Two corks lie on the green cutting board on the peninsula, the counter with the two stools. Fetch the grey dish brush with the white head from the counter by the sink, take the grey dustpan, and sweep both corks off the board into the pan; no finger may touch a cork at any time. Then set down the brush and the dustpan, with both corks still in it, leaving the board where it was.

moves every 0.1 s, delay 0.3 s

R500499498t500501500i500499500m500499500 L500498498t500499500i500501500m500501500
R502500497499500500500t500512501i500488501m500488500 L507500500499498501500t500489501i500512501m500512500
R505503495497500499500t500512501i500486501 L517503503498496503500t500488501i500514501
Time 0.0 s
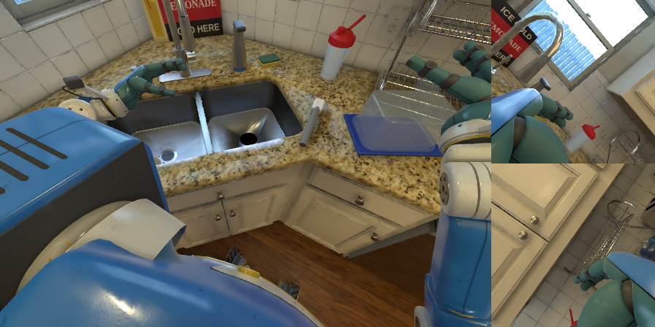C556 R579540328466483593594501534096t515488623i521606624m504606625e590615229 L458566357600493500500501400096t515512623i521394624m504394625e416621266

R509507493495499497500t500514501i500487500m500488500 L532507507496493506500t500486501i500513500m500512500
R513511491493499496500t500512500i500488500m500488500 L544510510494490508500t500487500i500512500m500512500
R517515488491499496500t500511500i500495500m500488500 L553511512492488509500t500489500i500505500m500512500e514506511
R519517487489499496500t500505500i500495500m500495500 L556512513492487509500t500495500i500505500m500505500e526510519
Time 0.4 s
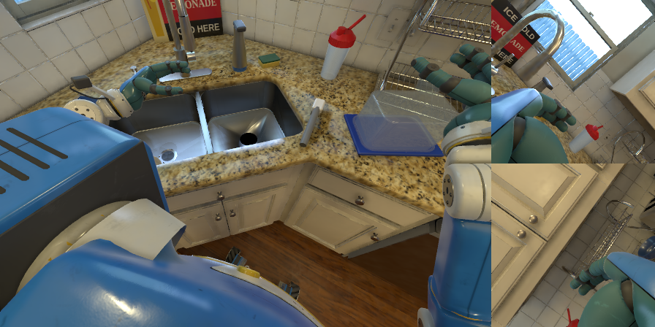C556 R580542327466487593594501535077t515501624i521591625m504594625e593614227 L464568359600496504504498400077t515500624i521409625m504406625e417621266

R520518487488499495500t500499500i500499500 L556512514492487510500t500501500i500501500e538512525
R519518487487499494500t500507500i500494500m500498500 L556513514492486510500t500493500i500506500m500502500e546512527
R519518487488499494500t500499500i500499500m500499500 L556512515492486510500t500501500i500501500m500501500e549509529
R519518486488498495500t500509500i500494500m500496500 L556513515492486510500t500491500i500506500m500504500e542504533
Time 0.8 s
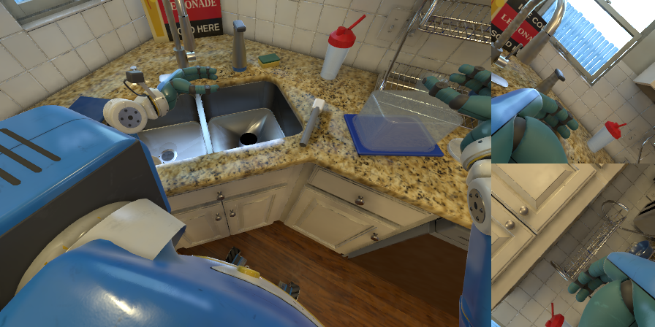C556 R587549323464501593593501536060t515509625i521584625m504585625e600611217 L484574365598509520521489403060t515491625i521416625m504415625e425624272

R519518487488498495500t500499500i500501500m500498500 L555512515492487511500t500501500i500499500m500502500e532497538
R518518487487499494500i500501500 L554513515492486511500i500499500m500501500e534494539
R517518488488499494500t500497500 L554512516492486510500e536490541
R517518488488499495500 L556513516492486510500e539486543
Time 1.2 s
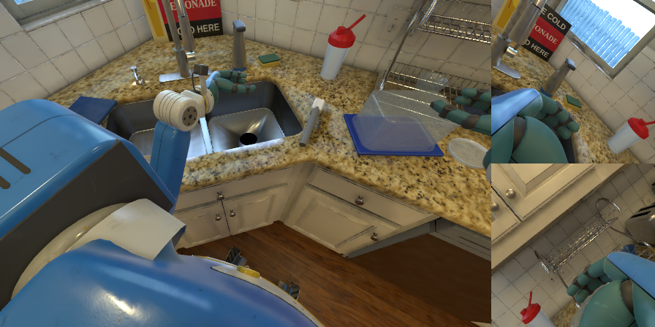C556 R594557318463519591593500538051t515515625i521580625m504582625e607604206 L506580371591525534539483410051t515485625i521420625m504418625e441626284

R518518489488499495500 L555513515492487510500e537481545
R518518488488499494500 L555514513492487511500e538476545
R517518488488498494500 L551516511491486511500e539473542
R517517488488498495500 L547517507491485511500e541470537
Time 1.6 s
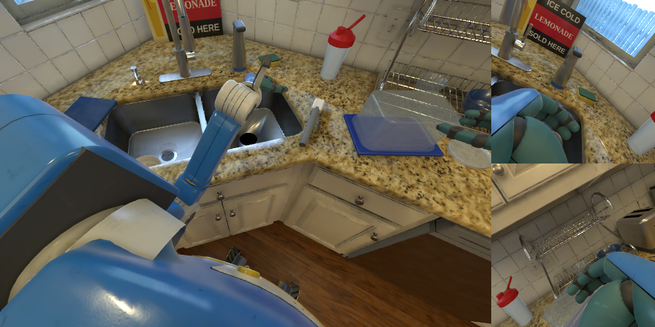C556 R601565314464536586592500539055t515512625i521582625m504582625e612598197 L527586378579541546557480420055t515488625i521418625m504418625e456621300

R517517489487499495500 L541519503491485511500e544473525
R517518489488499494500 L536520500491485511500e548476512
R516516489489499494500 L531522497490485511500e548479503
R514514490490499495500 L528521495491486510500
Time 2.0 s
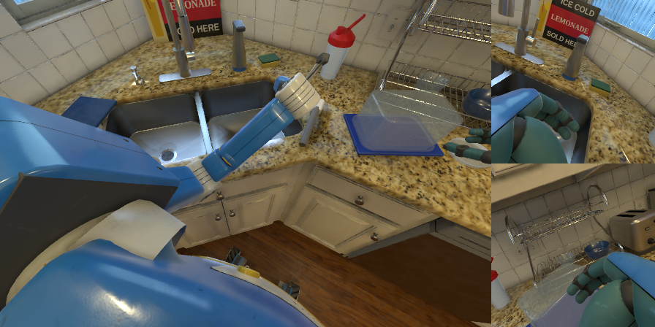C556 R608573309465552578591500541055t515512625i521582625m504582625e615590189 L545594381562557555574481436055t515488625i521418625m504418625e471610314

R510511492492499497500 L523518494492488509500
R506508495494499498500 L516513496494492506500
R503503497 L508507498496495504500
R500500499498500499500 L502502499
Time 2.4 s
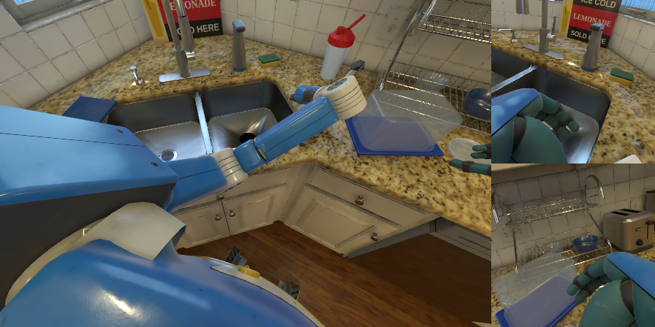C555 R614580305468564569591500542055t515512625i521582625m504582625e617585185 L556603380542571557587486453055t515488625i521418625m504418625e488602314

hold
hold
hold
hold
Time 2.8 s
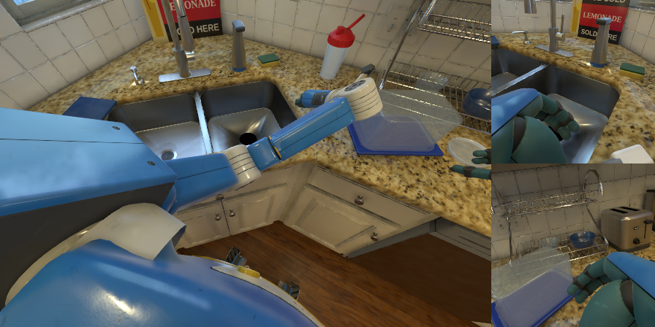C556 R615582304468567567590501543055t515512625i521582625m504582625e617583185 L558605379536574556590488457055t515488625i521418625m504418625e493600313

hold
R497497499 L497498499
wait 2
L498498500
hold
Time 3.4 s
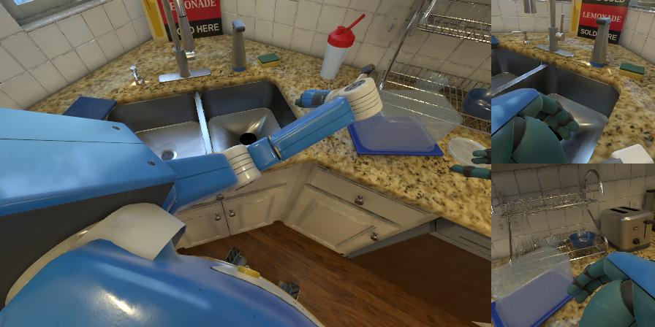C556 R615581304468567567590501543055t515512625i521582625m504582625e618583185 L558605379537574556590488457055t515488625i521418625m504418625e492600313

hold
L502508504t500495500i500505500m500505500
L506519508
L509529512i500505500m500505500
L509531512500501499500t500499500i500501500m500501500
L506528510t500493499i500504499m500502499
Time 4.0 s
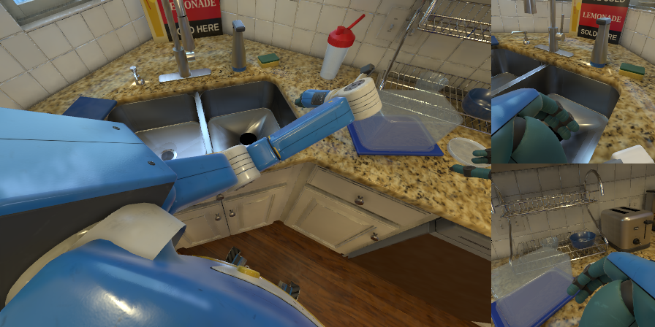C555 R615581304468567567590500543055t515512625i521582625m504582625e618583185 L559607380537574556590488457050t515486625i521421625m504421625e493600313

L503524506t500498500i500501500m500501500
L501519503t500494500i500504500m500503500
L501517502t500501500i500499500m500501500
L500511501
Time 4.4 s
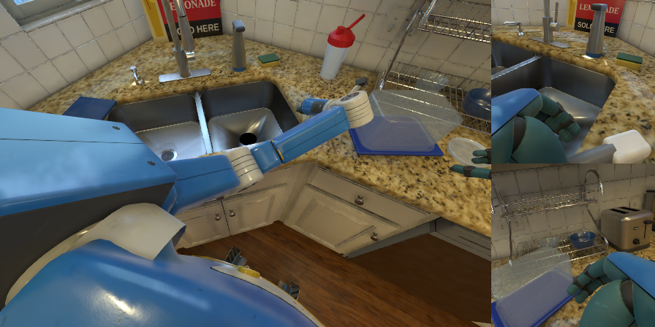C556 R615581304468567567591501543055t515512625i521582625m504582625e617583185 L562619385537574556589488457041t515481624i521425625m504424625e494600311

Lm500499500
hold
hold
Lt500495500i500504500m500505500
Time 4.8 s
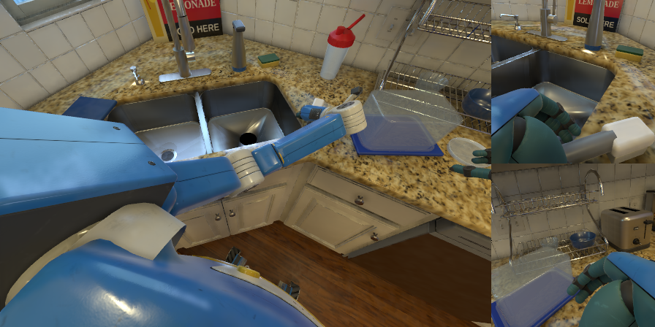C556 R615581304468567567590501543055t515512625i521582625m504582625e618583185 L563625386538574556589488457040t515481624i521425625m504425625e495601311

L498499500
Lm500505500
Lt500496500i500504500m500505500
L498499500m500505500
Lt500497500i500504500m500505500
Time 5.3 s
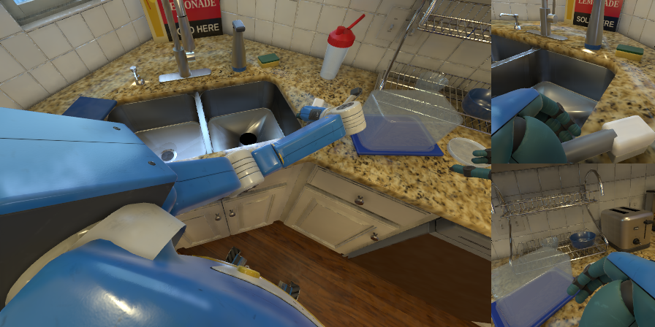C556 R615581304468567567590501543055t515512625i521582625m504582625e618583185 L563625386538574556589487456033t515477624i521428625m504429625e494601311

Lt500496500i500504500m500505500
Lm500505500
Lt500499500i500504500m499500500
Lt500501500m500499500
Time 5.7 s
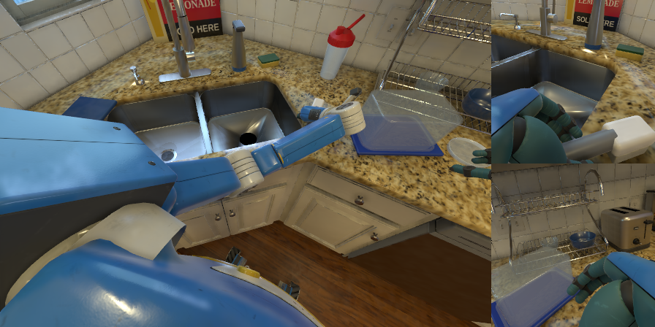C556 R615581304468567567590501543055t515512625i521582625m504582625e618583185 L563625386538574556589487456025t516474624i521432625m504435625e494601311

Lt500499500i500499501m500501500
L498496499t500493498i500501499m500503499
L497487498t501488497i500505498m500505498
L496475496t501486497i500508498m500506498e499495506
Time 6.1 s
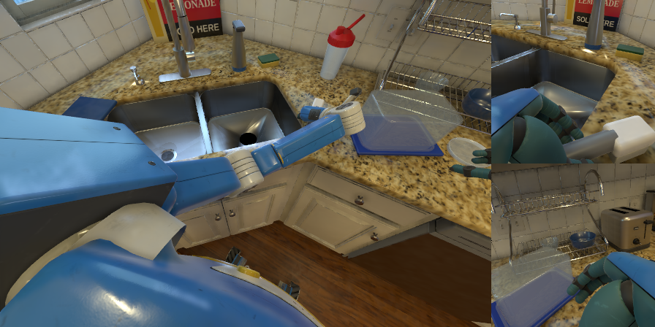C556 R615581304468567567590501543055t515512625i521582625m504582625e618583185 L563625386538574556589487456024t515474625i521435625m504436626e494601311

L494459494e499493509
L492448492e499492510
L483443491500502500500e494495511
L474447491500505500500e485499512
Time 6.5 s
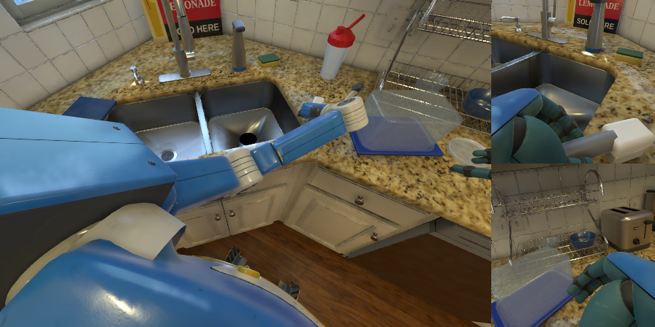C556 R615581304468567567590501543055t515512625i521582625m504582625e617583185 L562618385538574556589487456020t516471624i521435625m504437625e493600312

L460455493500508500500
L450466494500510500500
L442475495500511500500
L439479496500512500500
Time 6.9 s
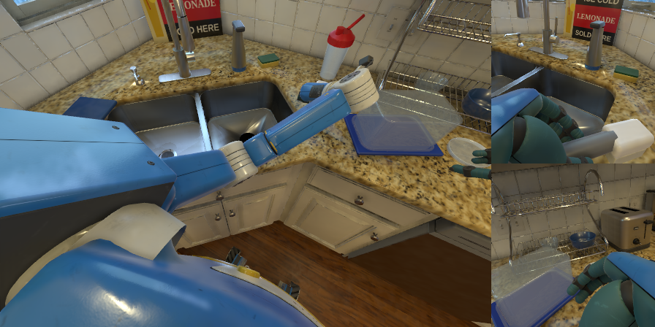C555 R615582304468567567590501543055t515512625i521582625m504582625e617583185 L553598381541574554586487451020t516471624i521435625m504437625e488600317

L439482496500513501500e448513505
L439482496500513501500e448510504
L439482496500513500500e449509500
L439482496500513500500e452507496
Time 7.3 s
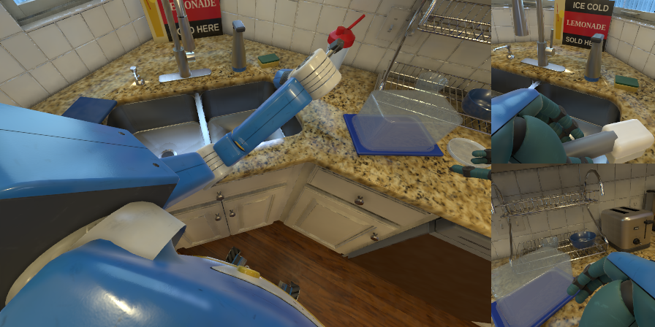C556 R615581304468567567590501543055t515512625i521582625m504582625e618583185 L532589380549574546577487438020t516471624i521435625m504437625e470606319

L439482496500514500500e453505494
L439482496500513500500e456503493
L441483496500513500500e460502493
L445484496500512500500
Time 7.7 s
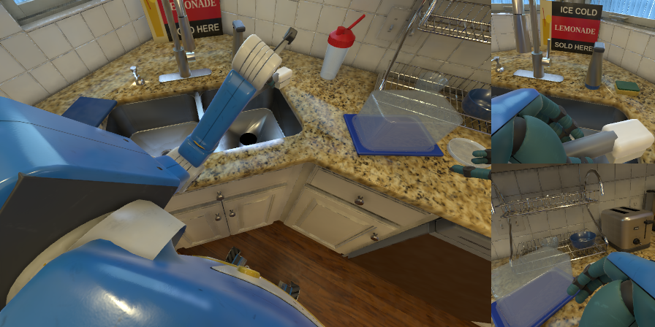C556 R615582304468567567590501543055t515512625i521582625m504582625e618583185 L510583378557574537565488425020t516471624i521435625m504437625e451609318

L456486497500510500500
L469489498500506500500
L484494498500503500500
L494497499
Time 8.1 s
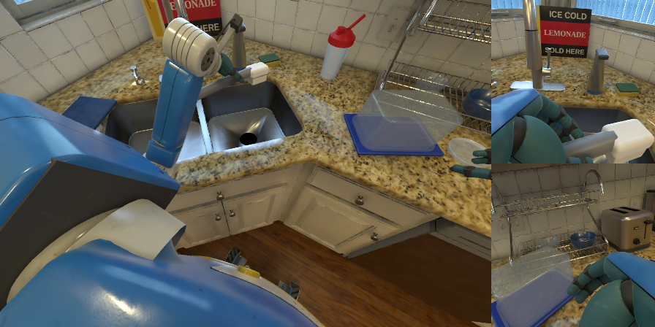C556 R615581304468567567590500543055t515512625i521582625m504582625e618583185 L489577377562574527552488415020t516471624i521435625m504437625e438609315

hold
hold
hold
hold
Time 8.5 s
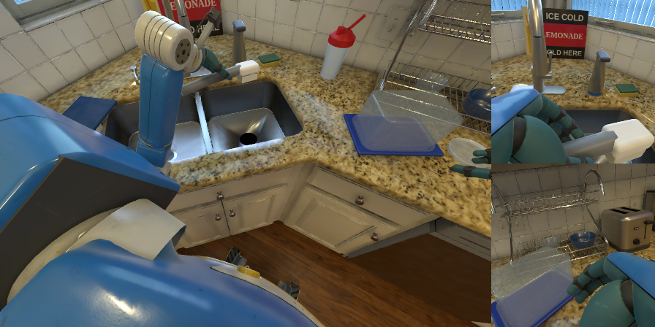C556 R615581304468567567590500543055t515512625i521582625m504582625e618583185 L485576376563574525549488414020t516471624i521435625m504437625e435609315

hold
B502496494
B504489484
B508481473
B511473462
B513466452
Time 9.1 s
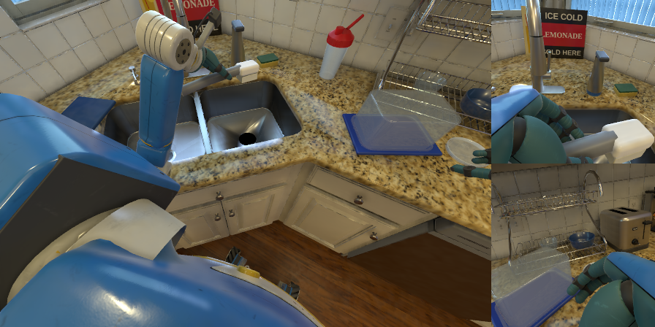C556 R615581304469567567591500543055t515512625i521582625m504582625e620583184 L486576376563573525549487414020t516471624i521435625m504437625e437609314

B515459442
L503497496501500501500 B517454434
B519448426
B519445422
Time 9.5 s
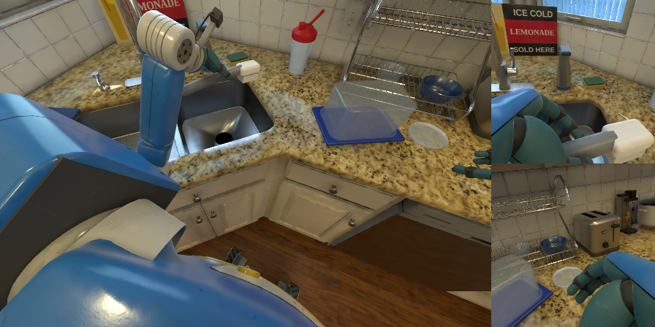C556 R616581304468567567591500542055t515512625i521582625m504582625e619583183 L486576376563573525549487414020t516471624i521435625m504437625e437609314

L501497497 B520442418
B520442417
B521441416
B520443417
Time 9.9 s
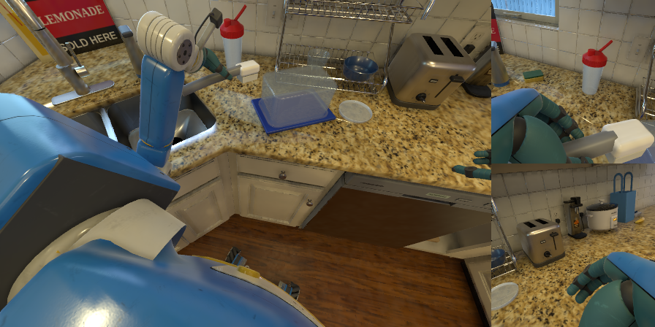C556 R616581304468567567591501543055t515512625i521582625m504582625e618583183 L486576376562574526550488414020t516471624i521435625m504437625e436609314

B519445421
B518449427
B517453433
B515460442
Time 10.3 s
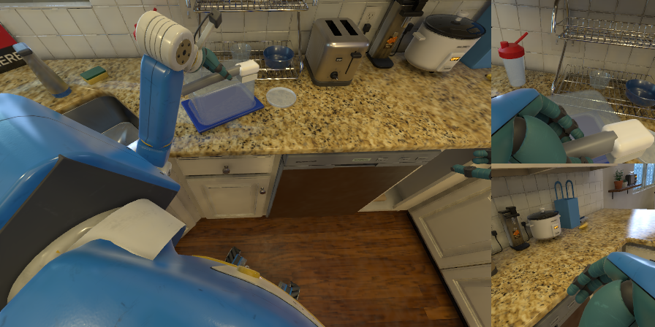C556 R615581304468567567590501543055t515512625i521582625m504582625e617583184 L485576376562574526550488414020t516471624i521435625m504437625e434609314

B513466450
B510473462
B507481472
B504489484
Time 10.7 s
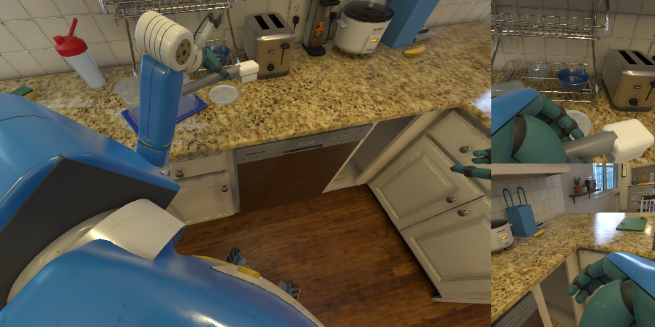C555 R614582304468567567590501543055t515512625i521582625m504582625e616583185 L485575376562574526550489414020t516471624i521435625m504437625e433609315

B503496493
L494500501 B508497494
B516494489
B526489481
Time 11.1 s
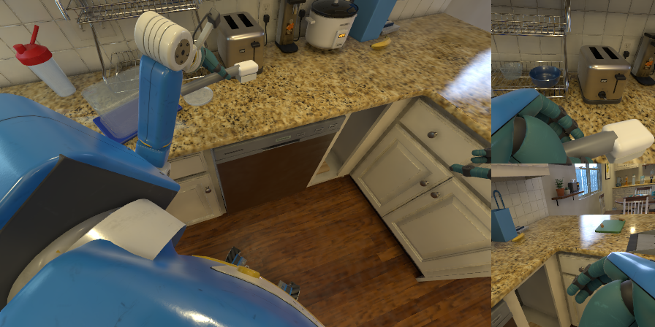C555 R614581305468567567590501543055t515512625i521582625m504582625e616583186 L484575377562574526550489414020t516471624i521435625m504437625e433609316

B535484474
B543480468
B550477462
B556474457
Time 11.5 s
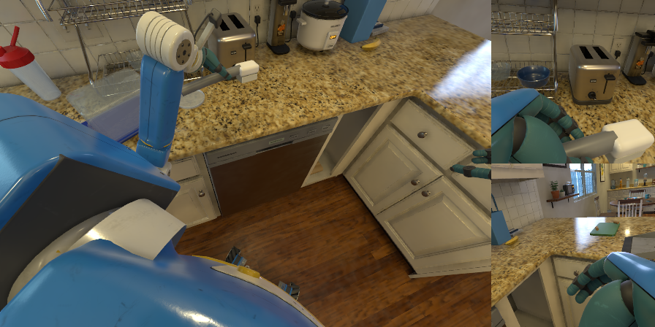C556 R616580304469567567591500542055t515512625i521582625m504582625e621583185 L486576377563573526549488414020t516471624i521435625m504437625e438609315

Lt500488497i499507498m501505498 B560472454
B563471451
B565470450
B566469450
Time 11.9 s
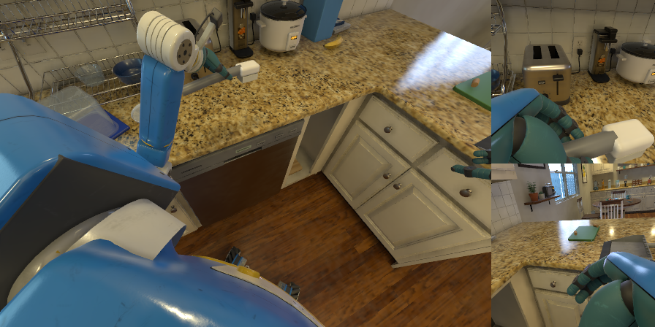C556 R616581304468567567591500543055t515512625i521582625m504582625e619583185 L486576376563574526550488414020t516471624i521435625m504437625e436609315

B565469450
B561471452
B558473455
B554475458
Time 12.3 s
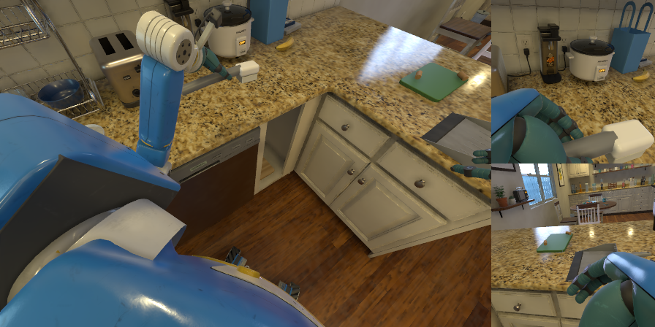C556 R615581304468567567590500543055t515512625i521582625m504582625e618583184 L485576376562574526550488414020t515471624i521435625m504437625e436609314

B547479463
B540482469
B531486476
B523490482
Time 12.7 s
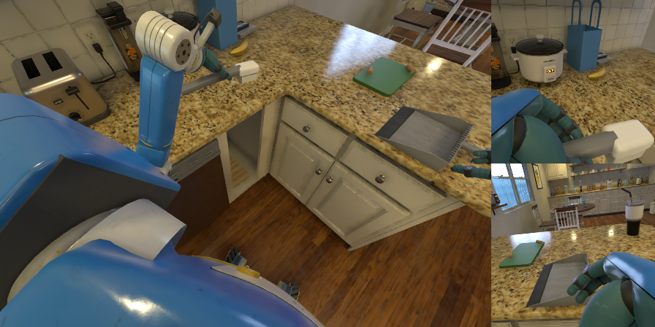C556 R615581304468567567590501543055t515512625i521582625m504582625e617583184 L485576376562574526550488414020t515471624i521435625m504437625e434609314

B513494490
B507498496
B509499497
B520500495
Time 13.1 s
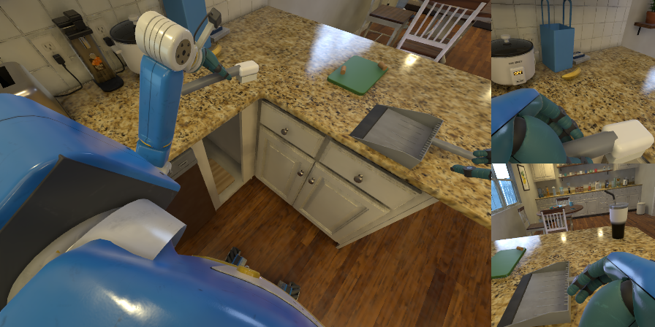C556 R614582304468567567590501543055t515512625i521582625m504582625e616583184 L485576376562574526550488414020t515471624i521435625m504437625e433609314

B533499492
B544499490
B554498487
R502501502500500500500 B561497485
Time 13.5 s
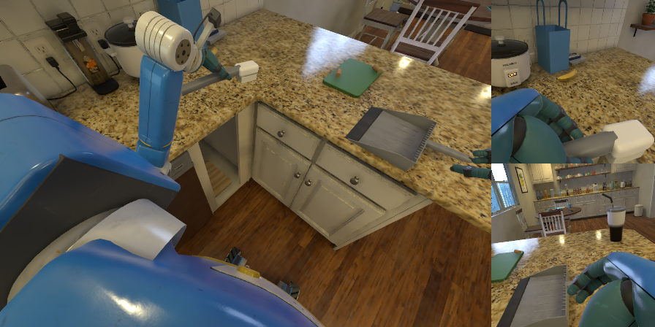C555 R615580305469567568591500542055t515512625i521582625m504582625e620583187 L486575377563573526550488414020t515471624i521435625m504437625e437610317

B566497484
B568497484
B570498483
B566497484
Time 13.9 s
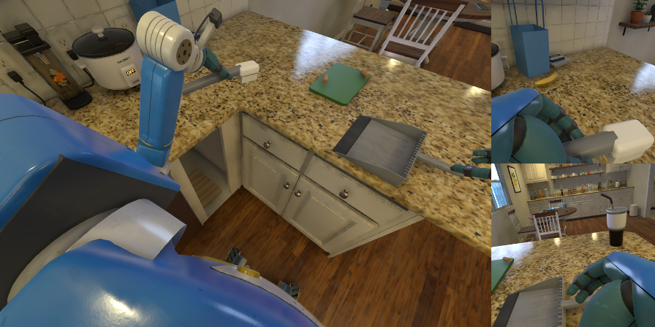C556 R615581304468567567591500542055t515512625i521582625m504582625e618583185 L485576377562574526550488414020t515471624i521435625m504437625e435609315

B562498484
B554498486
B545499489
B534498492
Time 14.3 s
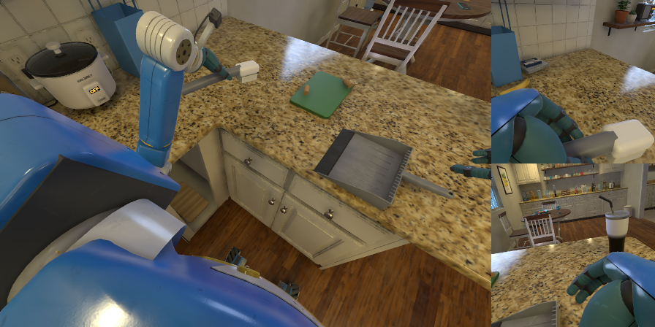C556 R615581304468567567591500543055t515512625i521582625m504582625e618583184 L485576376562574526550488414020t515471624i521435625m504437625e435609314

B522499495
B510500497
hold
B501500500
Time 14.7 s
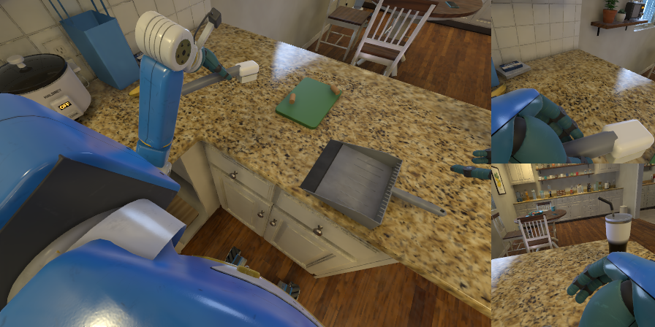C556 R615581304468567567590500543055t515512625i521582625m504582625e617583183 L485576376562574526550488414020t515471624i521435625m504437625e434609314

B502500500
B503500499
B504500499
B506499499
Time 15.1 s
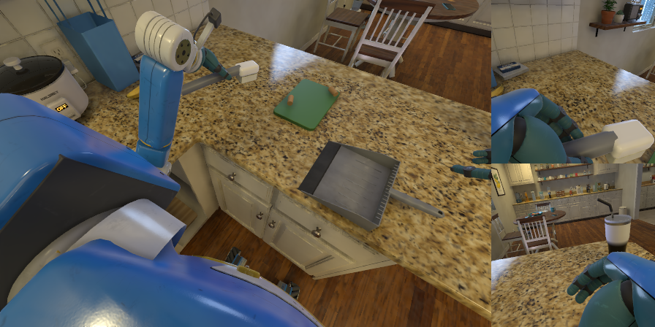C555 R615581304469567567591500542055t515512625i521582625m504582625e619583185 L485575376563574526550488414020t515471624i521435625m504437625e436609316

B507499498
B508500498
B508500498
B509500498
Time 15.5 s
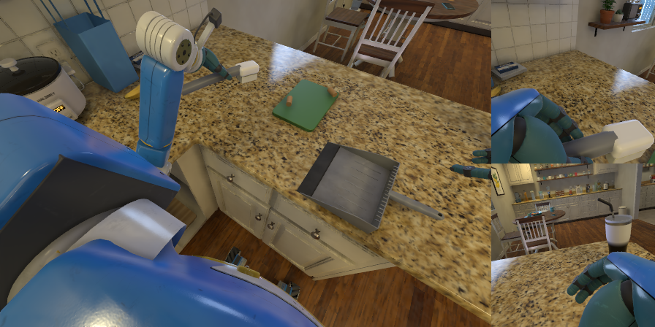C556 R615581304468567567591500542055t515512625i521582625m504582625e618583185 L485576376562574526550488414020t515471624i521435625m504437625e435609315

B510500498
B511500497
B510499497
B511499497
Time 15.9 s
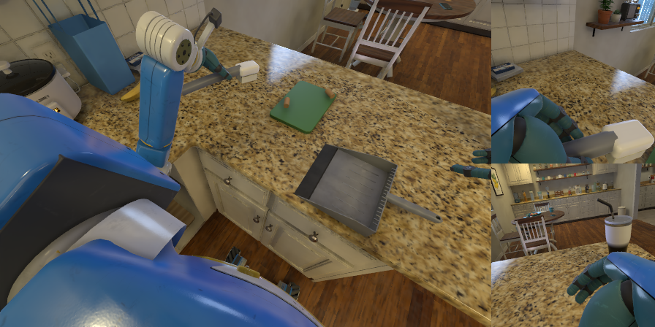C555 R615581304468567567591500542055t515512625i521582625m504582625e618583185 L485576377562574526550488414020t515471624i521435625m504437625e435609315

B511500498
B511500497
B511500497
B512500497
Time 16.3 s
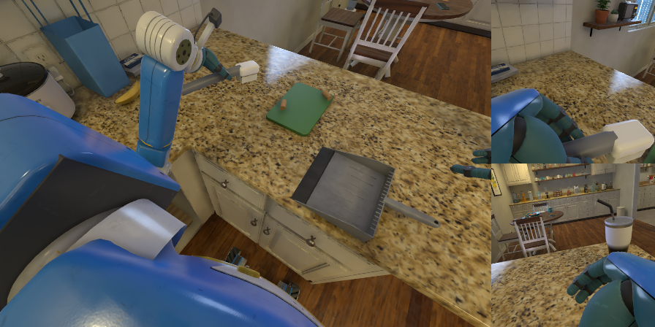C556 R615581304468567567591500542055t515512625i521582625m504582625e618583185 L485576377562574526550488414020t515471624i521435625m504437625e435609315

B512500498
B511499498
B510499497
B509500497
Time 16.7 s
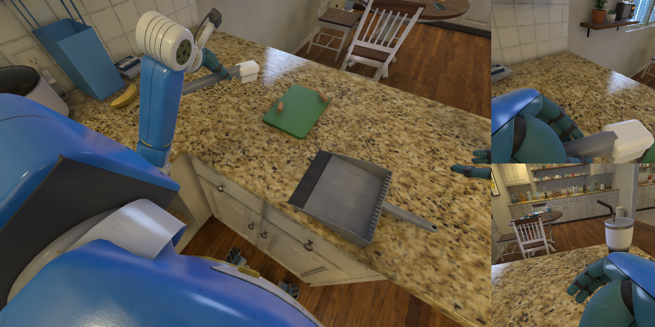C556 R615581304468567567591500542055t515512625i521582625m504582625e618583185 L485576376562574526550488414020t515471624i521435625m504437625e435609315

B509500498
B508500498
B508500498
B507500498
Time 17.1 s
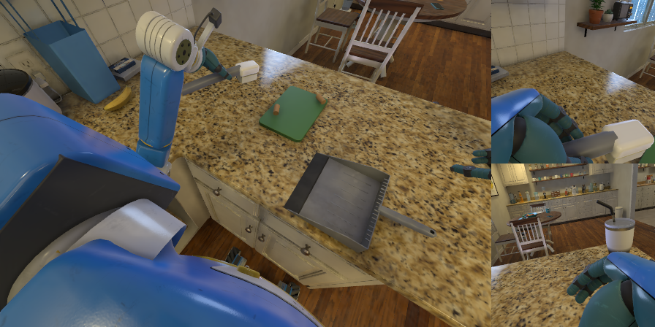C556 R615581304468567567591500542055t515512625i521582625m504582625e618583185 L485576376562574526550488414020t515471624i521435625m504437625e435609315

B506499499
B505500499
B504500499
hold
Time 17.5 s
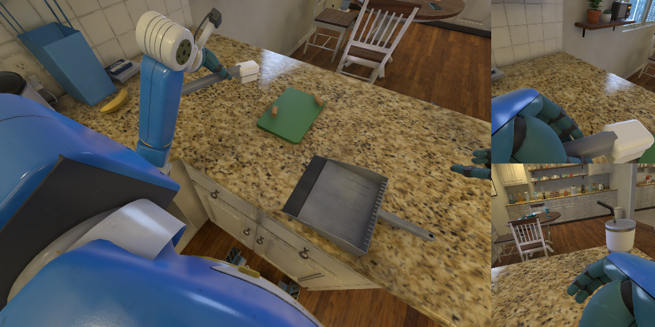C556 R615581304468567567591500542055t515512625i521582625m504582625e618583184 L485576376562574526550488414020t515471624i521435625m504437625e435609315

B501500500
hold
B501500500
B502500499
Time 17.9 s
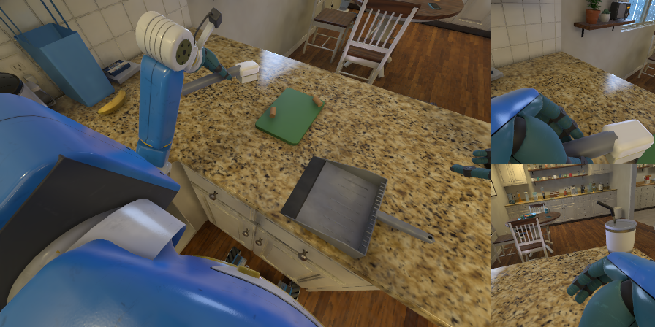C556 R615581304468567567591500543055t515512625i521582625m504582625e618583185 L485576376562574526550488414020t515471624i521435625m504437625e435609315

B503500499
B504500499
B504499499
B505499499
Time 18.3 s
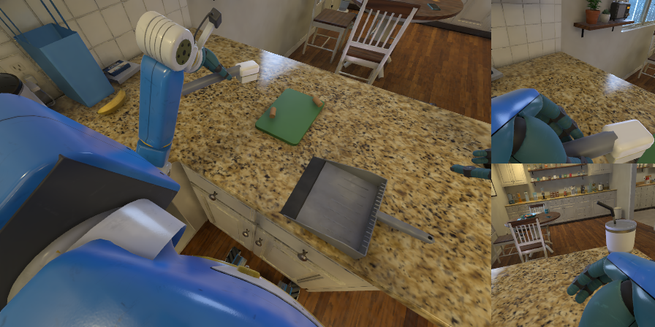C555 R615581304468567567591500542055t515512625i521582625m504582625e618583185 L485576377562574526550488414020t515471624i521435625m504437625e435609315

B505500499
B505500499
B505500499
B505500499
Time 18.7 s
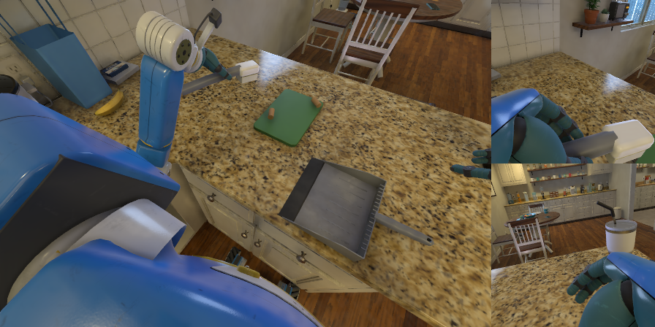C556 R615581304468567567591500542055t515512625i521582625m504582625e618583185 L485576377562574526550488414020t515471624i521435625m504437625e435609315

B504500499
B503500499
hold
B501500499
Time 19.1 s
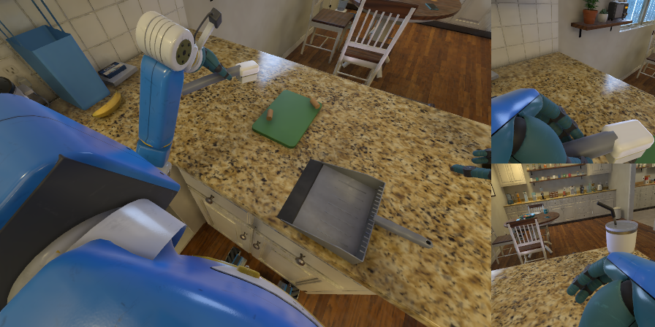C556 R615581304468567567591500542055t515512625i521582625m504582625e618583185 L485576376562574526550488414020t515471624i521435625m504437625e435609315

hold
hold
R499499499
R497502497499497499500
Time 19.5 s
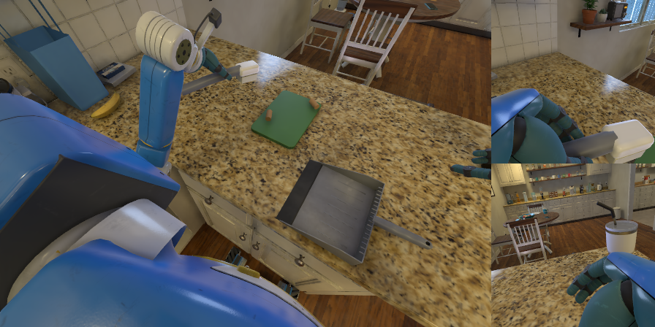C556 R615581304468567567591500542055t515512625i521582625m504582625e618583185 L485576376562574526550488414020t515471624i521435625m504437625e435609315

R495506495499493499500
R493510492498488498500
R491513489497485498500
R489515488497482497500
R488516488497482497500
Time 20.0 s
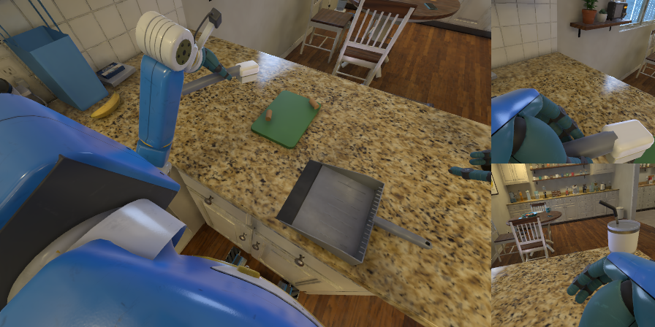C556 R614583303465568565588500548055t515512625i521582625m504582625e617582182 L485576376562574526550488414020t515471624i521435625m504437625e435609315

R488517488497481497500
R487517487496482497500
R485518484496482497500
R480520480497484497500 Lt501487496i500506498m500505498
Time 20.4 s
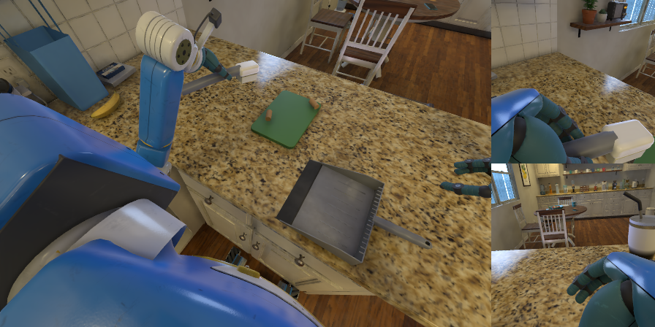C556 R609590299454572552575499566055t515512625i521582625m504582625e616578176 L485576376562574526550488414020t515471624i521435625m504437625e435609315

R475522474498489498500
R472521471499494499500
R476516474
R482510481
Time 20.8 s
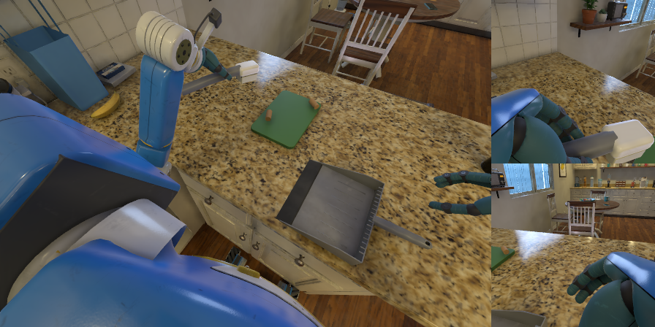C556 R603598292447576538558500582055t515512625i521582625m504582625e614576169 L485576376562574526550488414020t516471624i521435625m504437625e435609315

R490505490
hold
hold
hold
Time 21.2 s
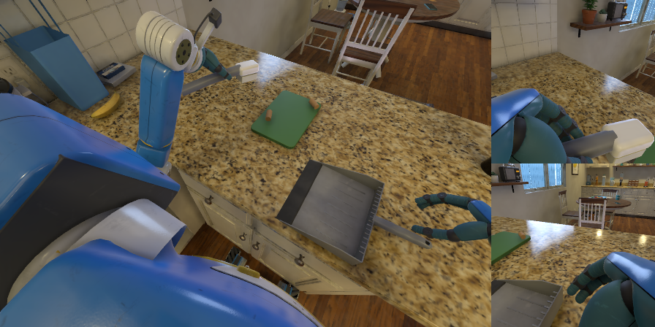C555 R595604283446577536555500583055t515512625i521582625m504582625e609577162 L485576377562574526550488414020t516471624i521435625m504437625e435609315

hold
R495508499
R492518500
R489528502500501500500
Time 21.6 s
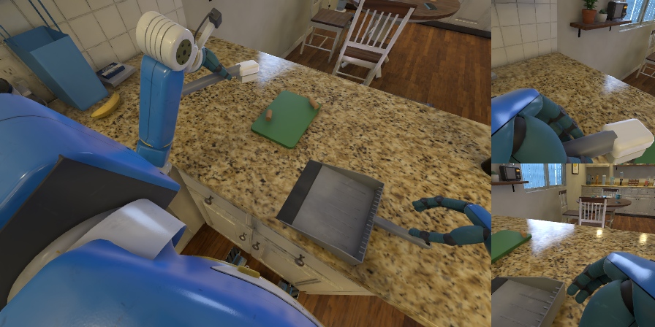C556 R594604283446577535555500583055t515512625i521582625m504582625e609577162 L485576377562574526550488414020t516471624i521435625m504437625e435609315

R489530503
R491529502
R494524502
R497520502
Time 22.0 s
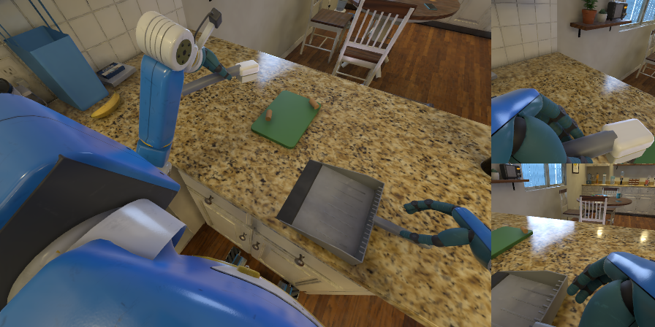C556 R591612284446577536556500583055t515512625i521582625m504582625e606583163 L485576377562574526550488414020t516471624i521435625m504437625e435609315

R497518503
R498517503
R499515503
R500509501
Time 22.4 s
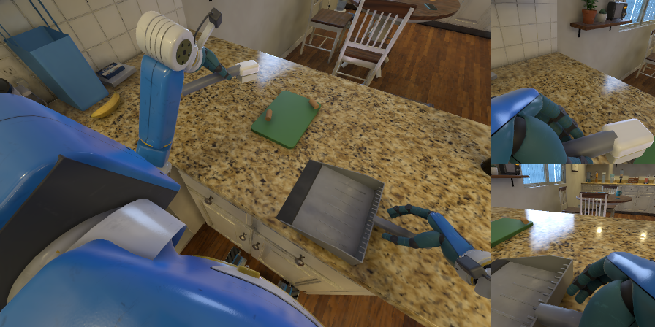C556 R589622285447577536556500583055t515512625i521582625m504582625e603589164 L485576377562574526550488414020t516471624i521435625m504437625e435609315

R500503500
R499499499
hold
hold
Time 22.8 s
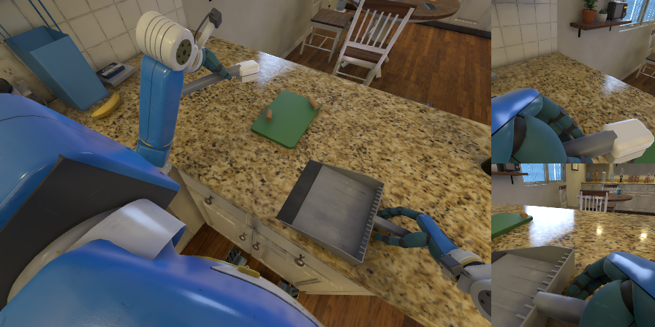C556 R589627286447577536556500583055t515512625i521582625m504582625e602591164 L485576377562574526550488414020t516471624i521435625m504437625e435609315

Rt502514500i500487500m500487500
Ri502491502m499489501
Ri501481497m500482495
Ri500482495m501483493
Ri499482495m501483493
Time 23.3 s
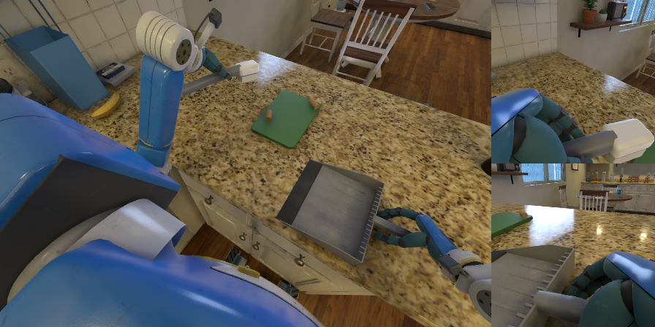C556 R589627286447577536556500583037t516521625i522573626m504573626e602591164 L485576377562574526550488414020t516471624i521435625m504437625e435609315

Ri499483493m501484491
Ri498484492m500485490
Ri498484491m500486489
Rt500503499i498485489m500488488
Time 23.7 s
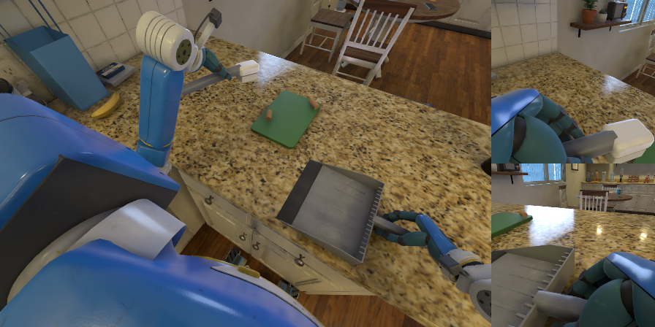C556 R589627286447577536556500583012t517525625i522552621m505552617e602591164 L485576377562574526550488414020t516471624i521435625m504437625e435609315

Rt499504499i499488490m500489487
Rt499505499i498492493m501490487
Ri498494494m500492486
Rt499502500m500495489
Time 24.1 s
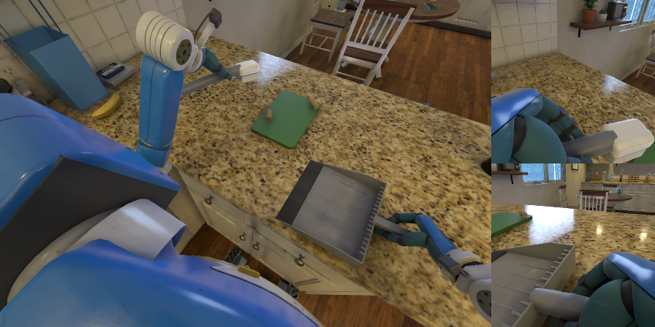C556 R589627286447577536556500583000t517526624i519535610m505535602e602591164 L485576377562574526550488414020t516471624i521435625m504437625e435609315

hold
hold
R500498499t497502500m501500493
Rt496503499
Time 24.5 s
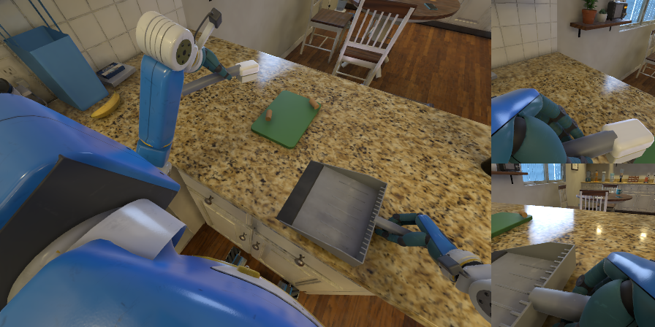C556 R589627286447577536556500583000t516525624i519533607m505527588e602591164 L485576377562574526550488414020t516471624i521435625m504437625e435609315

Rt495504499
Rt494505498
hold
Rt497504499
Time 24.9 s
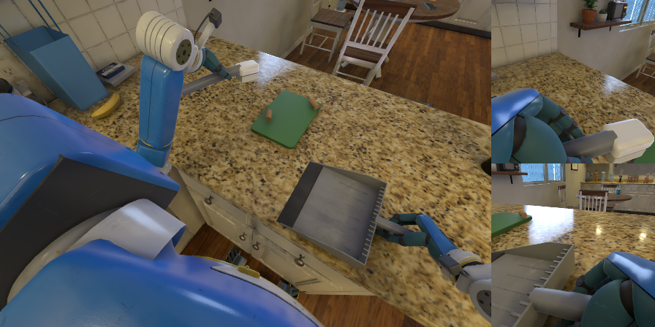C556 R589627286447577536556500583000t513526624i518532606m505528586e602591164 L485576377562574526550488414020t516471624i521435625m504437625e435609315

L498500500500501500500
L497502503500503500500
R500492499 L496505506500506500500
R500482500 L494508509500508500500
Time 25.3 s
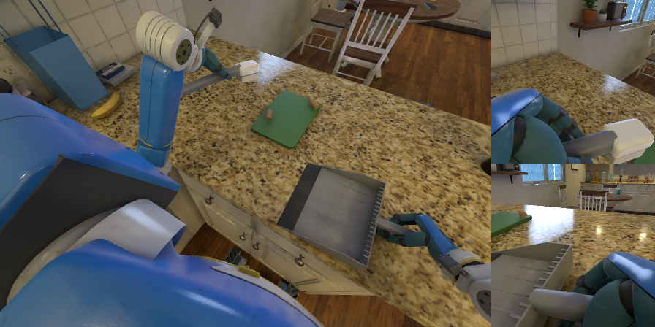C556 R589627286447577536556500583000t512526624i518532606m505528585e602591164 L485576377562574526549488414020t516471624i521435625m504437625e435609315

R504475506 L493511511500510500500
R509472515501501501500 L492512513500512500500
R518478527 L492513515500513500500
R526486539501501502500 L492514516501513499500
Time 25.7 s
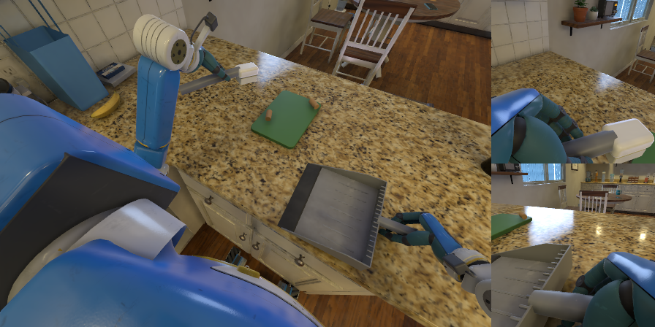C556 R590623287447577535556500583000t512526624i518532606m505528585e604589165 L484579380564574519541488409020t516471624i521435625m504437625e433610313

R531494546501501502500 L492515516501513499500
R532497549501502502500 L492515515500513500500
R532498549501502502500 L492513515500513500500
R532497548501502502500 L491513514500512500500
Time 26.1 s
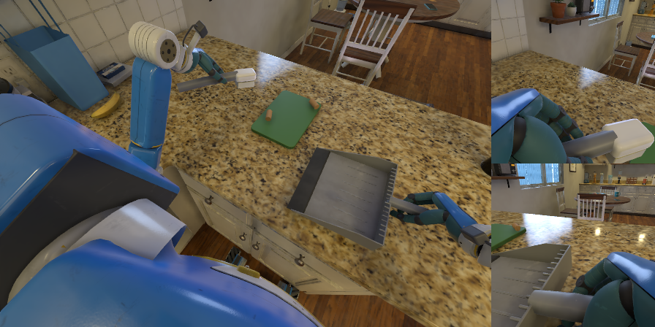C556 R599617300447576537557500582000t512526624i518532606m505528585e611590179 L481585386567574508524488404020t516471624i521435625m504437625e430611310

R532497548 L491513514501513500500
R533497548501502501500 L492513514501513500500
R533497549501502501500 L493513515500513500500
R533497549501502502500 L493514515500513500500
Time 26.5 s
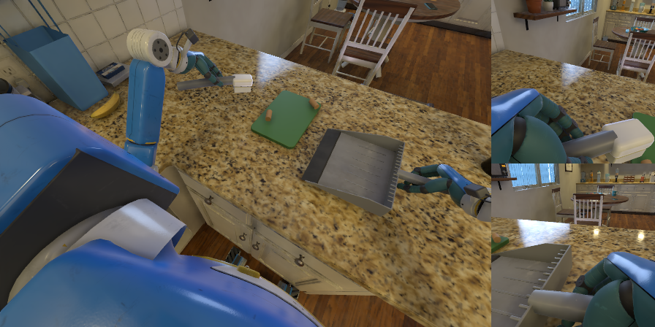C556 R612617319446575538558501581000t512526624i518532606m505529585e616593198 L478591391567574496507488401020t516471624i521435625m504437625e427610311

R531498548 L493512514500512500500
R530498547501502501500 L493511511500510500500
R520500542 L495508509500508500500
R504504534501502501500 L496506506501506500500
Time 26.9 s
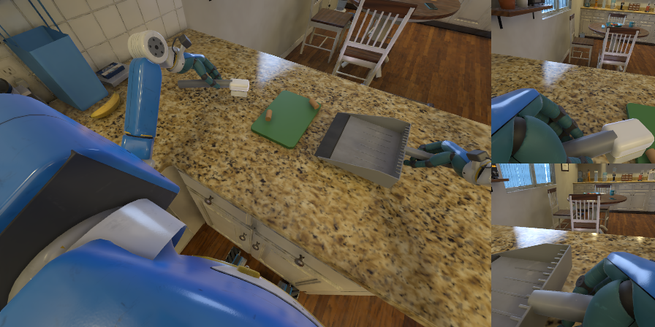C556 R625617338445574539560502580000t512526624i518532606m505529585e617591219 L476597397565574484489488401020t516471624i521435625m504437625e426607314

R490507525 L497502503501504500500
R483508516
R485504509
R491502503
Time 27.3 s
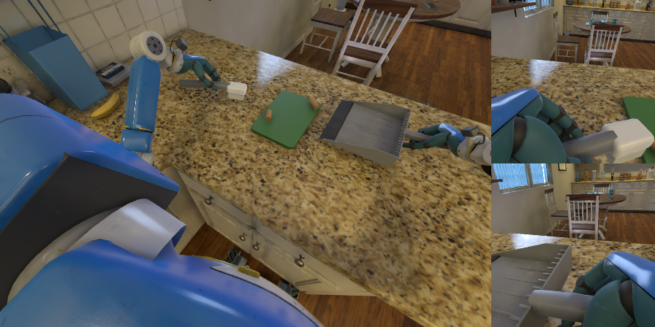C556 R628619352445573539561503579000t512526624i518532606m505529585e614589234 L474600399564574478480488403020t516471624i521435625m504437625e426604316

hold
hold
hold
hold
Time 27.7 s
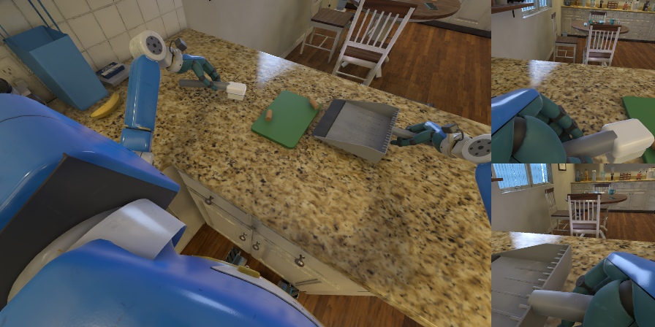C556 R625621356445574540561502579000t512526624i518532606m505529585e613591236 L474600400563574478480488403020t516471624i521435625m504437625e426604316

L501498498
R500498497 L501498497
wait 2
R500497498
hold
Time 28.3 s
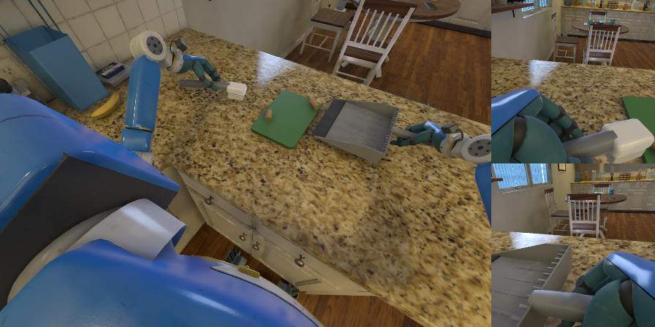C556 R625621355445574540561502579000t512526624i518532606m505529585e613591236 L475600399563574478480488403020t516471624i521435625m504437625e426605316

R499497499 L502499498
R496499502502500500500 L509504497
R493502505 L519511496
R490504507503499500500 L530519494
R489504507 L536524493
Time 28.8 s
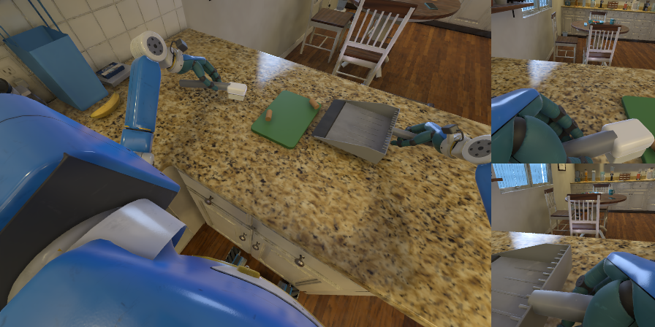C556 R625621356446574540561502579000t512526624i518532606m505529585e613591236 L476601399563574478480488403020t516471624i521435625m504437625e427605316

R488503507502500501500 L532526494
R489503506 L523525495500500500500
R490504505 L517523495
R492505503500500500500 L516519495
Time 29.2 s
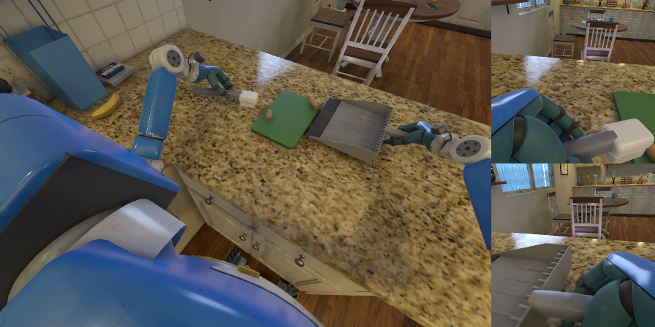C556 R621623359446573542561500580000t512526624i518532606m505529585e611593238 L488610397563574478480488403020t516471624i521435625m504437625e432610313

R495506501 L522511494m500506497
R497505500 L528503494
R498503499 L533498493
L532498493
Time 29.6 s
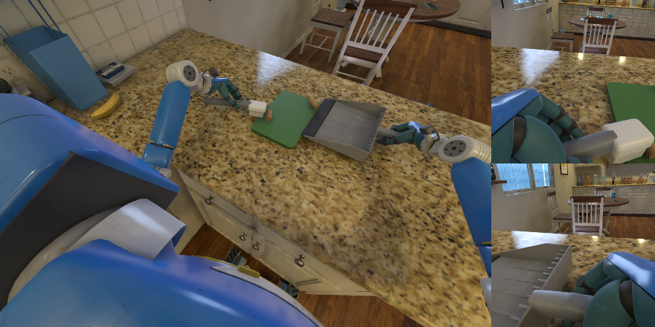C556 R618626361446573542561499579000t512526624i518532606m505529585e609594240 L495618396563574478480488403020t516471624i521435625m504437625e436613310

R500499498500500500500 L532498492
L532498492
L531497493500500500500
L531498493
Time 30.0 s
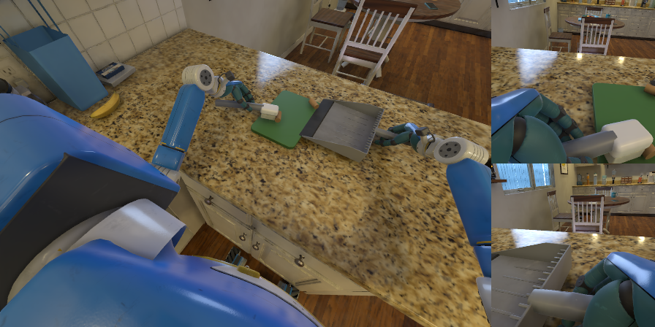C556 R617627361446573542561500579000t512526624i518532606m505529585e608594240 L507618394563574478480488403020t516471624i521435625m504437625e442614310

L532498493
L532498493
L532498493
L532497493
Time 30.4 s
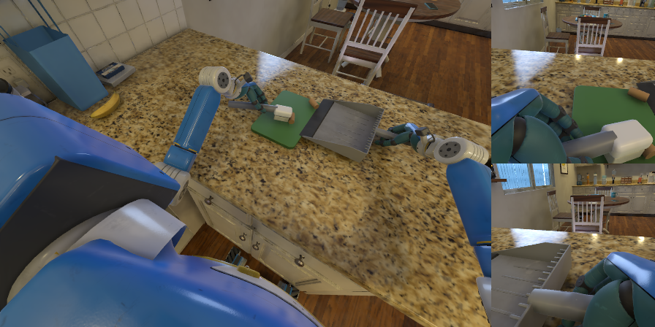C556 R617627361446573542561500579000t511527624i518532606m505529585e608594240 L520618391563574478480488403020t516471624i521435625m504437625e448614311

L531496492
L531493492500500501500
L531492493
L532492493501500502500
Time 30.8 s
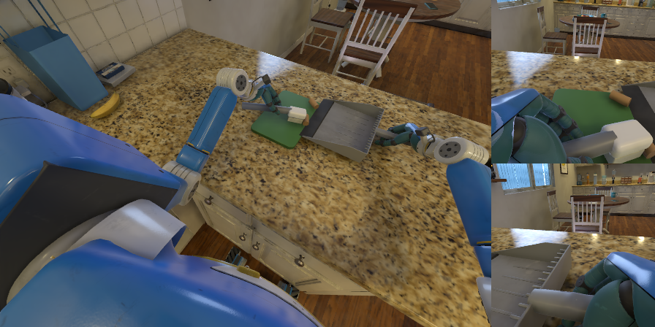C556 R617627361446573542561500579000t511527624i518532606m505529585e608594240 L532618389563574478480488403020t516471624i521435625m504437625e455614311

L531494493
L531494493501500501500
L526488494500500501500
L520479496e513488512
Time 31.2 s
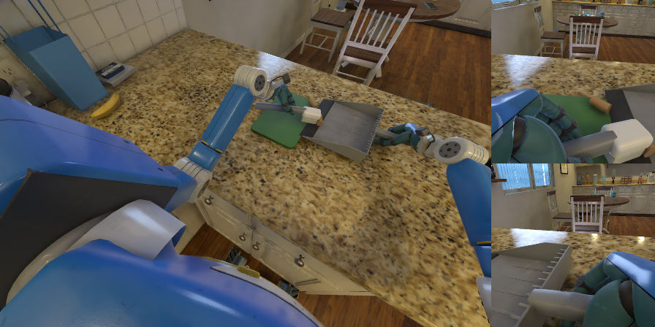C556 R617627361446573542561500579000t511527624i518532606m505529585e608594240 L545616386561576478480488403020t516471624i521435625m504437625e463612313

L509473504500497500500
L500473514501493500500
R498497499 L493480528500487499500
L489489538500483498500
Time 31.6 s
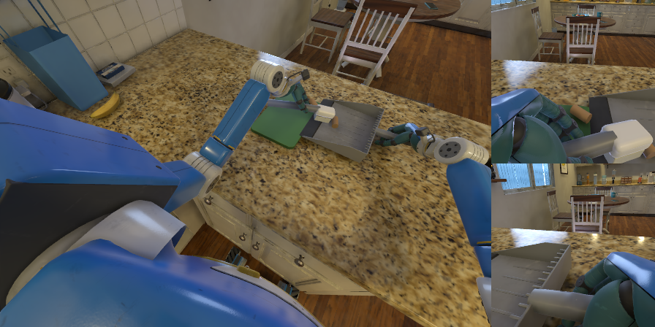C556 R617627361446573542561500579000t511527624i518532606m505529585e608594240 L553610385561577479481488403020t516471624i521435625m504437625e468609316

L487496544500480498500
L487497546501479499500
L487497545501480499500
L488496541501481499500
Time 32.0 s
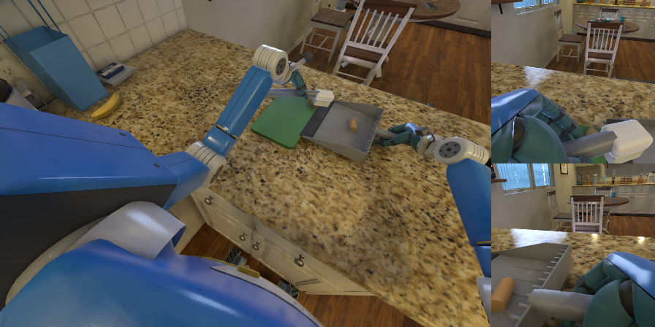C556 R617627361446573542561500579000t511527624i518532606m505529585e608594240 L550605400565575491501487401020t516471624i521435625m504437625e471604321

L490496533501484499500
L493497523501489499500
L496498512501494499500t500488496m501505498
L497498504
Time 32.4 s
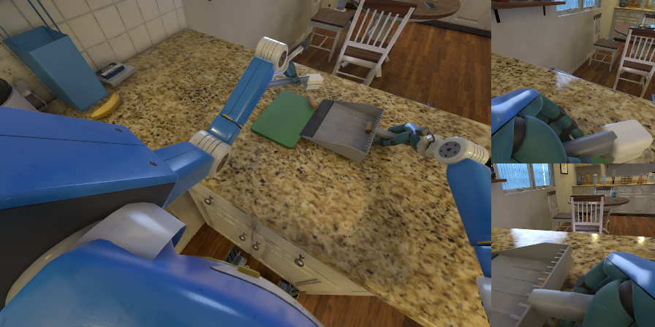C556 R617627361446573542561500579000t511527624i518532606m505529585e608594240 L546605416566575508526488404020t516471624i521435625m504437625e475598325

L498498499500499500500
hold
hold
hold
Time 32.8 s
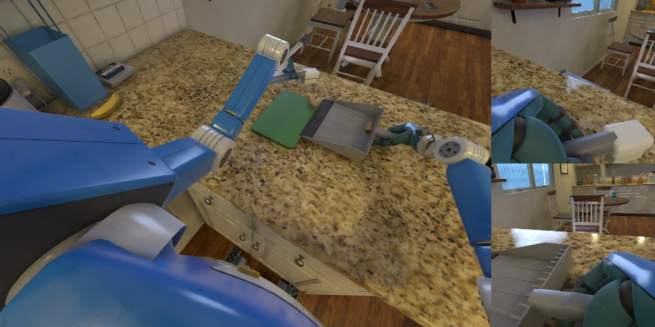C556 R617627361446573542561500579000t511527624i518532606m505529585e608594240 L545605420566574512531488406020t515471624i521435625m504437625e476596326

hold
R498498500
L498498499
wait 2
L499498499
hold
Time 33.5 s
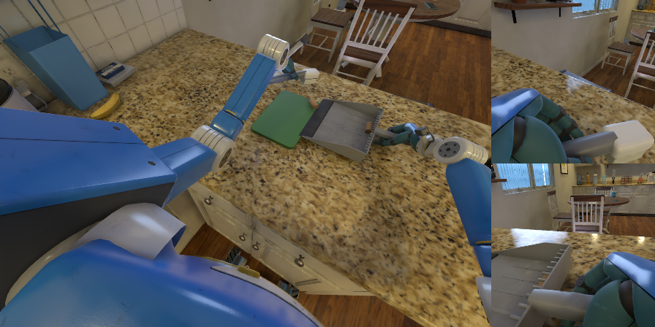C556 R617627362446573542561500579000t511527624i518532606m505529585e608594240 L545605420566574512531488406020t515471624i521435625m505437625e476596326

L500503496
L501512490501499499500
L502521486502499498500e494516488
L502524486e489515490
L502524486501499499500e488512493
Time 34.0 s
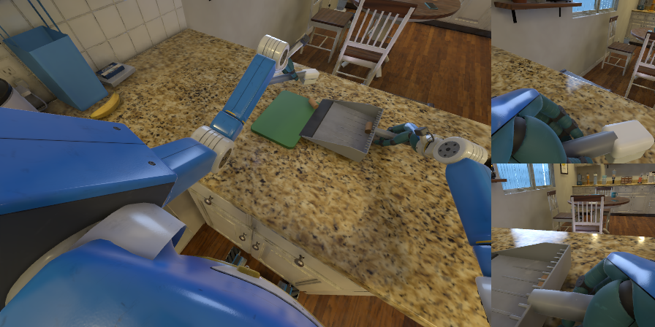C556 R617627362446573542561500579000t511526624i518532606m505529585e608594240 L546607419566574512531488406020t515471624i521435625m505437625e476598324

L503522485
L505516481
L507507476e494509492
L510499470e492507494
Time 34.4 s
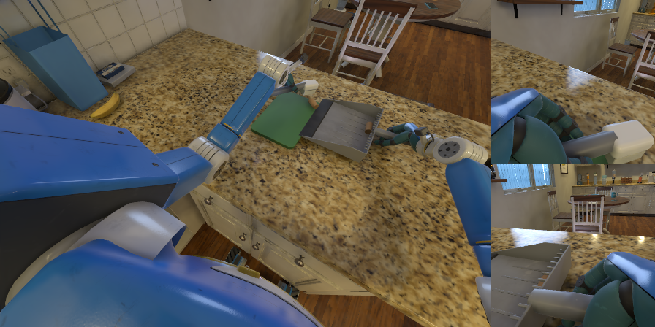C556 R617627362446573542561500579000t511526624i518532606m505529585e608594240 L547616414567573514532489406020t515471624i521435625m505437625e472604320

L510495469500500501500
L510494469e500506493
L511492470e498504497
L510493470499500501500e497503498
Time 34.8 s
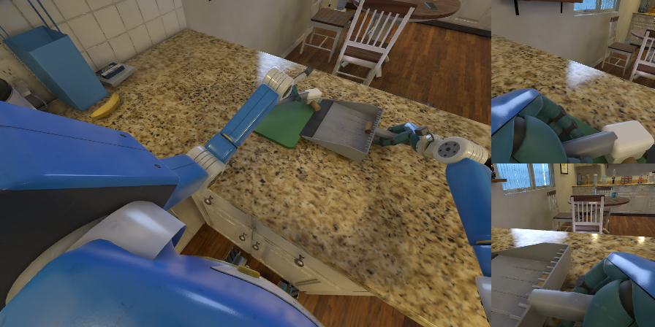C556 R617627362446573542561500579000t511526624i518532606m505529585e608594241 L550619404567573515533489406020t515471624i521435625m505437625e469608317

L510495470e500504495
L510496469e501504494
L511497469500501501500e498502497
L510498469e498501499
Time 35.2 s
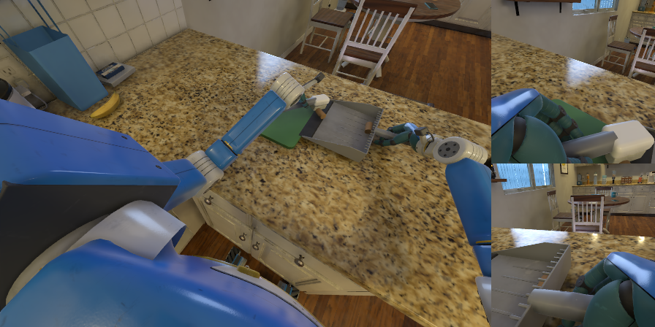C556 R617627362446573542561500579000t511526624i518532606m505529585e608594241 L554616392566574514533489406020t515471624i521435625m505437625e468610314

L510498470e501503496
L509493472499500500500
L507483478e507498501
L500476487500499500500e503493508
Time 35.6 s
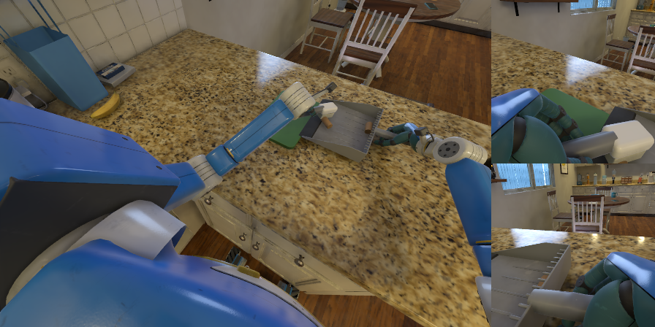C556 R617628362446573542561500579000t511526624i518532606m505529585e608594241 L559616381565575514532489406020t515471624i521435625m505437625e468611313

L489473496500498500500e498493511
L473478505500495499500e490497507
R498497499 L458487513500491499500e481503502
L447496518501488498500e473506497
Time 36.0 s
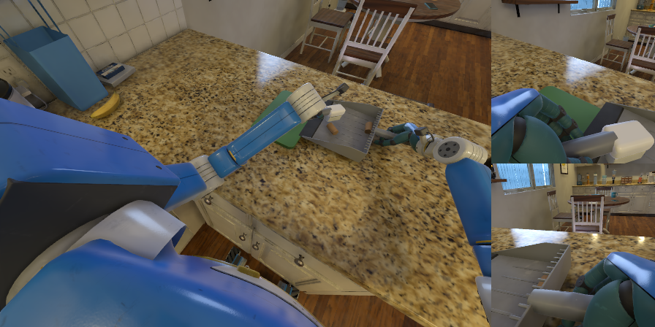C556 R617627362446573542561500579000t511526624i518532606m505529585e608594241 L559609375565575515534489407020t515471624i521435625m505437625e468610314

L444499519501488498500
L443499519502488498500
L444499519501488498500
L445500519501488498500e473504495
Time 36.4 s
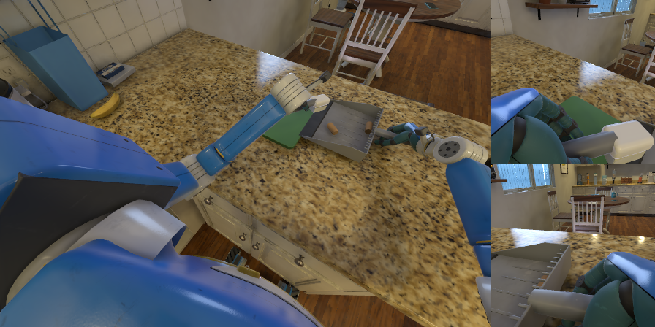C556 R617627362446573542561500579000t511526624i518532606m505529585e608594241 L542606382564573524546489412020t515471624i521435625m505437625e459612313

L449499518501488499500e475502496
L456499515501490499500e479501497
L466498511501492499500
L478499506501495499500
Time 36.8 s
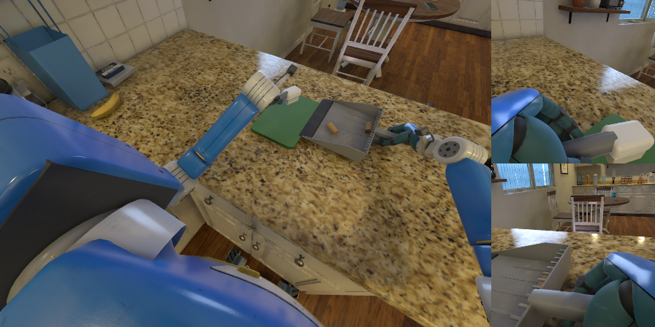C556 R617627362446573542561500579000t511526624i518532606m505529585e608594241 L521607390561572535559489420020t515471624i521435625m505437625e449614311

L490498502
Lt501488497m500505499
hold
hold
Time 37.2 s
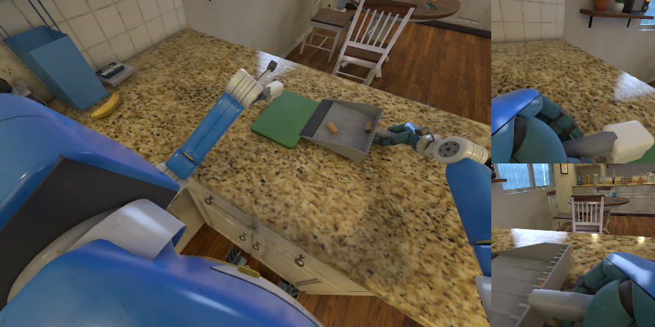C556 R617627362446573542561500579000t511526624i518532606m505529585e608594241 L512607393559570540565489425020t515471624i521435625m505437625e444615310

R502496495 L490501505
R504494492 L480504512501499500500
R507493490500501501500 L468512520
R508494490 L463518522502499499500e476500492
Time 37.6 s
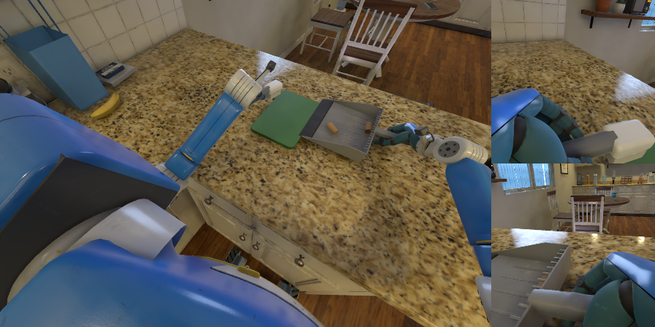C556 R617627361446573542561500579000t511526624i518532606m505529585e608594240 L511607394559570540565489425020t515471624i521435625m504437625e444615310

R510496490 L467524519502500498500e477501489
R511497490501500501500 L475525513502500498500e483503488
R510499491 L486522506502500498500e492504489
R510502492500500500500 L493519502e496504491
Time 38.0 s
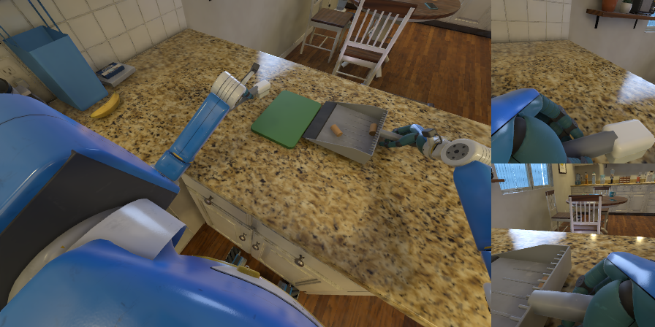C556 R621626358446573542561500579000t511526624i518532606m505529585e610594237 L499614403559569542565489425020t516471624i521435625m504437625e436615307

R507504494499500499500 L498517499
R504504496499500498500 L499516499
R501502498 L500509499
hold
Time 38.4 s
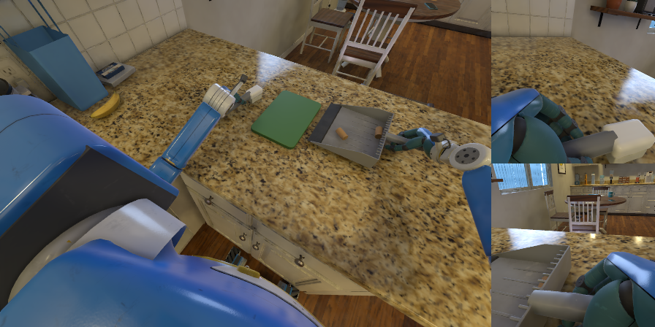C556 R624628355447574541561500579000t511526624i518532606m505529585e611594236 L495623405560567543565490425020t516471624i521435625m504437625e433616303

L499499498
hold
hold
R499497498500500500500t499502500i500499499m500499498 L500498499t501494499i500503499m500503499
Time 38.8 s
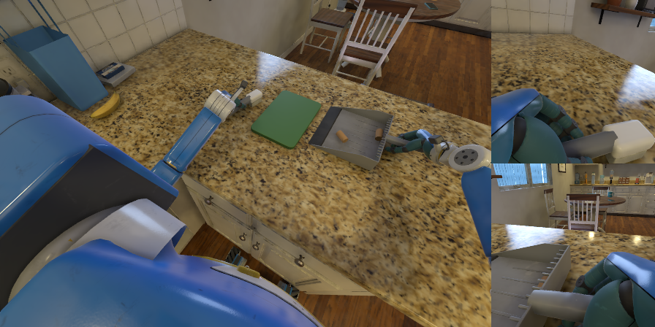C556 R625629355448575541561499579000t511526624i518532606m505529585e611594236 L495625405560567543565490425020t516471624i521435625m504437625e433617302

Rt500499500i500499500m500499500 Lt500499500i500501500m500501500
R499496499t500498500i500502501m500502501 Lt500502500i500498500m500498500
R499496499500500500500t499496500i501504501m500503501 Lt500504500i500496500m500495500
R499495499t500488501i504522511m500516516 Lt500510500i500489500m500488500
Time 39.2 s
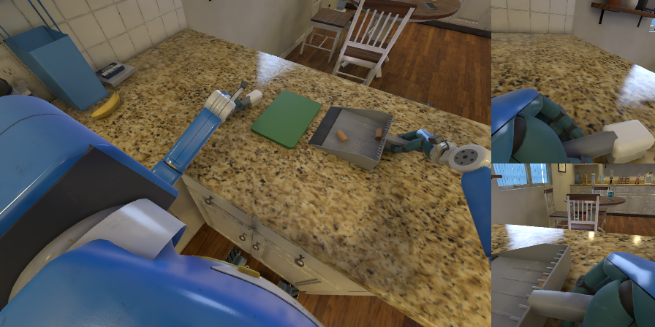C556 R625629355449575541561499579000t512526624i518532606m505529586e611594236 L495626405560567543565490425021t516472624i521434625m504437626e433617302

Rt500470500i505550517m500543532 Lt500522500i500478500m500478500
R500496499t503465498i502567514m500571532 Lt500531500i500470500m500473500
Rt503476498i498563499m499573516 Lt500529499i500475500m500470500
Ri498526497m499537504 Lt500519498m500480499
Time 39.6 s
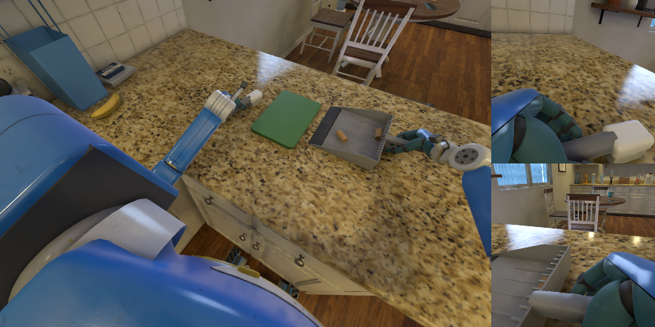C556 R625628355449576541561499579024t512512625i522556619m505546605e611594236 L495625405560567543565490425044t516483624i521422626m504424626e433617302

R499498499i499502500m499508501 L499497499i500493498m500489499
Rm500495502 L498487498
L496474497
L494459495i500499500
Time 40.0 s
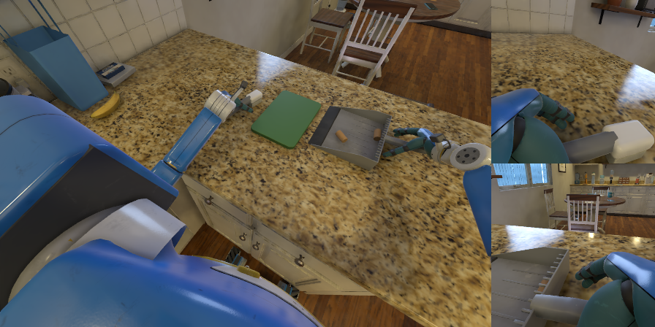C556 R625627355448575541561499579096t515488623i521609623m504609624e611593236 L495625405560567543565490425096t515511623i521397625m504395625e433617302

R500497498 L491450493e494489516
R501487497 L486443490e491486518
R503475496 L482444486e489486516
R505459495 L478446483e488487513
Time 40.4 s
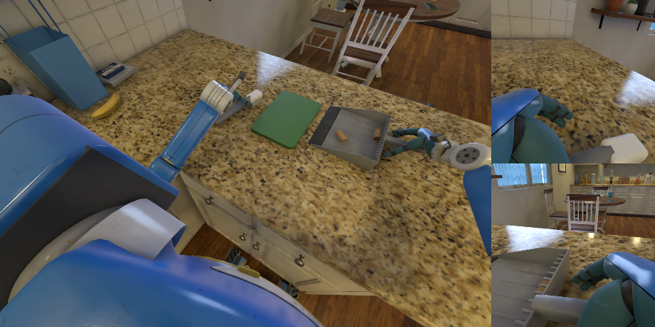C556 R625627355448576541561499579096t515488623i521606624m504606625e611593236 L493612403560567543565490425096t515512623i521394624m504394625e432615305

R507449493 L477452482e488487511
R511443490 L480461485
R515443487e517474494 L485472489
R518447485 L492485494
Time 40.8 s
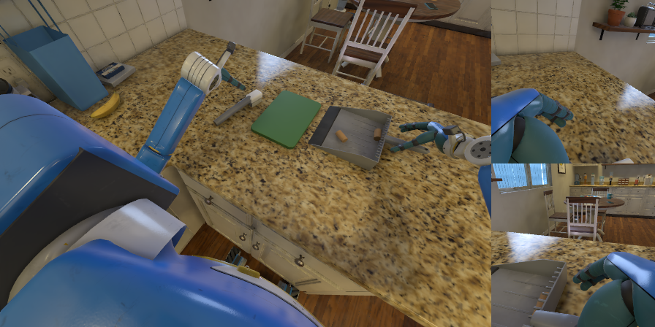C556 R627614354449575541561499579096t515488623i521606624m504606625e615589234 L485592398560567543565490425096t515512623i521394624m504394625e427610310

R519451484
R516461486 L500498499
R512470490
R506484494
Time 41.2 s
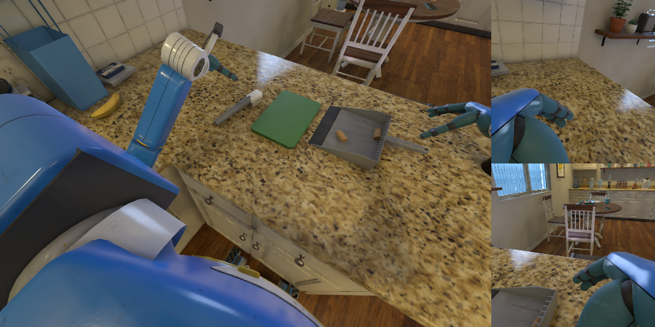C556 R633594349449576541561499579096t515488623i521606624m504606625e621580231 L482585395560567543565490425096t515512623i521394624m504394625e426608312

hold
hold
hold
hold
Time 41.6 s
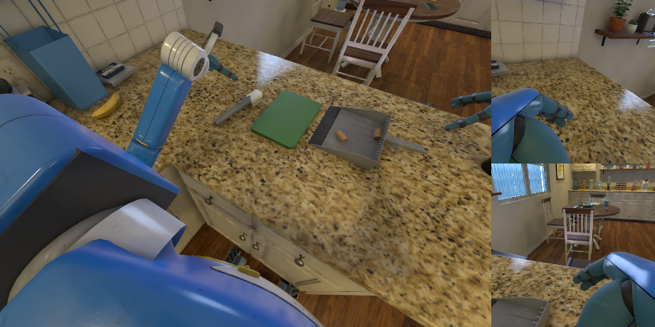C556 R637586346448575541561499579096t515488623i521606624m504606625e623576231 L482585395560567543565490425096t515512623i521394624m504394625e425608312

hold
hold
hold
hold
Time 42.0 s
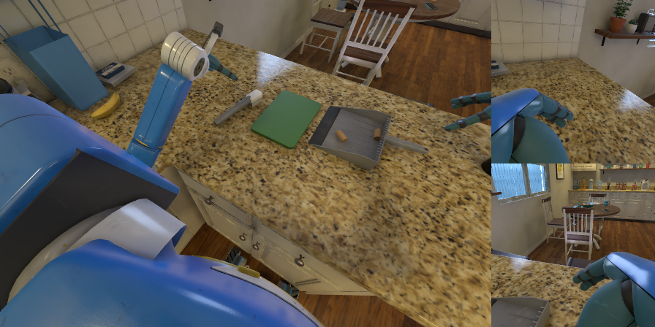C556 R637587346448575541561499579096t515488623i521606624m504606625e623576230 L482585395560567543565490425096t515512623i521394624m504394625e425608312

hold
hold
hold
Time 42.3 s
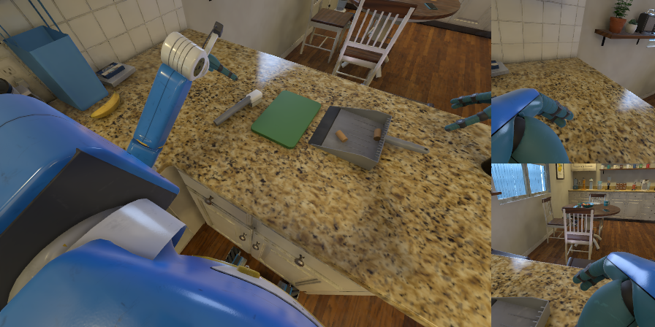C556 R637587346448575541561499579096t515488623i521606624m504606625e623576230 L482585395560567543565490425096t515512623i521394624m504394625e425608312

hold
hold
hold
hold
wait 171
done
